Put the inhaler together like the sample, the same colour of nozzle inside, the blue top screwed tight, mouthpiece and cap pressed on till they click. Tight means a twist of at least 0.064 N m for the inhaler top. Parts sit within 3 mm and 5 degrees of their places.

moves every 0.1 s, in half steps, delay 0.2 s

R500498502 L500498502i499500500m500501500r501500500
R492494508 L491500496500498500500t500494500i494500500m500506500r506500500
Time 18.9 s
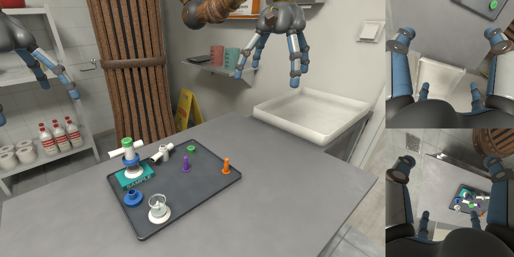C530 R400541364500600500598500520195t500390679i609500679m500609679r391500679e320477431 L561541405500600500402500480196t500610679i610500679m500390679r390500679e504503486

R480488520 L479500484500494500500t500488500i488500500m500512500r512500500
R465480532 L460502465500490500500t500489500i489500500m500512500r512500500
R452472543 L439504447500486500500t500491500i489500500m500511500r511500500
R455474540 L430504436500484500500t500494500i489500500m500511500r511500500
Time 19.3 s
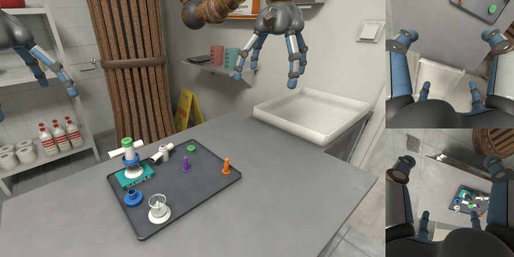C530 R396539367500600500598500520195t500390679i609500679m500609679r391500679e316478435 L556542400500600500403500475178t500599679i599500679m500401679r401500679e503503484

R470482529 L426504433498482500500t500495500i489500500m500511500r511500500
R485490517 L428506434498482500500t500495500i489500500m500511500r511500500
L430508434500484500500t500493500i489500500m500511500r511500500
L434506437498484501500t500492500i489500500m500511500r511500500
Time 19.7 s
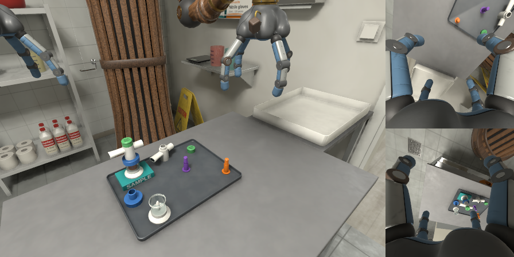C530 R389535374500600500598500520195t500390679i609500679m500609679r391500679e310478441 L540543385500600501407501462158t500592679i586500679m500414679r414500679e499500477

L438504445498484501500t500491500i489500500m500511500r511500500
L453502459498488500500t500491500i489500500m500512500r512500500
L471500476498494500500t500491500i488500500m500512500r512500500
L486498490t500491500i488500500m500512500r512500500
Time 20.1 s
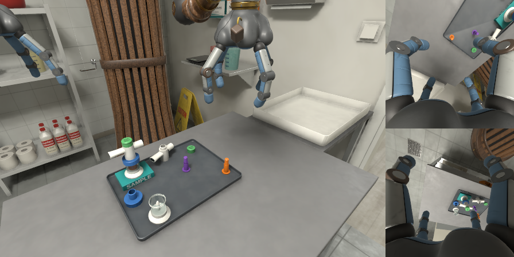C530 R389535373500600500598500520195t500390679i609500679m500609679r391500679e310478441 L528544373500600501412500453138t500583679i575500679m500426679r426500679e496498471

L496498499t500491500i488500500m500512500r512500500
L500500500500498502500t500491500i488500500m500512500r512500500
Lt500489500i488500500m500512500r512500500
Lt500488500i487500500m500513500r513500500
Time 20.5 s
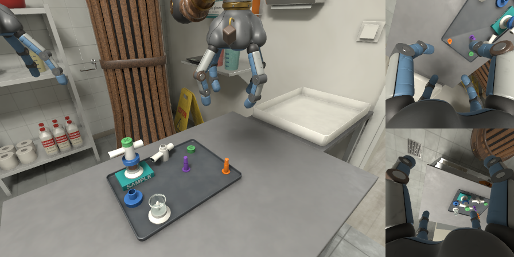C530 R389535374500600500598500520195t500390679i609500679m500609679r391500679e310478441 L525545371500600500413500450109t500570679i559500679m500441679r441500679e494496468

Lt500488500i487500500m500513500r513500500
Lt500487500i487500500m500513500r513500500
Lt500487500i487500500m500513500r513500500
Lt500487500i487500500m500513500r513500500
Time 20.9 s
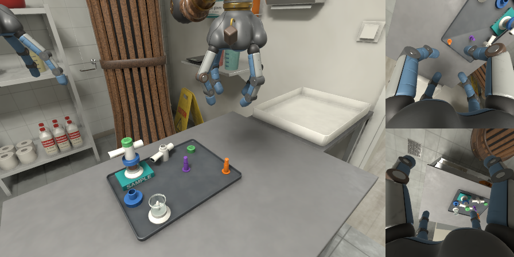C530 R389535373500600500598500520195t500390679i609500679m500609679r391500679e310478441 L525545370500600500413500450079t500555679i544500679m500456679r456500679e494496468

Lt500487500i487500500m500513500r513500500
Lt500487499i487500499m500512499r512500499
Lt500487499i493500499m500507499r507500499
L501498504t500487499i495500499m500505499r505500499
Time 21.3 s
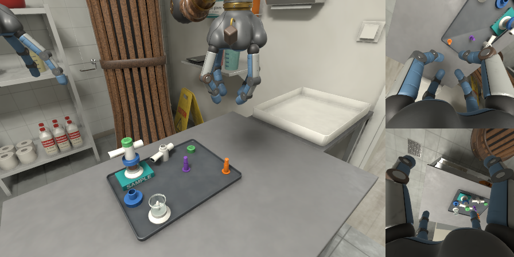C530 R389535373500600500598500520195t500390679i609500679m500609679r391500679e310478441 L525545370500600500413500450048t500538679i529500680m500471679r471500679e494496468

R501496504 L503496505t500494500m500501499r501500499
Lt500493496i483500493m500516493r516500493
L501498504t500499500i499500500m500501500r501500500
Lt500497499i496500498m500504498r504500498
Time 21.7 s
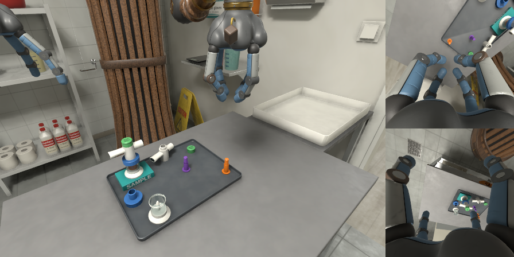C530 R389535374500600500598500520195t500390679i609500679m500609679r391500679e310478441 L525544371500600500413500450030t500527678i522500678m500478677r478500677e495496468

Lt500487494i484500490m500515490r515500490
R501500502 Lt500500501i504500502m500496502r496500502
R501506502e501504494 L501506502t500500501i500500501m500500501r500500501e503504495
R501516504e501514494 L501516502t500494497i491499495m500510495r510500495e503516495
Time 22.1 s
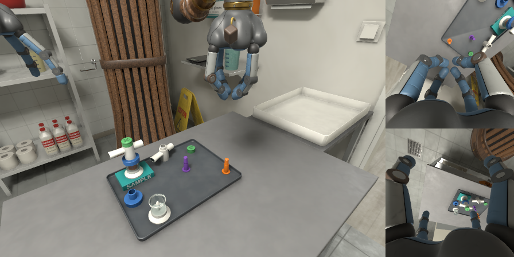C530 R389535374500600500598500520195t500390679i609500679m500609679r391500679e310478441 L525544371500600500413500450011t500519674i512500672m500488672r488500672e494496469

R501526502e501528494 L501528502t500502501i503500501m500498501r498500501e503526495
R501536502e503536495 L500538502t500503503i509500504m500491504r491500504e501534494
R501546502e505542497 L500546502t500507505m500488506e501538496
R500548502e504542499 L500548502e501538496
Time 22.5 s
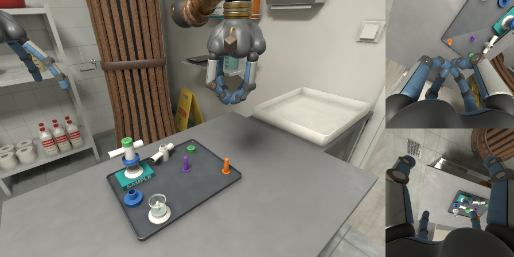C530 R389540374500600500598500520195t500390679i609500679m500609679r391500679e310482441 L525549371500600500413500450013t500519675i513501674m500487674r487501674e495500469

R500542502e503540497 L501542502e501538496
R501540502e503540497 L501542502e501538496
R501540502e503540497 L501540502e501538496
R501536502e503538495 L501536502e501538494
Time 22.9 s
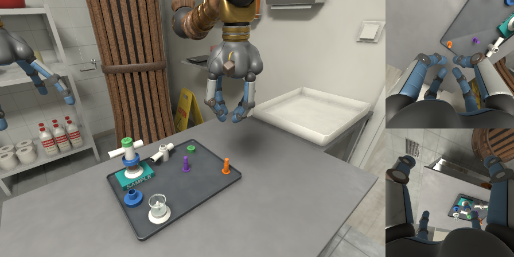C530 R389552374500600500598500520195t500390679i609500679m500609679r391500679e310494441 L525561371500600500413500450028t500524679i523500679m500477679r477500678e495512469

R501536502e503538495 L501536502e501538494
R501538502e503540497 L500538502e501538496
R501540502e503540497 L500540502e501538496
R500538502e501538496 L501538502e499538496
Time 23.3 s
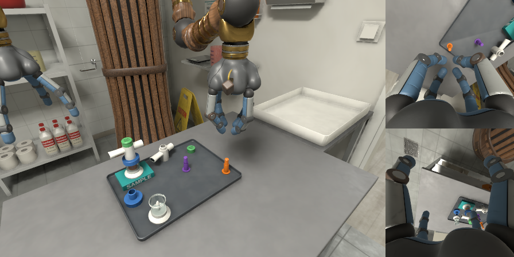C530 R389559374500600500598500520195t500390679i609500679m500609679r391500679e310501441 L525569371500600500413500450028t500524679i523500679m500477679r477500678e495519469

R500538502e503538497 L501540502e499538496
R501540502e503540497 L500540502e501538496
R501538502e503540495 L501538502e501538496
R501536502e503540495 L501538502e501538496
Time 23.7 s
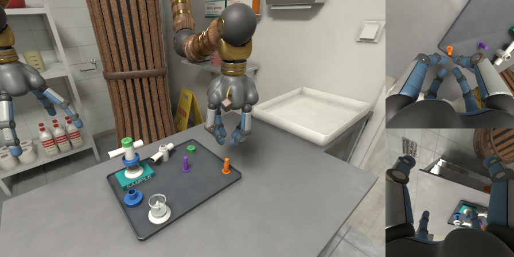C530 R389569374500600500598500520195t500390679i609500679m500609679r391500679e310510441 L525578371500600500413500450028t500524679i523500679m500477679r477500678e495528469

R501536502e501538496 L501536502e501538496
R501532504e501536494 L501530502e501536494
R500520502e501528494 L500520502e501528494
R500506502e501514494 L500508502e501514494
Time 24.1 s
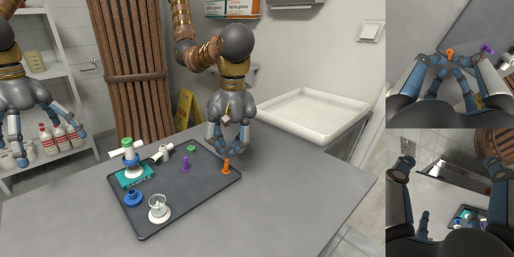C530 R389578374500600500598500520195t500390679i609500679m500609679r391500679e310521441 L525588371500600500413500450028t500524679i523500679m500477679r477500678e495539469

hold
hold
hold
hold
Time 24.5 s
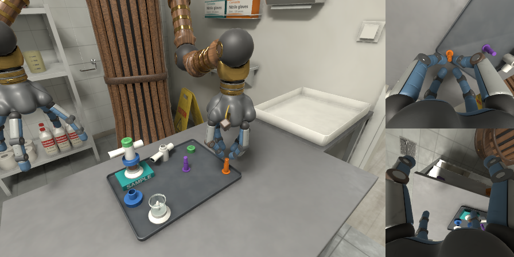C530 R389579374500600500598500520195t500390679i609500679m500609679r391500679e310523441 L525589371500600500413500450028t500524679i523500679m500477679r477500678e495541468

L502510500
R501500502 L500518500
L500524500
L500526500t500497500i498500500m500502500r502500501
L501522502t500495500i496500500m500504500r504500501
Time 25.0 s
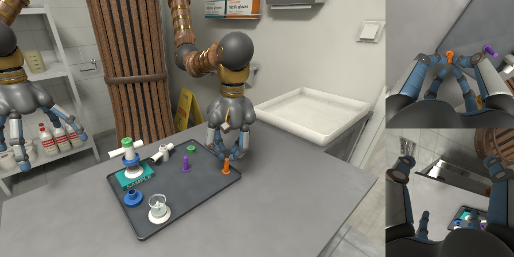C530 R389579374500600500598500520195t500390679i609500679m500609679r391500679e310523441 L525591371500600500413500450028t500524679i523500679m500477679r477500678e495541469

L501516502t500495500i495500500m500505500
Lt500495500i495500500m500505500r506500500
Lt500495500i495500500m500505500r506500500
Lt500495500i495500500m500505500r506500499
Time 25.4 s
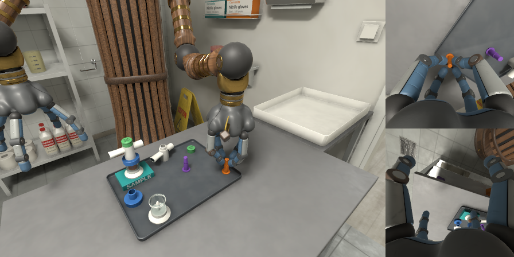C530 R389579374500600500598500520195t500390679i609500679m500609679r391500679e310523441 L525596370500600500413500450021t500520679i520500679m500480679r479500679e495542469

Lt500495500i495500500m500505500r507500499
Lt500495500i495500500m500505500r506500500
Lt500499499i498500499m500502499r502500499
L500498502t500495496i493500495m500507495r507500495
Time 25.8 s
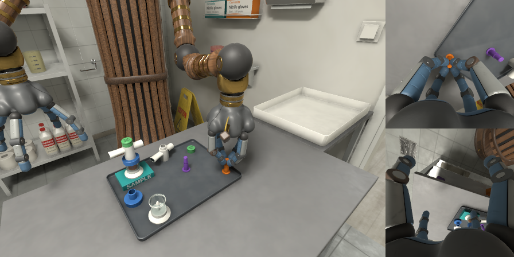C530 R389579374500600500598500520195t500390679i609500679m500609679r391500679e310523441 L525596370500600500413500450010t500514680i515500680m500485680r486500680e495542469

L498488500t500491494i488500492m500513492r512500491
L493474496t500489494i485500491m500515491r515500491
L472470480500496500500
L452474463500490500500
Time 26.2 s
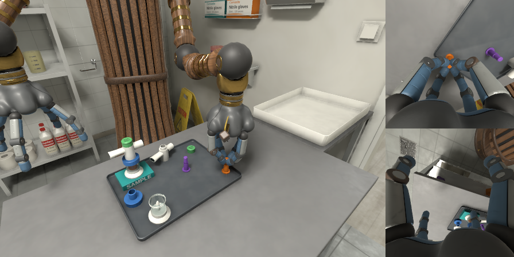C530 R389579374500600500598500520195t500390679i609500679m500609679r391500679e310523441 L524595370500600500413500450008t500513679i514500678m500486679r486500679e495541469

L434472450500488500500
L426470444500486500500
L424468441500486500500
L424468441498486500500
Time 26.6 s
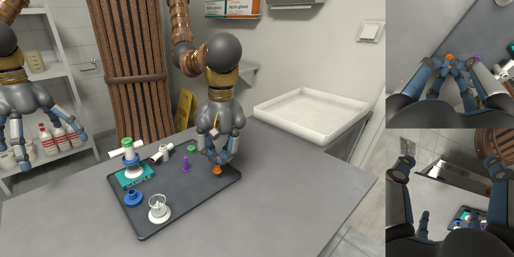C530 R389579374500600500598500520195t500390679i609500679m500609679r391500679e310523441 L515589362500600500416500445007t500513678i513500678m500486678r487500678e492538463

L424468443498486500500
L424468443498486501500
L426468442498486501500
L428472444500486500500
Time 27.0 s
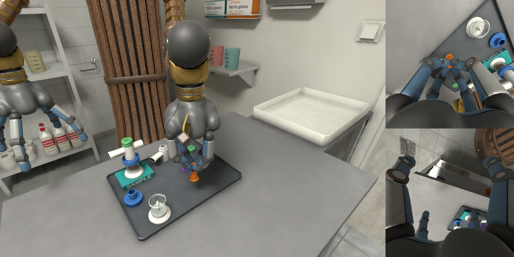C530 R389579374500600500598500520195t500390679i609500679m500609679r391500679e310523441 L497582349501600501423501436007t500513678i513500678m500486678r487500678e485530451

L436480452500488500500
L448492462498490501500
L471508478498494501500
L491516496
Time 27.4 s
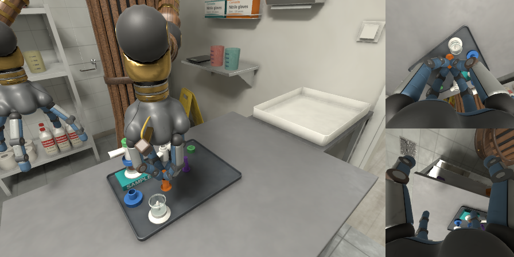C530 R389579374500600500598500520195t500390679i609500679m500609679r391500679e310523441 L480577335501600501431501428007t500513678i513500678m500486678r487500678e477516438

L501512502
L503504503
L501500502
hold
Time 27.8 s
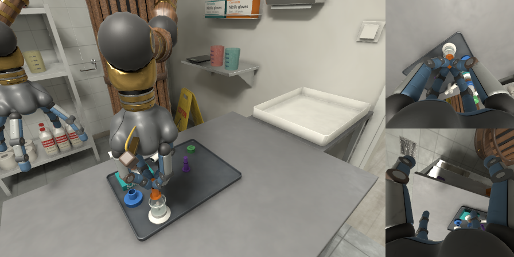C530 R389579374500600500598500520195t500390679i609500679m500609679r391500679e310523441 L477580333500600501432501426007t500513678i513500678m500486678r487500678e476515437

hold
hold
hold
L503508503
L505518503
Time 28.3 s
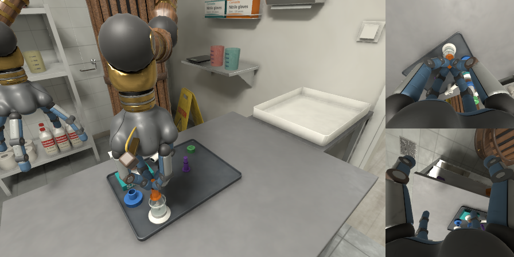C530 R389579374500600500598500520195t500390679i609500679m500609679r391500679e310523441 L477580333500600500432500426007t500513678i513500678m500486678r487500678e476515437

L503526505
L501530504
L501524502
L503516503
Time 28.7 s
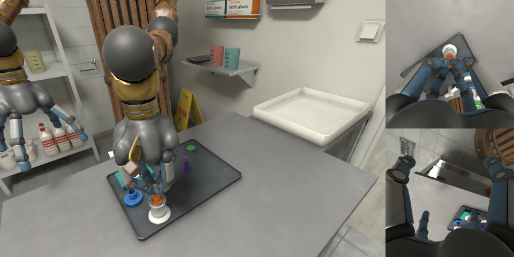C530 R389579374500600500598500520195t500390679i609500679m500609679r391500679e310523441 L477586333500600500432500426007t500513678i513500678m500486678r487500678e476515438

L501512502
L501512504
L501512504r512500493
L501512504t500502501i502500501m500498501r499500501
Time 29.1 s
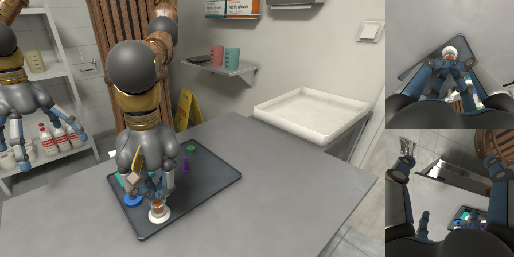C530 R389579374500600500598500520195t500390679i609500679m500609679r391500679e310523441 L477589333500600500432500426002t500511678i511500677m500489677r489500677e476515437

Lt500498499i497500498m500504498r504500498
Li496500498r505500497
L503510503
hold
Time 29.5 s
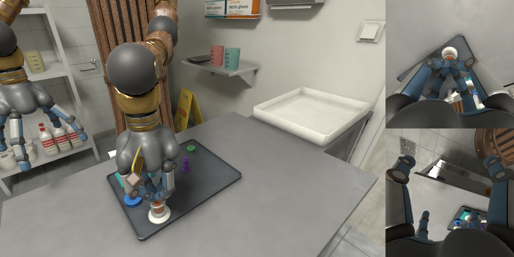C530 R389579374500600500598500520195t500390679i609500679m500609679r391500679e310523441 L477590333500600500432500426003t500511678i512500677m500489677r489500678e476515437

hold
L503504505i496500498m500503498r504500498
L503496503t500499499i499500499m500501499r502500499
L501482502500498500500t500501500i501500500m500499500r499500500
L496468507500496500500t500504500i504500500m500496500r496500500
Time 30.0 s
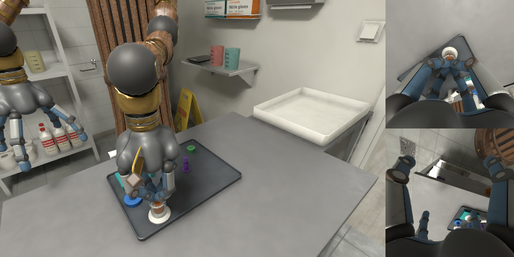C530 R389579374500600500598500520195t500390679i609500679m500609679r391500679e310523441 L477590332500600500432500426003t500511678i512500677m500488677r488500677e477515437

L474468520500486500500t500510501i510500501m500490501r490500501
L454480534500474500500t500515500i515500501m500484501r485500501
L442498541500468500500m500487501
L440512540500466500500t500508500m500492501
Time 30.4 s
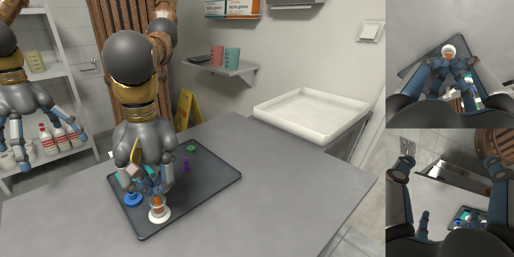C530 R389579374500600500598500520195t500390679i609500679m500609679r391500679e310523441 L475585334500600500436500423012t500516678i516500677m500485677r485500678e475517439

L445526535500470500500
L453534529502476500500
L474532520502484500500r499500500e494504507
L492522508
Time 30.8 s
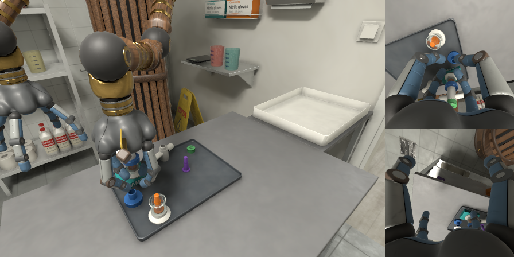C530 R389579374500600500598500520195t500390679i609500679m500609679r391500679e310523441 L462587342500600499457499410037t500529678i528500678m500472678r472500679e467524447

L501512504
hold
L500500502
hold
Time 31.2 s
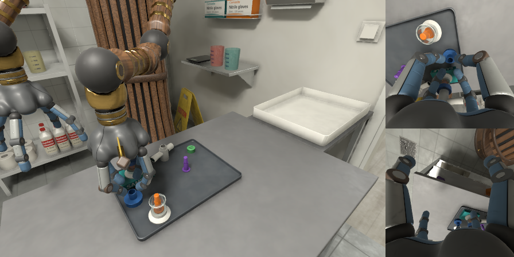C530 R389579374500600500598500520195t500390679i609500679m500609679r391500679e310523441 L459593344500600500464500407037t500529679i528500678m500472678r471500679e467526449

L501498502
hold
hold
L501510502
L501522502
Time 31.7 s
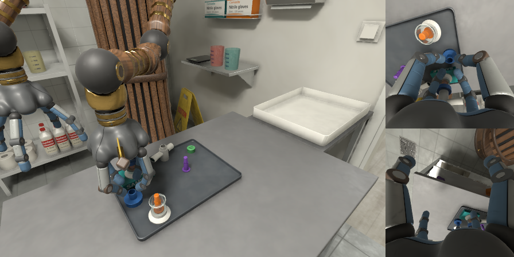C530 R389579374500600500598500520195t500390679i609500679m500609679r391500679e310523441 L458593344500600500463500407037t500529679i528500678m500472678r471500679e467526449

L501528502
L501528502t500498500i498500500m500502500r502500500
L502524500t500496500i496500500m500504500r505500500
L501518502t500496500
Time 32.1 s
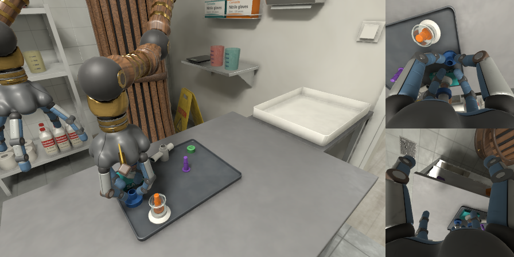C530 R389579374500600500598500520195t500390679i609500679m500609679r391500679e310523441 L458597344500600501463501407037t500529679i528500678m500472678r471500679e467526448

Lt500496500i496500500m500504500r505500500
Lt500496500i496500500m500504500r505500500
L501498502t500496500i496500500m500504500r505500500
Lt500496500i495500500m500504500r505500500
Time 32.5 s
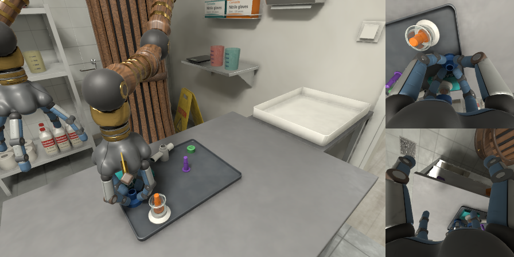C530 R389579374500600500598500520195t500390679i609500679m500609679r391500679e310523441 L458602344500600500464500407029t500524679i524500679m500476678r477500679e467526448

Lt500496500i495500500m500504500r505500500
Lt500496500i495500500m500504500r505500500
L501496502t500498500i500501500m500502500r501500499
L501484502t500496497i492500495m500507496r509500495
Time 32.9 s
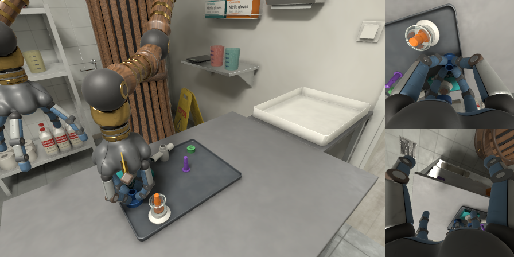C530 R389579374500600500598500520195t500390679i609500679m500609679r391500679e310523441 L458602344500600500463500407020t500520679i520500679m500480679r481500680e467526448

L501468502t500491494i484500490m500515491r516500490
L504444501t500487492i478500487m500520488r521500487
L511424499500498500500i480499489
L526422486500494500500m498518490r519501489
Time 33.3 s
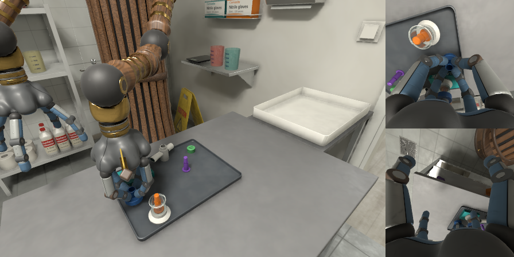C530 R389579374500600500598500520195t500390679i609500679m500609679r391500679e310523441 L458598344500600500463500407017t500518678i519500678m501482678r483500679e467526449

L543432476500492500500
L558448467502488500500
L567468464502486500500
L560486468500490500500
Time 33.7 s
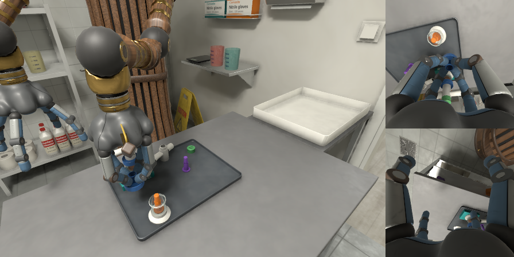C530 R389579374500600500598500520195t500390679i609500679m500609679r391500679e310523441 L464582341500600499467499406015t500518678i518501678m501483678r484499678e468523445

L545500477500492500500
L526510488
L509514498498498500500i481497489r519502490
L501510502
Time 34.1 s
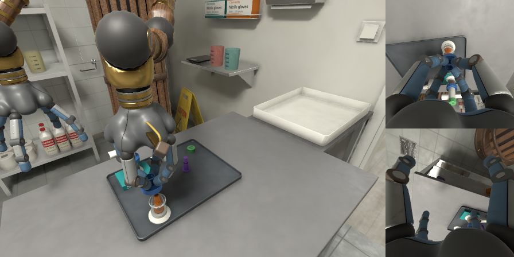C530 R389579374500600500598500520195t500390679i609500679m500609679r391500679e310523441 L477579333499600501476501403015t500518678i518501678m501483678r483499678e474514437

hold
hold
hold
L501500502
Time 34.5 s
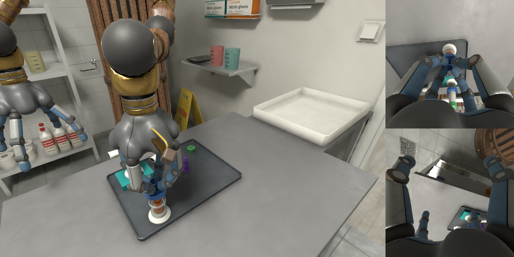C530 R389579374500600500598500520195t500390679i609500679m500609679r391500679e310523441 L477581332500600500476500403015t500518678i518500678m501483678r484500679e474515437

Lm497518490r519503489
hold
hold
L501504504500494500500
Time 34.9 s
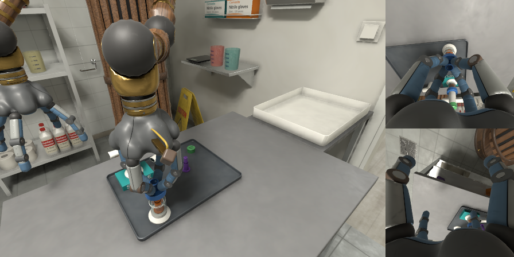C530 R389579374500600500598500520195t500390679i609500679m500609679r391500679e310523441 L477582332500600500476500403015t500518678i518500678m500483678r483500679e474515437

L503510505500488500500
L503518505500488500500
L501520502498492500500
L501518502498496500500
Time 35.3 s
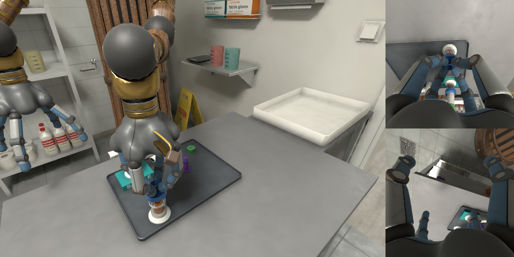C530 R389579374500600500598500520195t500390679i609500679m500609679r391500679e310523441 L477584333500600500482500402015t500518678i518500678m500483678r483500679e473515437

L501514502500496500500
L501512502
L501510504
L501512504
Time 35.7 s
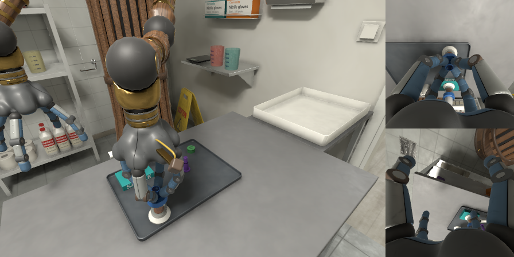C530 R389579374500600500598500520195t500390679i609500679m500609679r391500679e310523441 L477588332500600500485500401015t500518678i518500678m500483678r483500679e473515437

L501512502498506500500
L501512504500542500500
L503512505500582500500
L503512505500598500500
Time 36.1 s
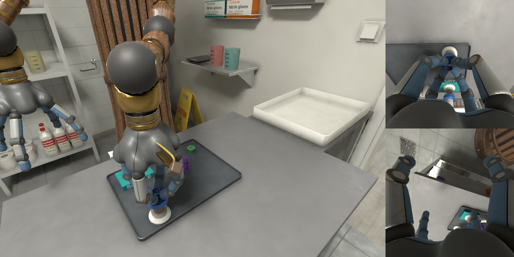C530 R389579374500600500598500520195t500390679i609500679m500609679r391500679e310523441 L477589333500600500472500404015t500518678i518500678m500483678r484500678e474515437

L503512505500600500500
L503512505500602500500
L503512505500602500500
L503512505502600500500
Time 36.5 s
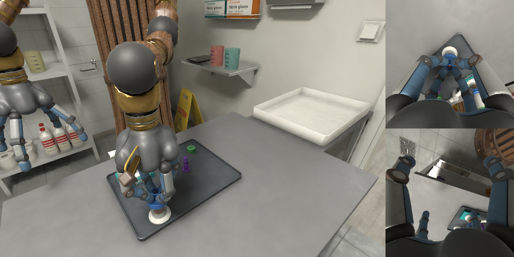C530 R389579374500600500598500520195t500390679i609500679m500609679r391500679e310523441 L478589332500600499419500441015t500518677i518500678m500483678r484500678e477515438

L503512503502600500500
L501512502500602502500
L503512505500602502500e524494496
L503512505500600500500e524492494
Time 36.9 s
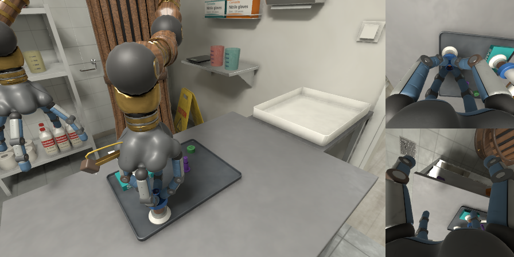C530 R389579374500600500598500520195t500390679i609500679m500609679r391500679e310523441 L478589332500600500403500524015t500518677i518500678m500483678r483500678e481515437

L503512505500600500500e518492492
L501512504500602502500e515494491
L501512504501602502500e515490491
L501512504500600500500
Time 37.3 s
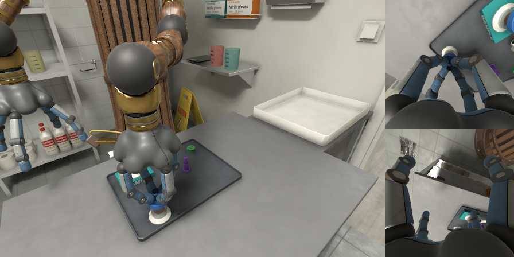C530 R389579374500600500598500520195t500390679i609500679m500609679r391500679e310523441 L478590332501600500440501580015t500518678i518500678m500483678r483501678e485515437

L501512504500600500500
L501512504502602500500
L501512504502602500500
L501512504500600502500
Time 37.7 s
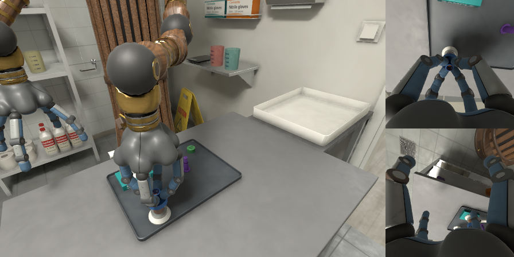C530 R389579374500600500598500520195t500390679i609500679m500609679r391500679e310523441 L478590332501600499512500599015t500518678i518500678m500483678r483501678e488514437

L501512504500600502500
L500512506502600500500
L500512506502602500500
L501512504500602500500
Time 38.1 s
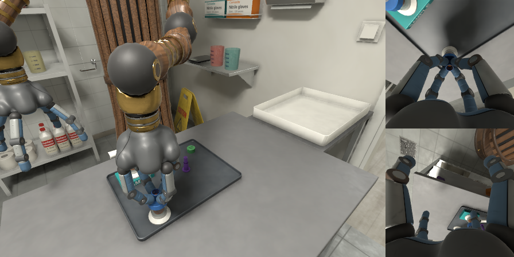C530 R389579374500600500598500520195t500390679i609500679m500609679r391500679e310523441 L478590332500600500584500555015t500518678i518500678m500483678r483501678e492513436

L500512506500600500500
L500512506500600500500i481497489m499517489r519502488
L502512507502600500500
L502512507502598500500
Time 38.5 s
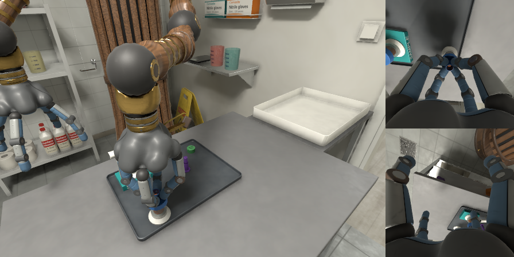C530 R389579374500600500598500520195t500390679i609500679m500609679r391500679e310523441 L477590332501600499598499481015t500518678i518500678m500483678r484501678e495512435

L500512506500596500500
L500512506500596500500
L502510507502596500500
L502512507502596500500
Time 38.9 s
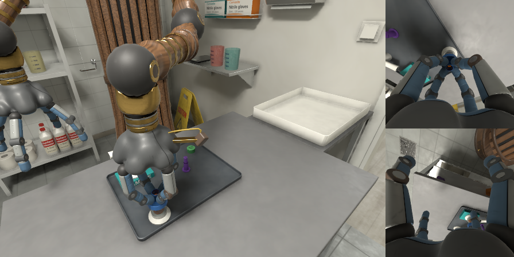C530 R389579374500600500598500520195t500390679i609500679m500609679r391500679e310523441 L477590332501600499559499419015t500518677i518500678m500483677r483501678e498510435

L502512507500586502500
L502510507500556502500
L500510506502528500500
L500510506502516500500
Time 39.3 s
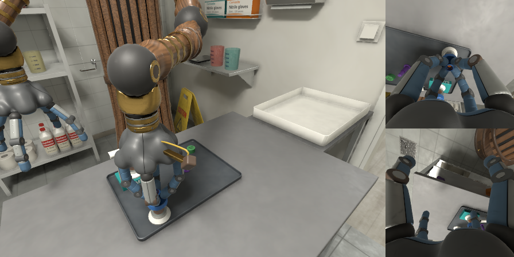C530 R389579374500600500598500520195t500390679i609500679m500609679r391500679e310523441 L477590332500600499503499400015t500517677i518500678m500483677r483500678e501509435

L500510506500516500500
L502510507500516500500
L502510507500514500500
L501510504500516500500e501484488
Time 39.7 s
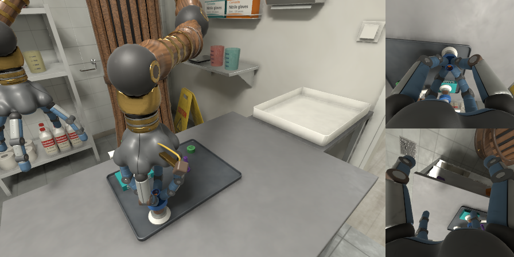C530 R389579374500600500598500520195t500390679i609500679m500609679r391500679e310523441 L477590332500600499491499400015t500517677i518500678m500483677r483501678e501509434

L497508503500516500500e518468480
L499508504502516500500e524460479
L499508504501516502500e525454475
L500508506501514502500e527444474
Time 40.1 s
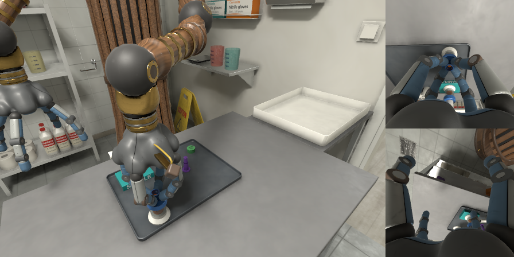C530 R389579374500600500598500520195t500390679i609500679m500609679r391500679e310523441 L477590332501600499481499402015t500517677i518500678m500483677r484500678e504506433

L500510506500514502500e522438471
L499510506500512502500e512436470
L504510507501508502500e501444471
L506510508e494472484
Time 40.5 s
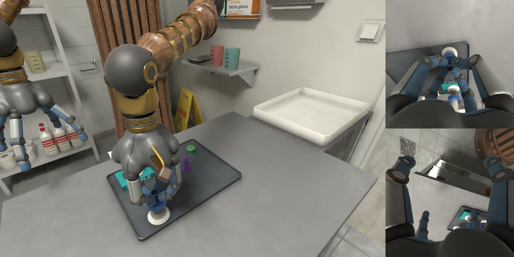C530 R389579374500600500598500520195t500390679i609500679m500609679r391500679e310523441 L477590332501600499470499405015t500517677i518500678m500483677r484500678e512494428

Li481498490m499517491r519502490
hold
hold
L501504504
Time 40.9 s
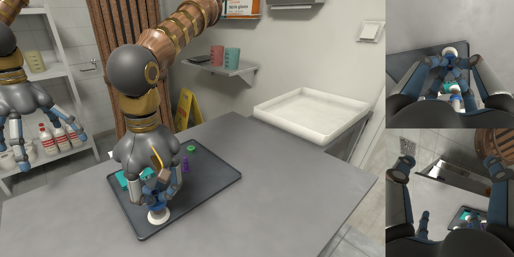C530 R389579374500600500598500520195t500390679i609500679m500609679r391500679e310522441 L477590332500600499468499405015t500517677i518500678m500483677r483501678e514486425

L500500502t500491495i486499492m499513493r514501492
L500500502t500497499i495500498m500505498r505500498
L501500504t500501500i501500500m500499500r500500499
Lt500501500i501500500r499500500
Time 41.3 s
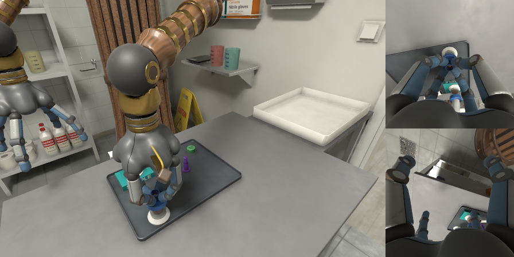C530 R389579374500600500598500520195t500390679i609500679m500609679r391500679e310523441 L477590332500600500468500405016t500518678i518500678m500482678r483500678e514486425

L501500504t500502499i502500499m500498499r499500499
Lt500502499i502500499m500498499r498500499
Lt500506500i506500500m500494500r493500500
Lt500507501i507500501m500493501r491500501
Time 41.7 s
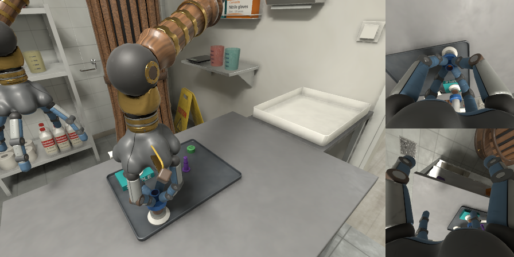C530 R389579374500600500598500520195t500390679i609500679m500609679r391500679e310523441 L477590332500600500468500405021t500520677i520500678m500480677r481500678e514486425

Lr493500501
Li504500501m500496501r495500501
Li503500501
L503494503i503500501r499500500
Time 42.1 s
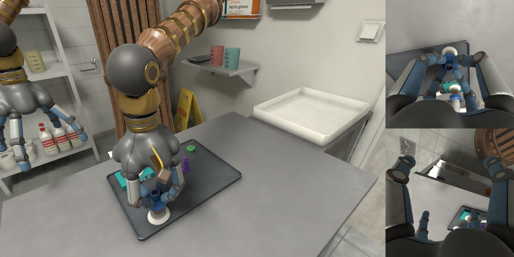C530 R389579374500600500598500520195t500390679i609500679m500609679r391500679e310523441 L477590332500600500468500405034t500527678i526500678m500474678r473500679e514486425

L503488503500494500500i503500501
L501490502500460500500i501500500
L501494504500426500500e482534506
L499498504500408500500i499500500e475558518
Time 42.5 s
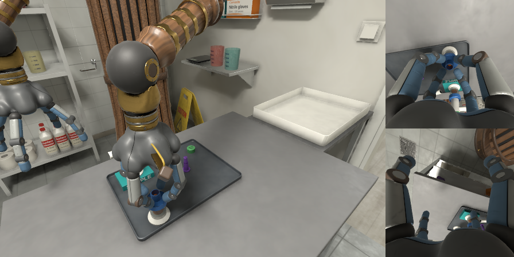C530 R389579374500600500598500520195t500390679i609500679m500609679r391500679e310523441 L477589332500600500474500404035t500527678i528500679m500473678r472500679e514485425

L501500504500400500500e466564520
L501500504500398500500e458558518
L502502507500402500500
L502502507500404498500
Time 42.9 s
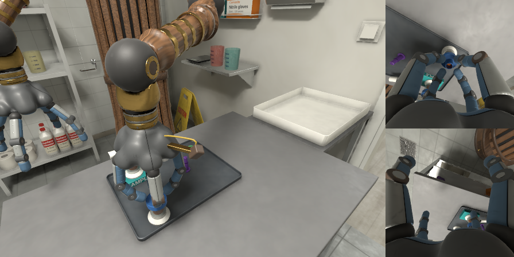C530 R389579374500600500598500520195t500390679i609500679m500609679r391500679e310523441 L477588332499600500552500415035t500527678i528500679m500473678r472500679e510499430

L501498502500406498500
L500498502500406500500
L501498502500406500500
L501498504500406500500
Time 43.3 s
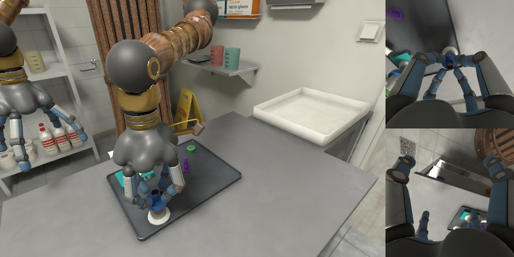C530 R389579374500600500598500520195t500390679i609500679m500609679r391500679e310523441 L477589332500600500593500464035t500527678i528500679m500473678r472500679e508502431

L501500504500404500500
L501500504500404500500
L501498504500406500500
L501498504500406498500
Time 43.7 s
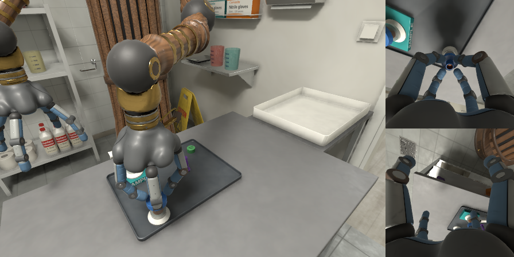C530 R389579374500600500598500520195t500390679i609500679m500609679r391500679e310523441 L477589332500600500593500536035t500527678i528500679m500473678r472500679e506505433

L501498502500406498500
L501498502500406500500e485498494
L501498504500406500500
L501498502500404500500
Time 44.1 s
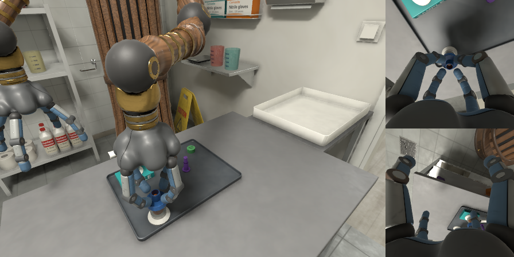C530 R389579374500600500598500520195t500390679i609500679m500609679r391500679e310523441 L477589332500600500545500589035t500527678i528500679m500473678r472500679e502507433

L499498504500404500500
L501498504498406500500
L501498502498406500500
L501500502500406500500e485496494
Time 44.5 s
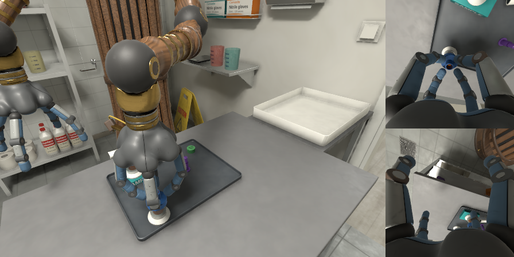C530 R389579374500600500598500520195t500390679i609500679m500609679r391500679e310523441 L477588332500600500464500593035t500527678i528500679m500473678r472500679e499510435

L501498502500406500500
L501496502500404500500
L501498504500402500500
L501498504500400500500
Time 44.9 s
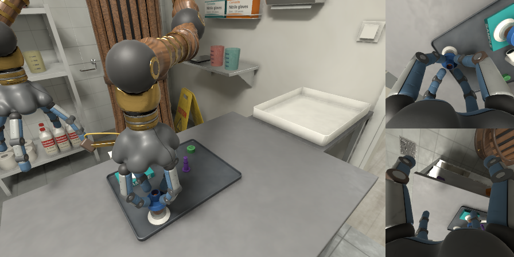C530 R389579374500600500598500520195t500390679i609500679m500609679r391500679e310523441 L477589332500600500411500545035t500527678i528500679m500473678r472500679e496511435

L501498504500400500500
L501498504498402500500e485498494
L501498502499402498500
L501498502500400498500
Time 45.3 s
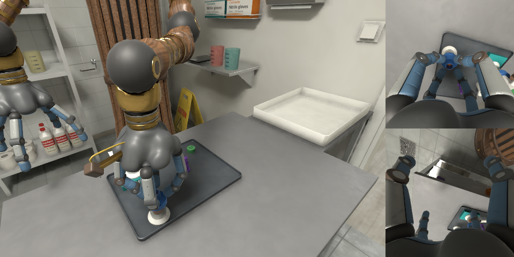C530 R389579374500600500598500520195t500390679i609500679m500609679r391500679e310523441 L477589332499600500402499479035t500527678i528500679m500473678r472500679e494512436

L501500504500400500500
L501502504500420500500t500496500i495500500m500504500r505500500
L501500502500452500500
L501498502498474500500t500496500i494500499m500504500r505500500
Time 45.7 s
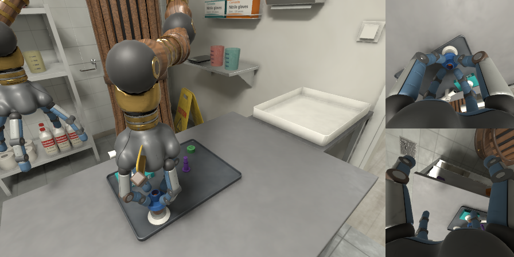C530 R389579374500600500598500520195t500390679i609500679m500609679r391500679e310523441 L477589332500600500443500418035t500527678i528500679m500473678r472500679e490513436

L499498504498480500500t500496500i494500499m500504500r505500500
L501500504500482500500t500496500i495500500m500504500r505500500
L501498502500482500500t500496500i496500500m500504500r505500500
L501498502500480500500t500496500i495500500m500505500r505500500
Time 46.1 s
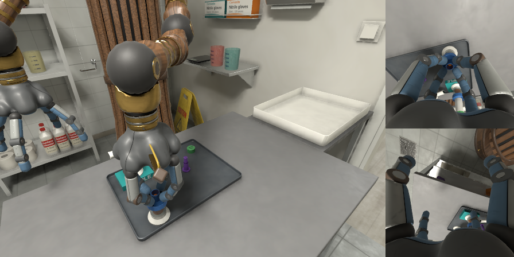C530 R389579374500600500598500520195t500390679i609500679m500609679r391500679e310523441 L477589332500600500465500406024t500521678i520500679m500478679r479500679e488514437

L502496500500480500500t500496500i497500500m500505500r506500500e481492493
L502498500500480500500t500501500i500500499m500505500r501500499e460494496
L499498504500480500500t500497498i494500496m500505497r506500496e445496496
L499500506500482498500t500492495i486500492m500512493r513500492e447492499
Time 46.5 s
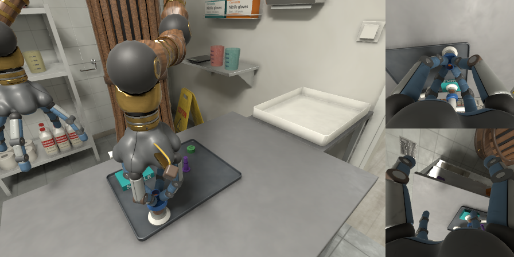C530 R389579374500600500598500520195t500390679i609500679m500609679r391500679e310523441 L478589332499600500478500402018t500519679i519500680m500481680r481500680e487514436

L499502506t500486492i479499488m500518488r520500488
Lt500486492i479499488m500519488r521500488
L503498503
Lt500487493m500518489
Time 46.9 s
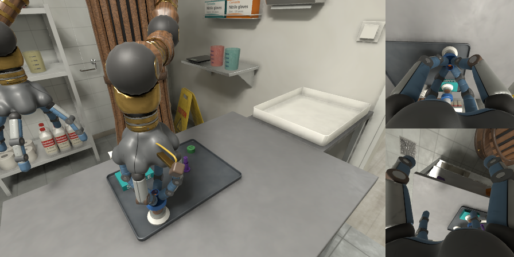C530 R389579374500600500598500520195t500390679i609500679m500609679r391500679e310523441 L477589332500600500488500401015t500518678i517500678m500483678r483500678e477515437

hold
Lm499518489
L501500502
L501508502
L501514502500512500500
L501514504500550500500
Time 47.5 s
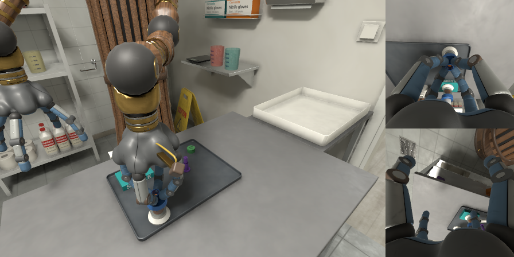C530 R389579374500600500598500520195t500390679i609500679m500609679r391500679e310523441 L477590332500600500488500401015t500517678i517500678m500483678r483500678e477514437

L501514504500584500500i480501489r520502489
L501514504500596502500
L501514504500600502500
L500514506500600500500
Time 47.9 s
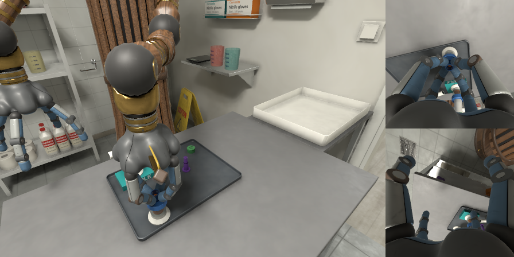C530 R389579374500600500598500520195t500390679i609500679m500609679r391500679e310523441 L477590332501600500447500415015t500517678i517500678m500483678r483500678e479514437

L500514506502598500500
L501514504502600500500
L501514504500600500500
L502514507500598502500
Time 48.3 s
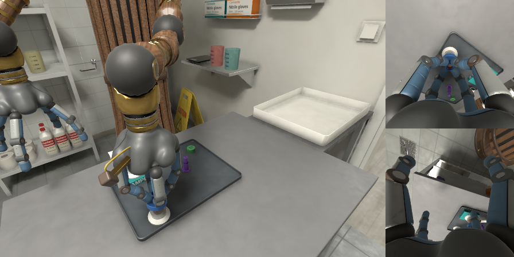C530 R389579374500600500598500520195t500390679i609500679m500609679r391500679e310523441 L477590332500600500406500466015t500517678i517500678m500483678r483500678e482514437

L500514506501598502500m500519489r521500488
L500514506502600500500
L500514506500600500500
L500514506500600500500
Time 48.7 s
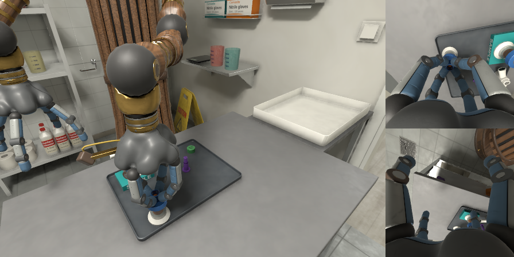C530 R389579374500600500598500520195t500390679i609500679m500609679r391500679e310523441 L477590332500600500413500549015t500517678i517500678m500483678r483500678e486514436

L502514507502598500500
L502514507502598500500
L502514507502600500500
L502514507502600500500
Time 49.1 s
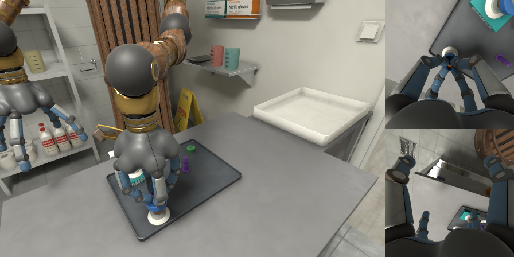C530 R389579374500600500598500520195t500390679i609500679m500609679r391500679e310523441 L477590332501600500461501592015t500517678i517500678m500483678r483500678e488514436

L502514507500598502500
L502514507500598502500
L502516507502600500500i480500488r520501488e515484489
L502518507502600500500
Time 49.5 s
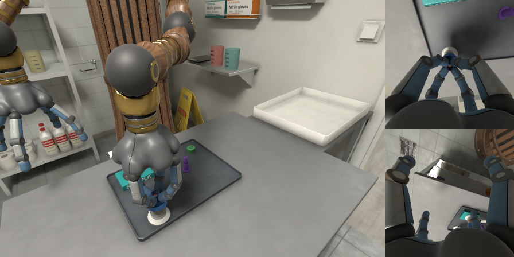C530 R389579374500600500598500520195t500390679i609500679m500609679r391500679e310523441 L477590332500600499544501590015t500517678i517500678m500483678r483500678e492513436

L502518507500598500500
L502518507500598500500
L502520507502600500500
L502522507502600500500
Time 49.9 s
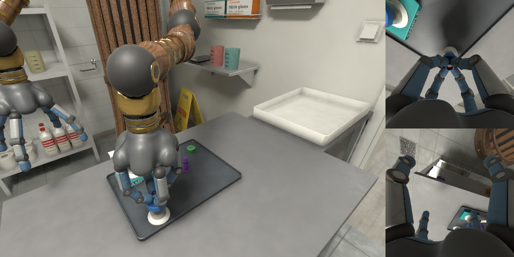C530 R389579374500600500598500520195t500390679i609500679m500609679r391500679e310523441 L477590332500600499594500535014t500517678i517500678m500483678r483500678e496511435

L502522507502598500500
L502522507500598500500
L502524507500598500500
L502524507502600500500
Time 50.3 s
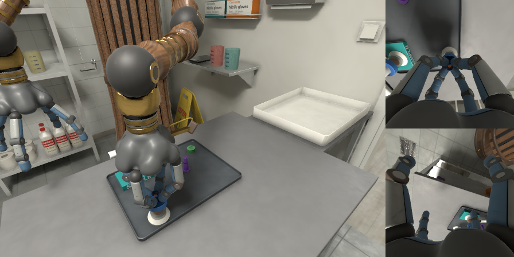C530 R389579374500600500598500520195t500390679i609500679m500609679r391500679e310523440 L477591332500600500592500461014t500517678i517500678m500483678r483500678e498509434

L502524507502600500500
L502524507502598500500
L502524507502594500500
L502524507500576500500
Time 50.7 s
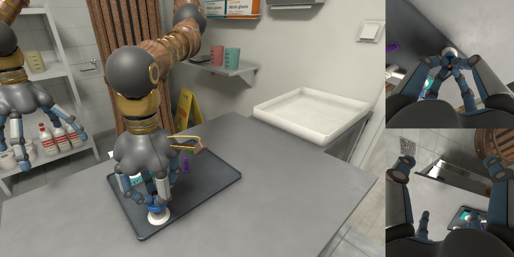C530 R389579374500600500598500520195t500390679i609500679m500609679r391500679e310523440 L477591332500600500540499408014t500517678i517500678m500483678r483500678e500507433

L502524507500544502500
L502524507501522502500
L502524507502514500500
L500524506500512500500
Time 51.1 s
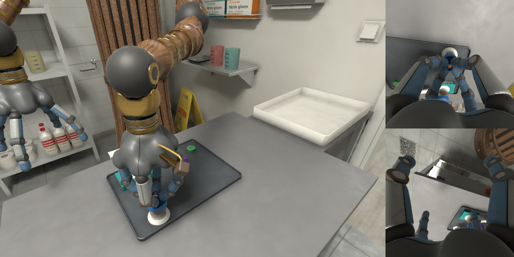C530 R389579374500600500598500520195t500390679i609500679m500609679r391500679e310523440 L477591332500600499494499400014t500517677i516498677m498483678r483501678e501506433

L500524508500512500500
L499522506500514500500e500488492
L497520503500514500500e508474484
L499522506502512500500e513468483
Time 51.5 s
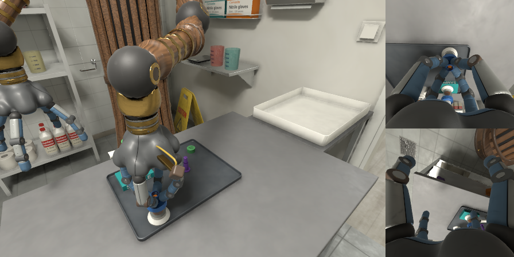C530 R389579374500600500598500520195t500390679i609500679m500609679r391500679e310523440 L477591332500600499485499401014t500517677i517498677m498483677r483501678e503505432

L496522507502512500500e513460481
L492520506500514502500e514454477
L498522508501514502500e510446476
L505522512502510500500e507444473
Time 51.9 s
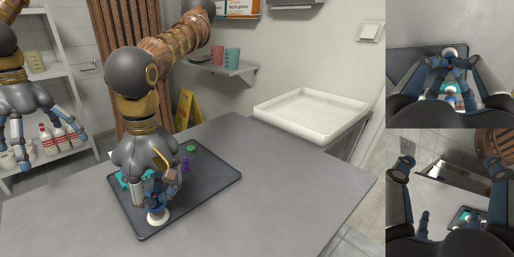C530 R389579374500600500598500520195t500390679i609500679m500609679r391500679e310523440 L477591331501600499477499403014t500517677i517498677m498483677r483501678e507499429

L507524512502506500500e498450477
L508524510e489476487
Le485502496
hold
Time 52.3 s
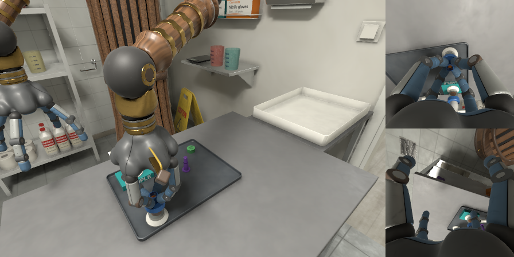C530 R389579374500600500598500520195t500390679i609500679m500609679r391500679e310523441 L476591331501600499470499405014t500517678i516499677m498483677r483502678e511485424

hold
hold
hold
L504510507
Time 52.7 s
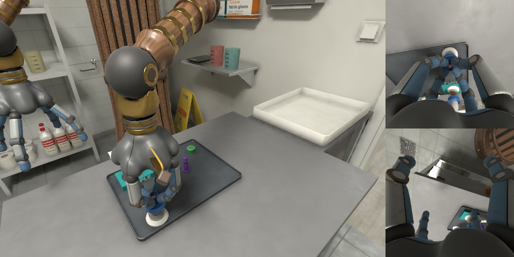C530 R389579374500600500598500520195t500390679i609500679m500609679r391500679e310523441 L477591331500600499470499405014t500517678i516499677m498483677r482502678e512484423

L501500502t500490495i485501493m502514493r516499492
L501500502t500497499i495500498m500505498r506500498
L501500504t500501500i500500499m499500500r500501500
Li501500499m499499499r499501499
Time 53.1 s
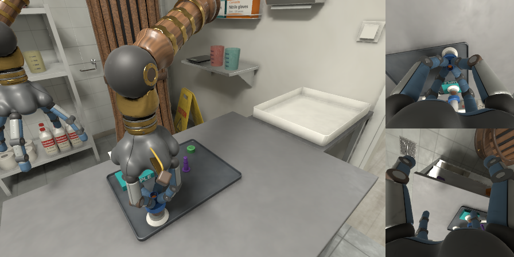C530 R389579374500600500598500520195t500390679i609500679m500609679r391500679e310523441 L477590331500600500470500405015t500518678i517499678m499483678r482501678e512483423

Lt500502499i501500499m500499499r498501499
Lt500502499i502500499m500498499r498500499
Lt500506500i506500500m500494500r494500500
Lt500507501i509500501m501492501r493499501
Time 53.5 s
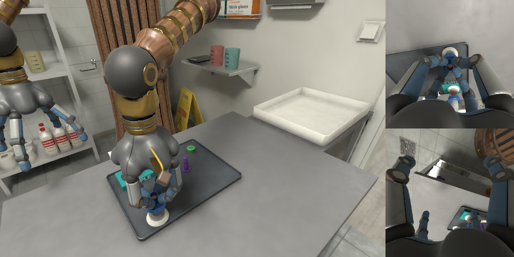C530 R389579374500600500598500520195t500390679i609500679m500609679r391500679e310523441 L477591331500600500469500405019t500520678i519499677m498481677r480502678e512483423

hold
Li504501501
Lm501498501r498499500
L501492504i501501501
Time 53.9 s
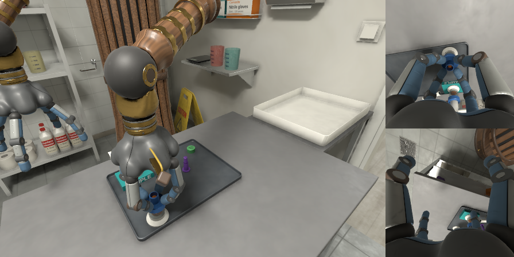C530 R389579374500600500598500520195t500390679i609500679m500609679r391500679e310523441 L477591331500600500469500405034t500527679i527499678m499474678r473501679e512483423

L499488504500496500500
L501490504500468500500
L501496504500438500500
L501500504500426500500e485504496
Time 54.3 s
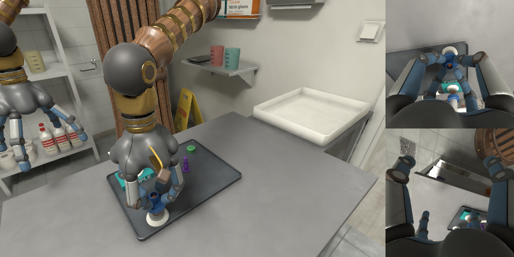C530 R389579374500600500598500520195t500390679i609500679m500609679r391500679e310523441 L476589331500600500480500402035t500527679i528500679m500473679r472500679e512483423

L501502504500424500500t500497500i497500500m500503500r502500500
L501502502500424500500t500495500i494500500m500505500r504500500
L501502504500428500500m500505500r504500500
L501500504500456500500t500495500i494500500m500505500r505500500
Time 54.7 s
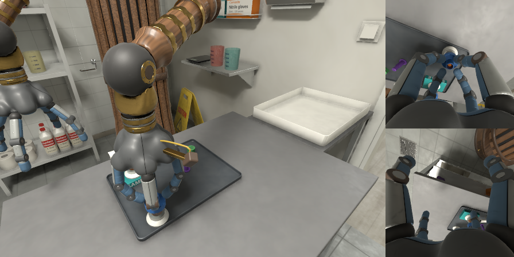C530 R389579374500600500598500520195t500390679i609500679m500609679r391500679e310523441 L476590331500600500537500407031t500525679i526500679m500475679r474500679e512484424

Lt500495500i494500500m500505500r505500500
Lt500495500i494500500m500505500r505500500
Lt500495500i494500500m500506500r505500500
Lt500497500i496500499m500506499r505500500
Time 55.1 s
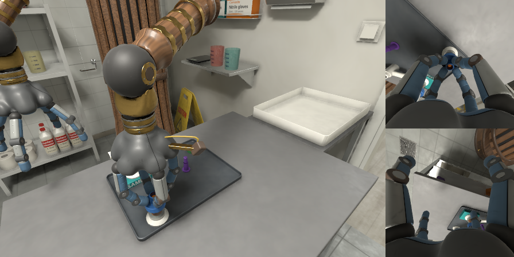C530 R389579374500600500598500520195t500390679i609500679m500609679r391500679e310523441 L476590331500600500555500416021t500519679i520500680m500479679r478500679e512485424

Lt500500499i499500499m500501499r505500500
L501500502t500495497i492500496m500507496r505500497
L501508502t500490494i484500491m500515491r512500492
L501514504500506500500t500488494i482500490m500517491r514500491
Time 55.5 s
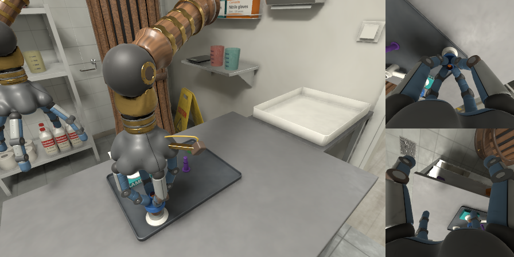C530 R389579374500600500598500520195t500390679i609500679m500609679r391500679e310523441 L476590331500600500554500416017t500518679i519500680m500481680r482500680e512485424

L501514504500538500500t500488494i481500489m500518490r515500491e478502496
L501514504500570502500t500487493i480500489m501520489r517500490e483500496
L501514504500578502500t500486493i479502488m503521488r520498489
L501516504500570500500m504521488
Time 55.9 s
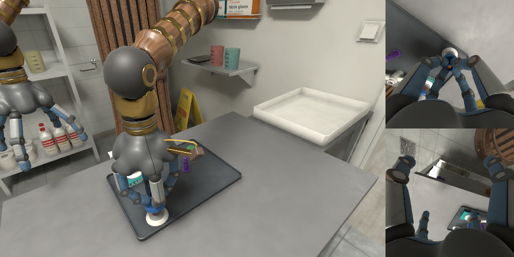C530 R389579374500600500598500520195t500390679i609500679m500609679r391500679e310523441 L477591331500600500529500404015t500516678i516499678m497482679r482502678e511484423

L500518506500560500500m505521488
L500518506500550500500t500486492i479502488m503522488r520498489
L500518506500530500500
hold
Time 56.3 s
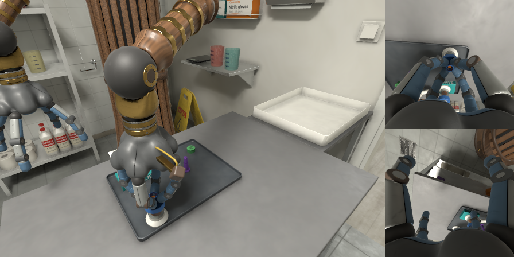C530 R389579374500600500598500520195t500390679i609500679m500609679r391500679e310523441 L477591331500600500488500401014t500516678i516498678m497482678r482502678e510484423

hold
L500512506
L501504504t500490494i484502491m503517491r516498491
L501502504t500496498i494501497m501506497r506499497
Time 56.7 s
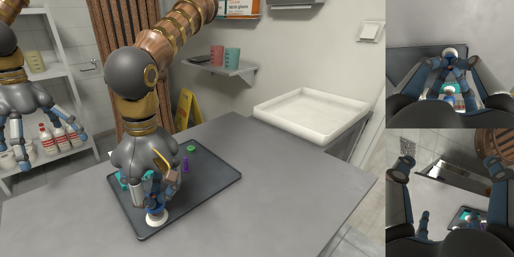C530 R389579374500600500598500520195t500390679i609500679m500609679r391500679e310523441 L477591331500600500480500402014t500516678i515498678m496483679r482502678e510484423

L501500504t500501500i501500500m499500500r500501500
L501498504t500501500i501500500m500499500r499500500
Lt500502500i502500500m500498500r499500500
Lt500502499i502500499m500498499r498500499
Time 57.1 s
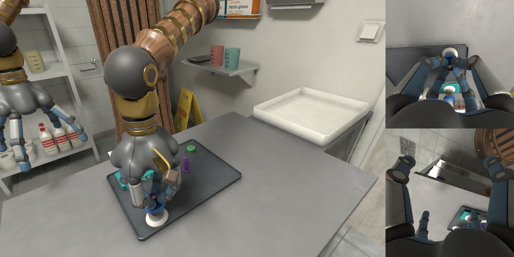C530 R389579374500600500598500520195t500390679i609500679m500609679r391500679e310523441 L477590330500600500480500402017t500518679i517498679m496481679r480502679e511484423

Lt500506499i507500499m501495499r495500499
Lt500509500i510501500m503490500r490499500
L501492504i509502501m503493501r493498501
L501478504t500504501i505502501m503496501r497498501
L502462507t500503500i504501500m502497500r498499500e510478494
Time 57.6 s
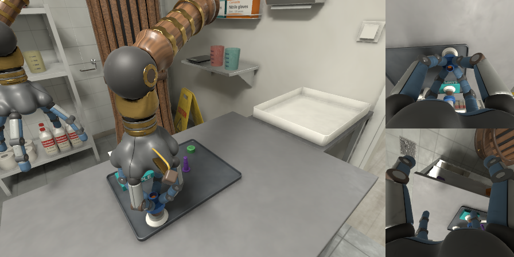C530 R389579374500600500598500520195t500390679i609500679m500609679r391500679e310523441 L477591330500600500479500402032t500525678i524498678m498474678r473502678e511484423

L501448527500496500500t500503500i504501500m501497500r498499500
L500440549500490500500
L501456577502486500500
L499474593502484500500e574492532
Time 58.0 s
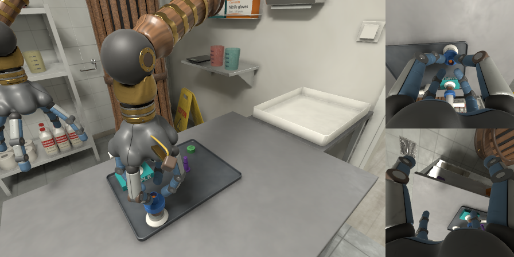C530 R389579374500600500598500520195t500390679i609500679m500609679r391500679e310523441 L476583333500600499481500402039t500529679i529500678m500471679r471500679e518479424

L497484598501482502500e572496535
L497484600501482502500e565500537
L497484600502482500500e556502537
L497484600504480501500e551502536
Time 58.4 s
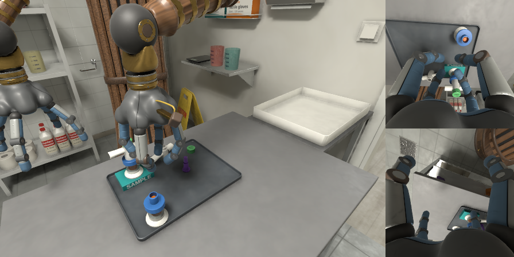C530 R389579374500600500598500520195t500390679i609500679m500609679r391500679e310523441 L476576354500600499494499400042t500530679i531500679m500469679r470500679e541476434

L497484600504480501500
L497488598502482500500
L498510586502484500500
L497534569504488501500
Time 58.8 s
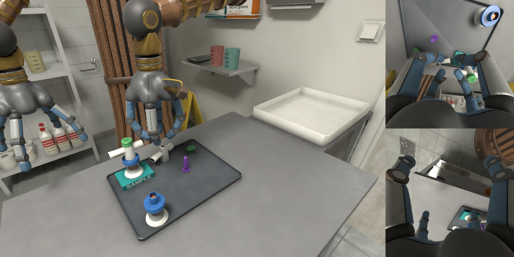C530 R389579374500600500598500520195t500390679i609500679m500609679r391500679e310523441 L475572376500600499509499400042t500530679i531500679m500469679r470500679e553477444

L497554543504492501500e498532514
L499562518
L500548506
L499530504
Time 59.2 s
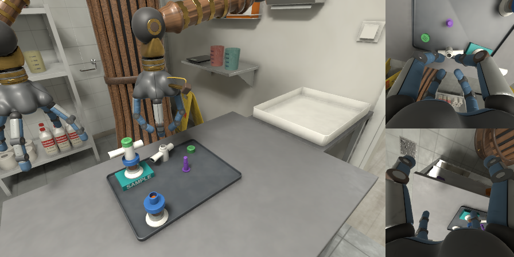C530 R389579374500600500598500520195t500390679i609500679m500609679r391500679e310523441 L474579388500600500517500401042t500530679i531500679m500469679r470500679e556482448

L500512502
L500504502
hold
hold
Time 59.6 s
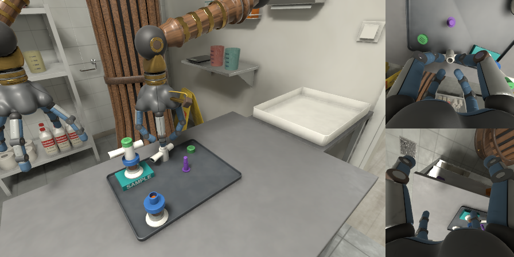C530 R389579374500600500598500520195t500390679i609500679m500609679r391500679e310523441 L474587388500600500517500401042t500530679i531500679m500469679r470500679e554486449

hold
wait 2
L499510504
L499522504499498498500
L500528502
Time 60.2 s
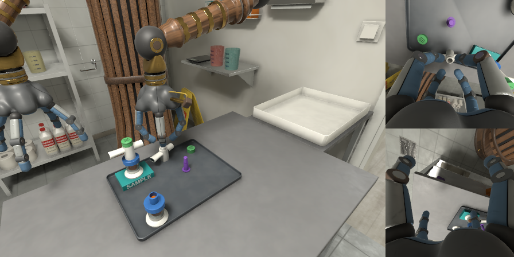C530 R389579374500600500598500520195t500390679i609500679m500609679r391500679e310523441 L474587388500600500517500401042t500530679i531500679m500469679r470500679e554486449

L500528502t500498500i497500500m500503500r503500500
L500524502t500496500i495500500m500505500r505500500
L500518502t500496500m500505500r505500500
L500508502t500496500i495500500m500506500r505500500
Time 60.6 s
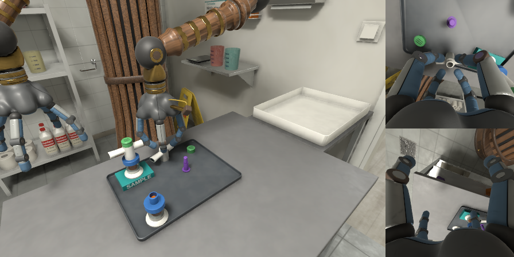C530 R389579374500600500598500520195t500390679i609500679m500609679r391500679e310523441 L474594388501600500518500402038t500529679i529500679m500471679r472500679e552490449

Lt500496500i495500500m500506500r505500500
Lt500496500i495500500m500506500r505500500
Lt500496501i495500500m500506500r506500500
Lt500496501i495500500m500506500r506500500
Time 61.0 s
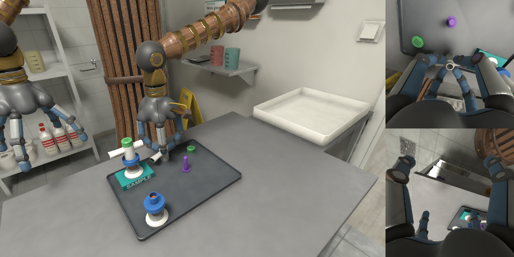C530 R389579374500600500598500520195t500390679i609500679m500609679r391500679e310523441 L474596388501600500518500402026t500524679i523500679m500478679r477500679e551490449

Lt500495500i495500500m500506500r506500500
L501496502t500498499i499500499m500502499r502500499
L501484502t500494496i491500495m500510494r509500494
L500464502r509500494
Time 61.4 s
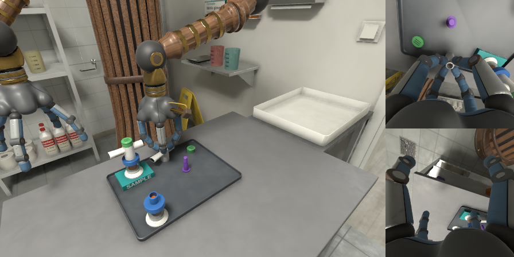C530 R389579374500600500598500520195t500390679i609500679m500609679r391500679e310523441 L474595388501600500518500402020t500521680i520500680m500481681r481500680e552490449

L500434502m500509495e513464491
L500412502t500494497i491499495e517452490
L501402502t500493497i490499495m500510495r509501496e517450492
L500404498t500492496i489499494m500511494r510501495e513452491
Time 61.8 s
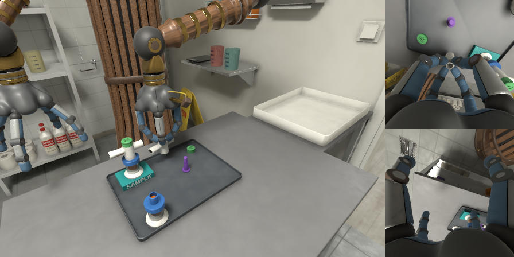C530 R389579374500600500598500520195t500390679i609500679m500609679r391500679e310523441 L474585388501600499518499402018t500520679i520501679m500483679r482500678e554486448

L502412478t500491496i488500494m500512494r512501494e501456482
L502430453502500500500t500491495i487500493m500513493r513501493e488464474
L502464428t500490495i486500493m500514492r514501493e470480465
L502498412t500489494i484500492m500515491r515501492e455496459
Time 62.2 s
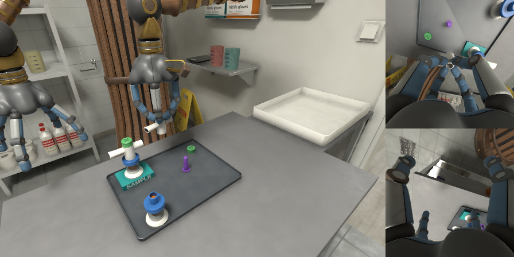C530 R389579374500600500598500520195t500390679i609500679m500609679r391500679e310523441 L474563383500600499518499402017t500520679i519500678m500483679r483499678e556473445

L502514405i483499491m500516490r516502491e448504460
L504518404t500488493i482499490m500517490e441508458
L506518406t500487493m500518490r517502490e438508459
L505518408i481499489m500519489r518502490e434508460
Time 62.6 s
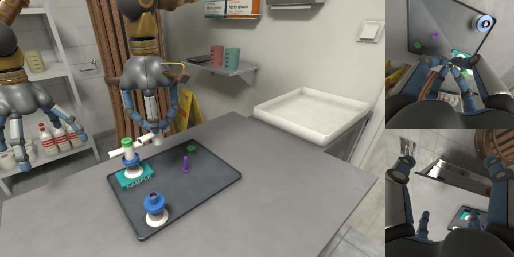C530 R389579374500600500598500520195t500390679i609500679m500609679r391500679e310523441 L475564365500600501518501402016t500519679i518501678m500484678r484499678e548472438

L503518408t500486492i480499488m499520488r519502489e426508460
L503520408t500485491i479499487m499521487r520502488e417508460
L504518420t500484490i478499486m499522486r521502487e420508465
L504514437t500483490i477499485m500523485r522502486
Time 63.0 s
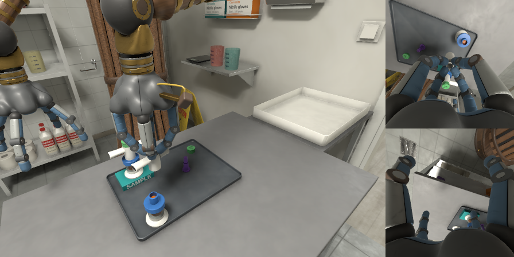C530 R389579374500600500598500520195t500390679i609500679m500609679r391500679e310523441 L476569341500600501518501402016t500519678i518501678m500484678r484500678e529474427

L504512462i476499485m500524485r523502486
L504510485t500482490i475499484m499525484r524503485
L503506497t500482489i474498483m499526483r525503484
L504502501t500481489i473498483m499527482r526503483
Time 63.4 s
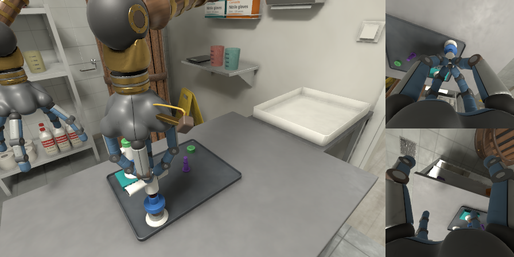C530 R389579374500600500598500520195t500390679i609500679m500609679r391500679e310523441 L476572331500600501518501402015t500519678i518501678m501484678r484499678e519475423

Lt500480488i472498481m499528481r527504482
L501500502i471498480m499529480r528504481
hold
hold
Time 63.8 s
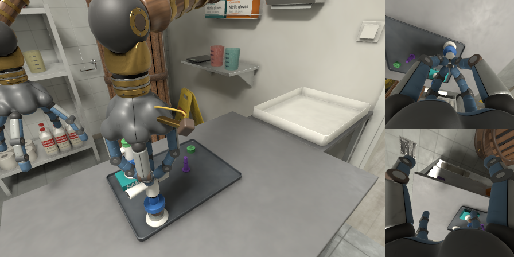C530 R389579374500600500598500520195t500390679i609500679m500609679r391500679e310523441 L476573331500600500518500402015t500518678i518501678m501484678r484499678e519475423

hold
L500502506
L500508506500500502500
L500514506
L501516504
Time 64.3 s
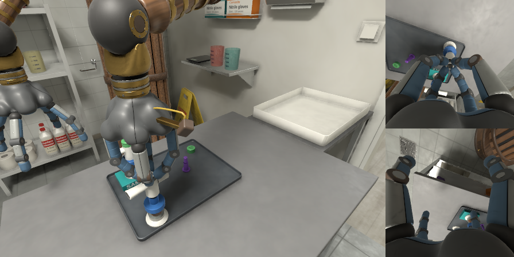C530 R389579374500600500598500520195t500390679i609500679m500609679r391500679e310523441 L476574331500600500518500402015t500518678i518501678m501484678r484499678e519476423

L501514502
L501508502
Lt501480487i471497480m498529480r528505481
L501500504
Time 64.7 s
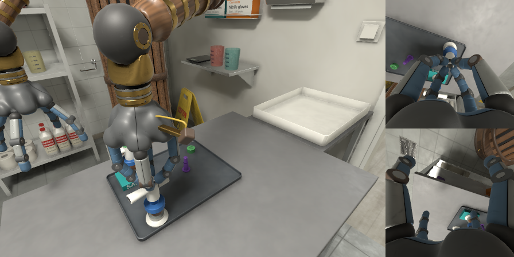C530 R389579374500600500598500520195t500390679i609500679m500609679r391500679e310523441 L476577331500600500518500402015t500518678i518501678m501484678r484499678e518478423

hold
hold
L501506502
L501512502
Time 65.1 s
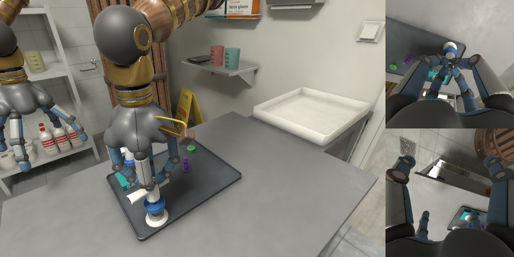C530 R389579374500600500598500520195t500390679i609500679m500609679r391500679e310523441 L476577331500600500518500402015t500518678i518501678m501484678r484499678e518478423

L501518504
L501522504t501480488i471496481m498529480r528506482
L501522502
L501528504
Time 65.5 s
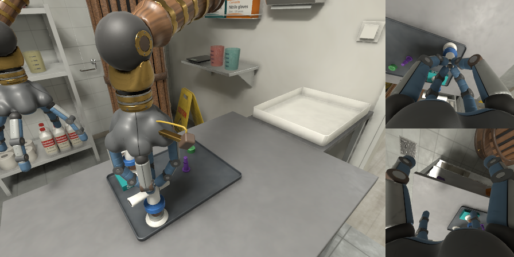C530 R389579374500600500598500520195t500390679i609500679m500609679r391500679e310523441 L476580331500600500518500402014t500518678i518501678m500484678r484499678e517479424

L501532504i471499481m500530480r529501480
L501532504
hold
hold
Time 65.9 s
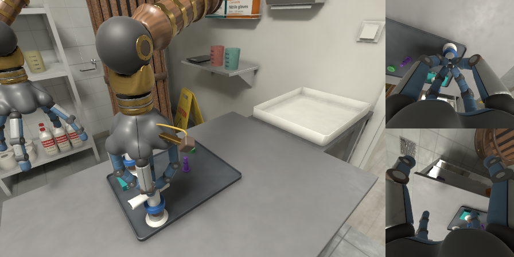C530 R389579374500600500598500520195t500390679i609500679m500609679r391500679e310522441 L476581331500600500518500402014t500518678i518501678m500485678r484499678e515480423

L501520504
L501510504t500484491i478499486m500523486r522501486e500500500
L501504504t500495497i492500496m500508496r508500496
L500500506t500501500i501500500m500499500r499500500
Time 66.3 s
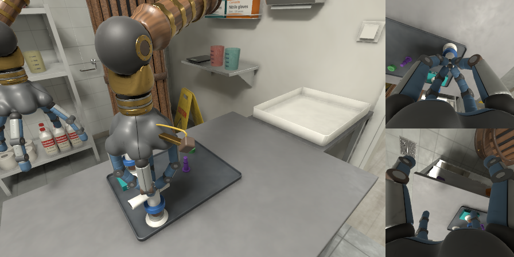C530 R389580374500600500598500520195t500390679i609500679m500609679r391500679e310523440 L476581331500600500518500402014t500518678i518501678m500485678r484499678e514480423

Lt500501500i501500500r499500500
L501500504t500501500i502500500m500498500r498500500
Lt500502500i502500500m500498500r498500500
Lt500505500i506500500m500493500r493500500
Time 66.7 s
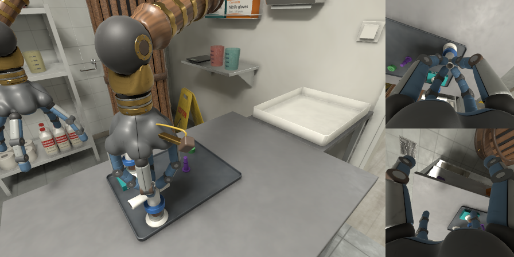C530 R389579374500600500598500520195t500390679i609500679m500609679r391500679e310523441 L476581331500600500518500402019t500521679i520501678m501482678r482499678e516479423

Lt500508499i509499500m500491500r491500500
L501494502t500507500i510499501
L503476505t500503500i507499501r496501501
L504458509t500500501i501499501
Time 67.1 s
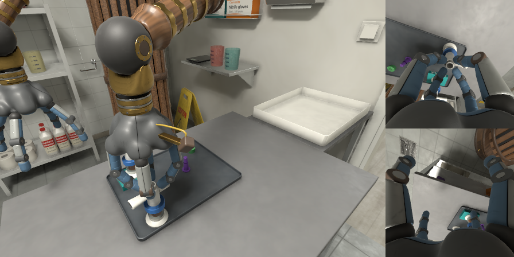C530 R389579374500600500598500520195t500390679i609500679m500609679r391500679e310523441 L476581331500600500518500402034t500528678i528501678m501475678r474499678e516479423

R501498502 L510450532i498500501
L519456561t500499500i497500500e573480523
L528488582i498500500
L532522593
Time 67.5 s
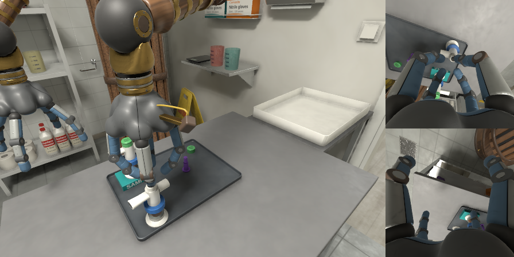C530 R389579374500600500598500520195t500390679i609500679m500609679r391500679e310523441 L477572335500600499518499402036t500528679i529500679m501473678r473500679e523476425

L531538595
L529540594e560524548
L529540594e555520549
L529540594e552524553
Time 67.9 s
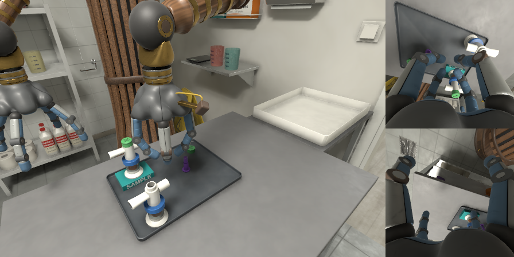C530 R389579374500600500598500520195t500390679i609500679m500609679r391500679e310523441 L484578358500600499518499402035t500528679i528500679m501473678r473500679e546479439

L529540594e550526556
L529540596e546524555
L529538594
L528538592
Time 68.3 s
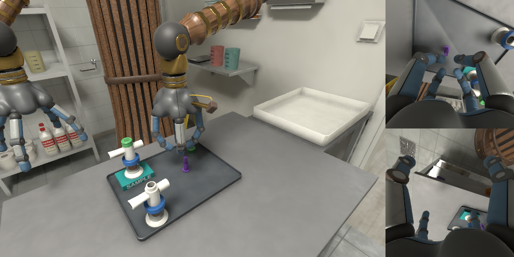C530 R389579374500600500598500520195t500390679i609500679m500609679r391500679e310523441 L491587379500600499518499402035t500528679i528500679m501473678r473500679e559484452

L525534581
L520530567
L512524542
L505518520
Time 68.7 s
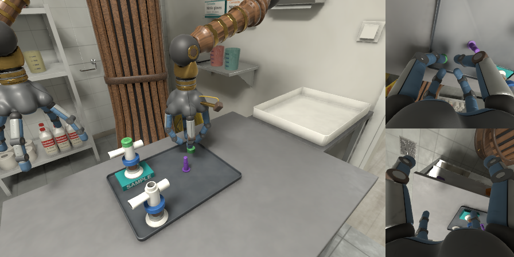C530 R389579374500600500598500520195t500390679i609500679m500609679r391500679e310523441 L496594395500600499518499402035t500528679i528500679m501473678r473500679e566487462

L502510507
L501504502
hold
hold
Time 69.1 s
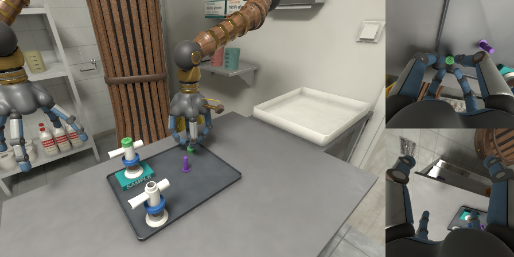C530 R389579374500600500598500520195t500390679i609500679m500609679r391500679e310523441 L497598399500600500518500402035t500528679i528500679m501473678r473500679e568489467

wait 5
L498498501
hold
hold
L500500502
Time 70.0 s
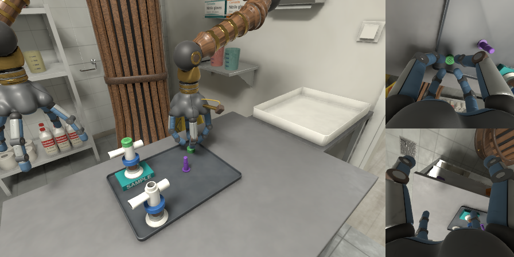C530 R389579374500600500598500520195t500390679i609500679m500609679r391500679e310523441 L497598399500600500518500402035t500528679i528500679m501473678r473500679e567489466

hold
L500500502
L500508502
L500518502
L500524502
L500528502t500498500i497500500m499502501r503500500
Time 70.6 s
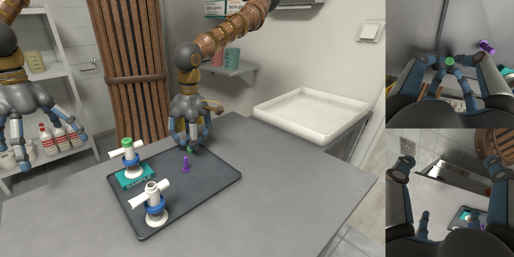C530 R389579374500600500598500520195t500390679i609500679m500609679r391500679e310523441 L497600399500600500518500402035t500528679i528500679m501473678r473500679e567491466

L500524502t500495500i495500500m499504501r505500500
L500516502i495500500r505500500
Lt500495500i495500500m500506500r506500500
Lt500495500i499500499m500506499r501500499
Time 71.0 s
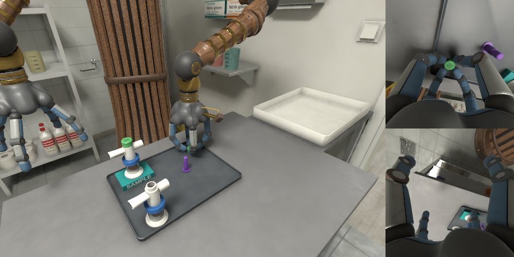C530 R389579374500600500598500520195t500390679i609500679m500609679r391500679e310523441 L497605399500600500518500402030t500525679i525500679m500475679r476500679e565493466

Lt500497498i494500497m500506497r506500497
Lt500494496i489500494m500511494r511500494
Lt500491494i484500492m500516491r516500492
hold
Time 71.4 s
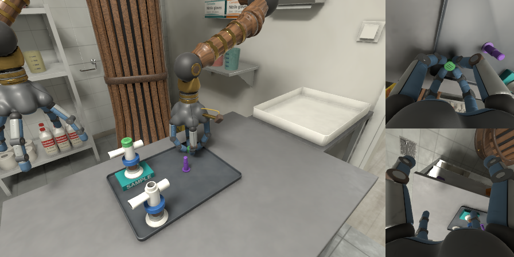C530 R389579374500600500598500520195t500390679i609500679m500609679r391500679e310523441 L497605399500600500518500402026t500523679i523500679m500477679r478500679e565493467

L500496502i486500493m501514492
L500480502
L499458498
L492438475500504500500e501464473
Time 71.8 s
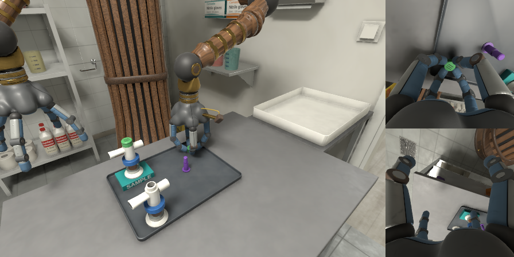C530 R389579374500600500598500520195t500390679i609500679m500609679r391500679e310523441 L497604399500600500518500402025t500522678i522500678m499478679r478501679e566493467

L484426450500506500500e489456454
L477436428500506500500
L471454414500508500500
L468464407500510500500
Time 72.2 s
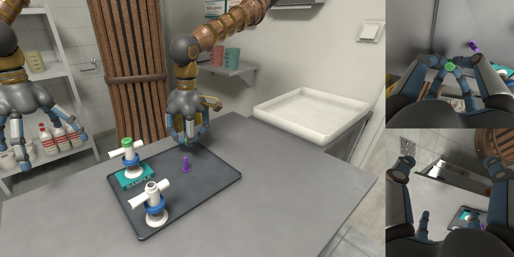C530 R389579374500600500598500520195t500390679i609500679m500609679r391500679e310523441 L494590388500600500514500401025t500522678i522500678m499478679r478501679e564485459

L471464406500510500500
L471464406498510500500
L470464408498510500500e434478435
L470464408498508500500e428478436
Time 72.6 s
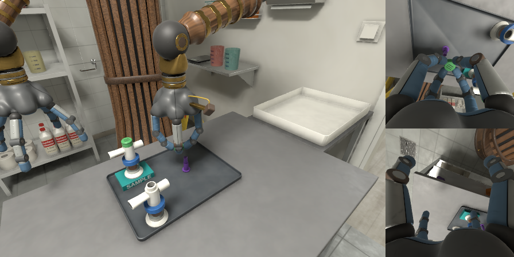C530 R389579374500600500598500520195t500390679i609500679m500609679r391500679e310523441 L487582367500600500506500400025t500522678i522500678m499478679r478501679e551481444

L470464408498508500500e424480441
L470466408498510500500e417482444
L472468410498510500500e412482448
L475476419496508499500
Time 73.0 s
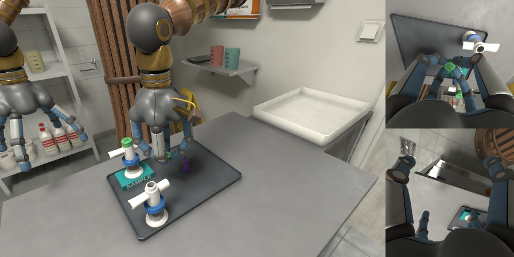C530 R389579374500600500598500520195t500390679i609500679m500609679r391500679e310523441 L481576348500600501500501400025t500522678i522500678m499478679r478501679e540477433

L480486435496506499500
L489504464
L499518487498502500500
L504516499
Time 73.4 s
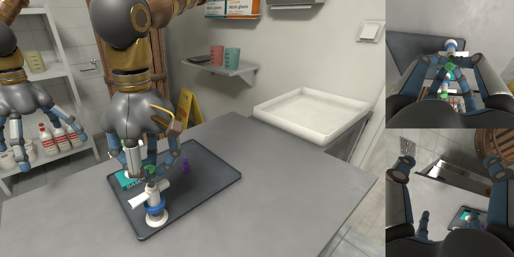C530 R389579374500600500598500520195t500390679i609500679m500609679r391500679e310523441 L476571331500600501495501400025t500522678i522500678m499478679r478501679e521474423

hold
hold
L501500504
hold
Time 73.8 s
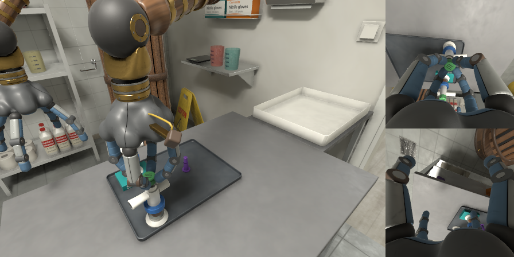C530 R389579374500600500598500520195t500390679i609500679m500609679r391500679e310523441 L476574330500600500494500400025t500522678i522500678m499478679r478501679e518475422

hold
Li487501493m502514493r514499492
hold
hold
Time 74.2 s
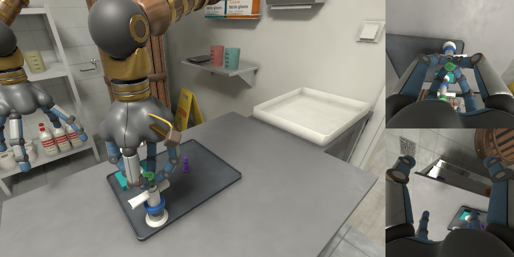C530 R389579374500600500598500520195t500390679i609500679m500609679r391500679e310523441 L476575330500600500494500400025t500522678i522500678m499478679r478501679e518476423

hold
hold
L503498503
hold
L503498505
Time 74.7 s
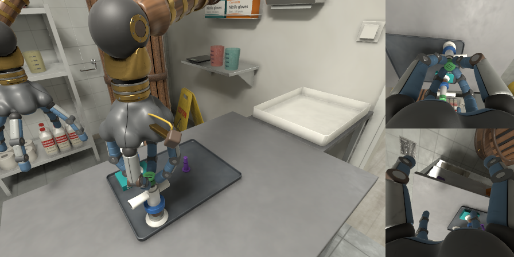C530 R389579374500600500598500520195t500390679i609500679m500609679r391500679e310523441 L476575330500600500494500400025t500522678i523501678m500478679r479500678e518476423

hold
hold
L501506502
L503516503t500491495i486500493m500513493r513500494
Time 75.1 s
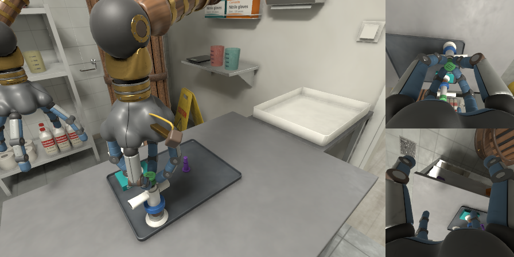C530 R389579374500600500598500520195t500390679i609500679m500609679r391500679e310523441 L476575331500600500494500400025t500522678i523501678m500478679r479500678e518476423

L501518504
L501516504
hold
L501500502
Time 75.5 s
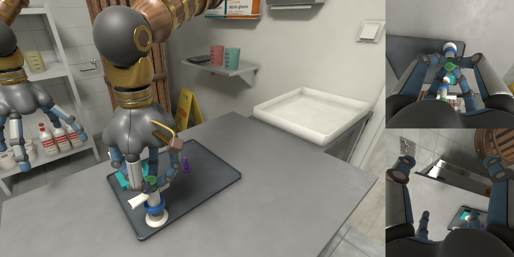C530 R389579374500600500598500520195t500390679i609500679m500609679r391500679e310523441 L476579331500600500494500400025t500522678i522501678m500478679r478500678e517478423

hold
hold
L503506503t500488494i482500491m500518491r517500491
L503514503t500480489i471500482m500529482r529500482
L501518504t500475484i464500475m500536475r536500475
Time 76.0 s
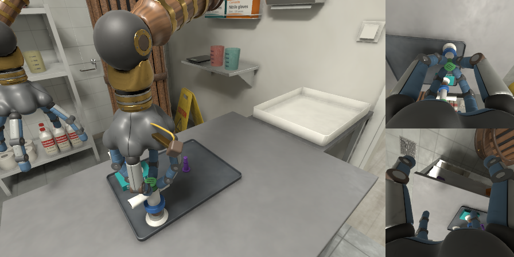C530 R389579374500600500598500520195t500390679i609500679m500609679r391500679e310523441 L476579331500600500494500400025t500522678i522500678m500478679r478500678e516478423

L501526504i464501474m501537474r536500474
L501530504i465501476m501536475
L501532504i465500476r536500475
L501532504m500536475
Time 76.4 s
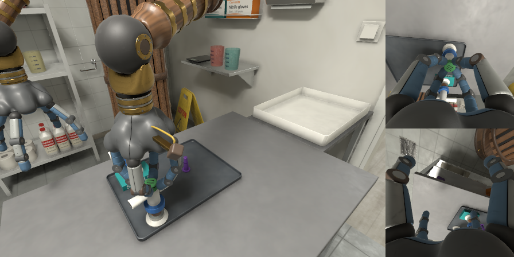C530 R389579374500600500598500520195t500390679i609500679m500609679r391500679e310523441 L476581330500600500494500400022t500520677i521500677m500479677r479500677e515480423

hold
L503528505
hold
L502526507
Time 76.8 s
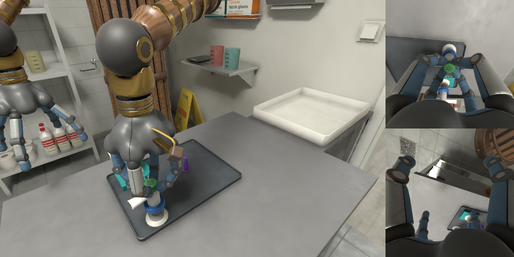C530 R389579374500600500598500520195t500390679i609500679m500609679r391500679e310523440 L476581330500600500494500400021t500520676i520500677m500479677r480500677e514480423

L501518504e490504499
L501508504t500483490i473500483m500528483r528500483e494498499
L499504504t500494497i490500495m500510495r510500495
L501500502t500501500i501500500m501500500r500499500
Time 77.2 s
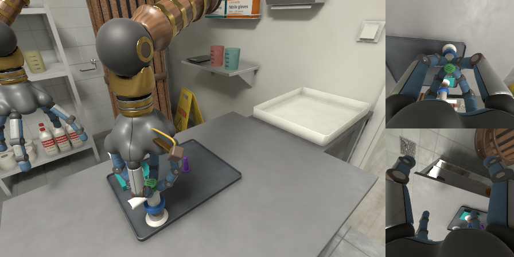C530 R389579374500600500598500520195t500390679i609500679m500609679r391500679e310523440 L476581330500600500494500400021t500520676i520499677m500479677r480500677e514479423

Lm500499500r499500500
Lt500501500i501500500m500499500
Lt500502499i502500499m500499499r499500499
Lt500506500i505500500m500495500r495500500
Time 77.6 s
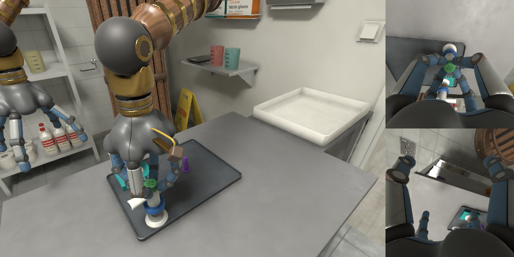C530 R389579374500600500598500520195t500390679i609500679m500609679r391500679e310523440 L476581330500600500494500400025t500522677i522499677m500477678r478500678e515479422

L501498504t500508501i507501501m500493500r492500500
L501494504i507501502r493500501
L501482504i504501501m500496501r496500501
L501468504t500501501i502500501
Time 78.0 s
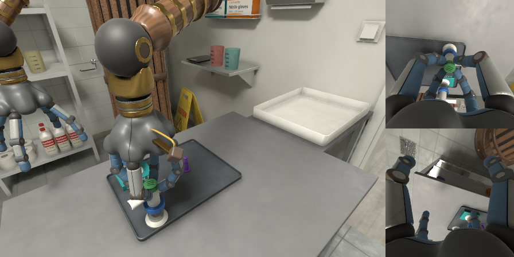C530 R389579374500600500598500520195t500390679i609500679m500609679r391500679e310523441 L476581330500600500494500400037t500528678i528500678m500472678r472500677e515479423

L499444506
L495426511e521464499
L489418518e523458498
L486418521e521460499
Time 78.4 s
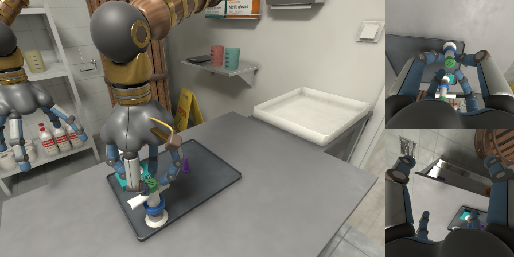C530 R389579374500600500598500520195t500390679i609500679m500609679r391500679e310523441 L475572331500600500494500400042t500530679i531500679m500469679r470500678e520473423

L484426521e515466500
L487438519e507474498
L490458514e500484498
L496476507
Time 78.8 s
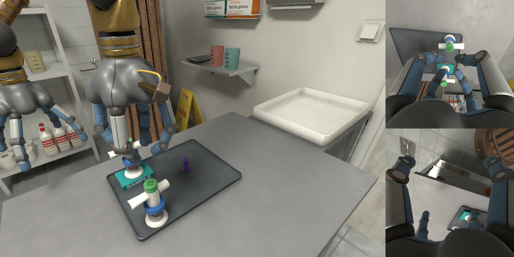C530 R389579374500600500598500520195t500390679i609500679m500609679r391500679e310523441 L472555335500600499494499400042t500530679i531500679m500469679r470500678e527465423

L499490504
L501496504
hold
hold
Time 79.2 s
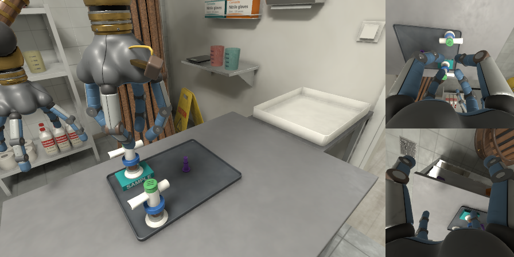C530 R389579374500600500598500520195t500390679i609500679m500609679r391500679e310523441 L471551336500600500494500400042t500530679i531500679m500469679r470500678e527463423

hold
hold
hold
hold
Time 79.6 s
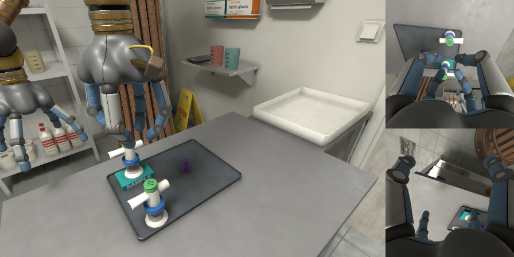C530 R389579374500600500598500520195t500390679i609500679m500609679r391500679e310523441 L471551336500600500494500400042t500530679i531500679m500469679r470500678e527463423

hold
hold
hold
hold
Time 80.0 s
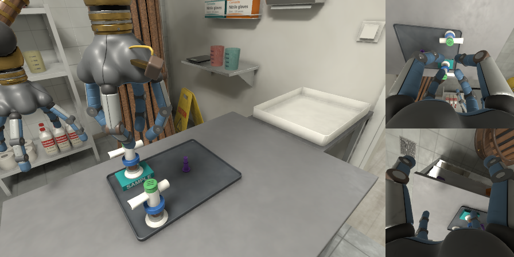C530 R389579374500600500598500520195t500390679i609500679m500609679r391500679e310523441 L471551336500600500494500400042t500530679i531500679m500469679r470500678e527463423

done
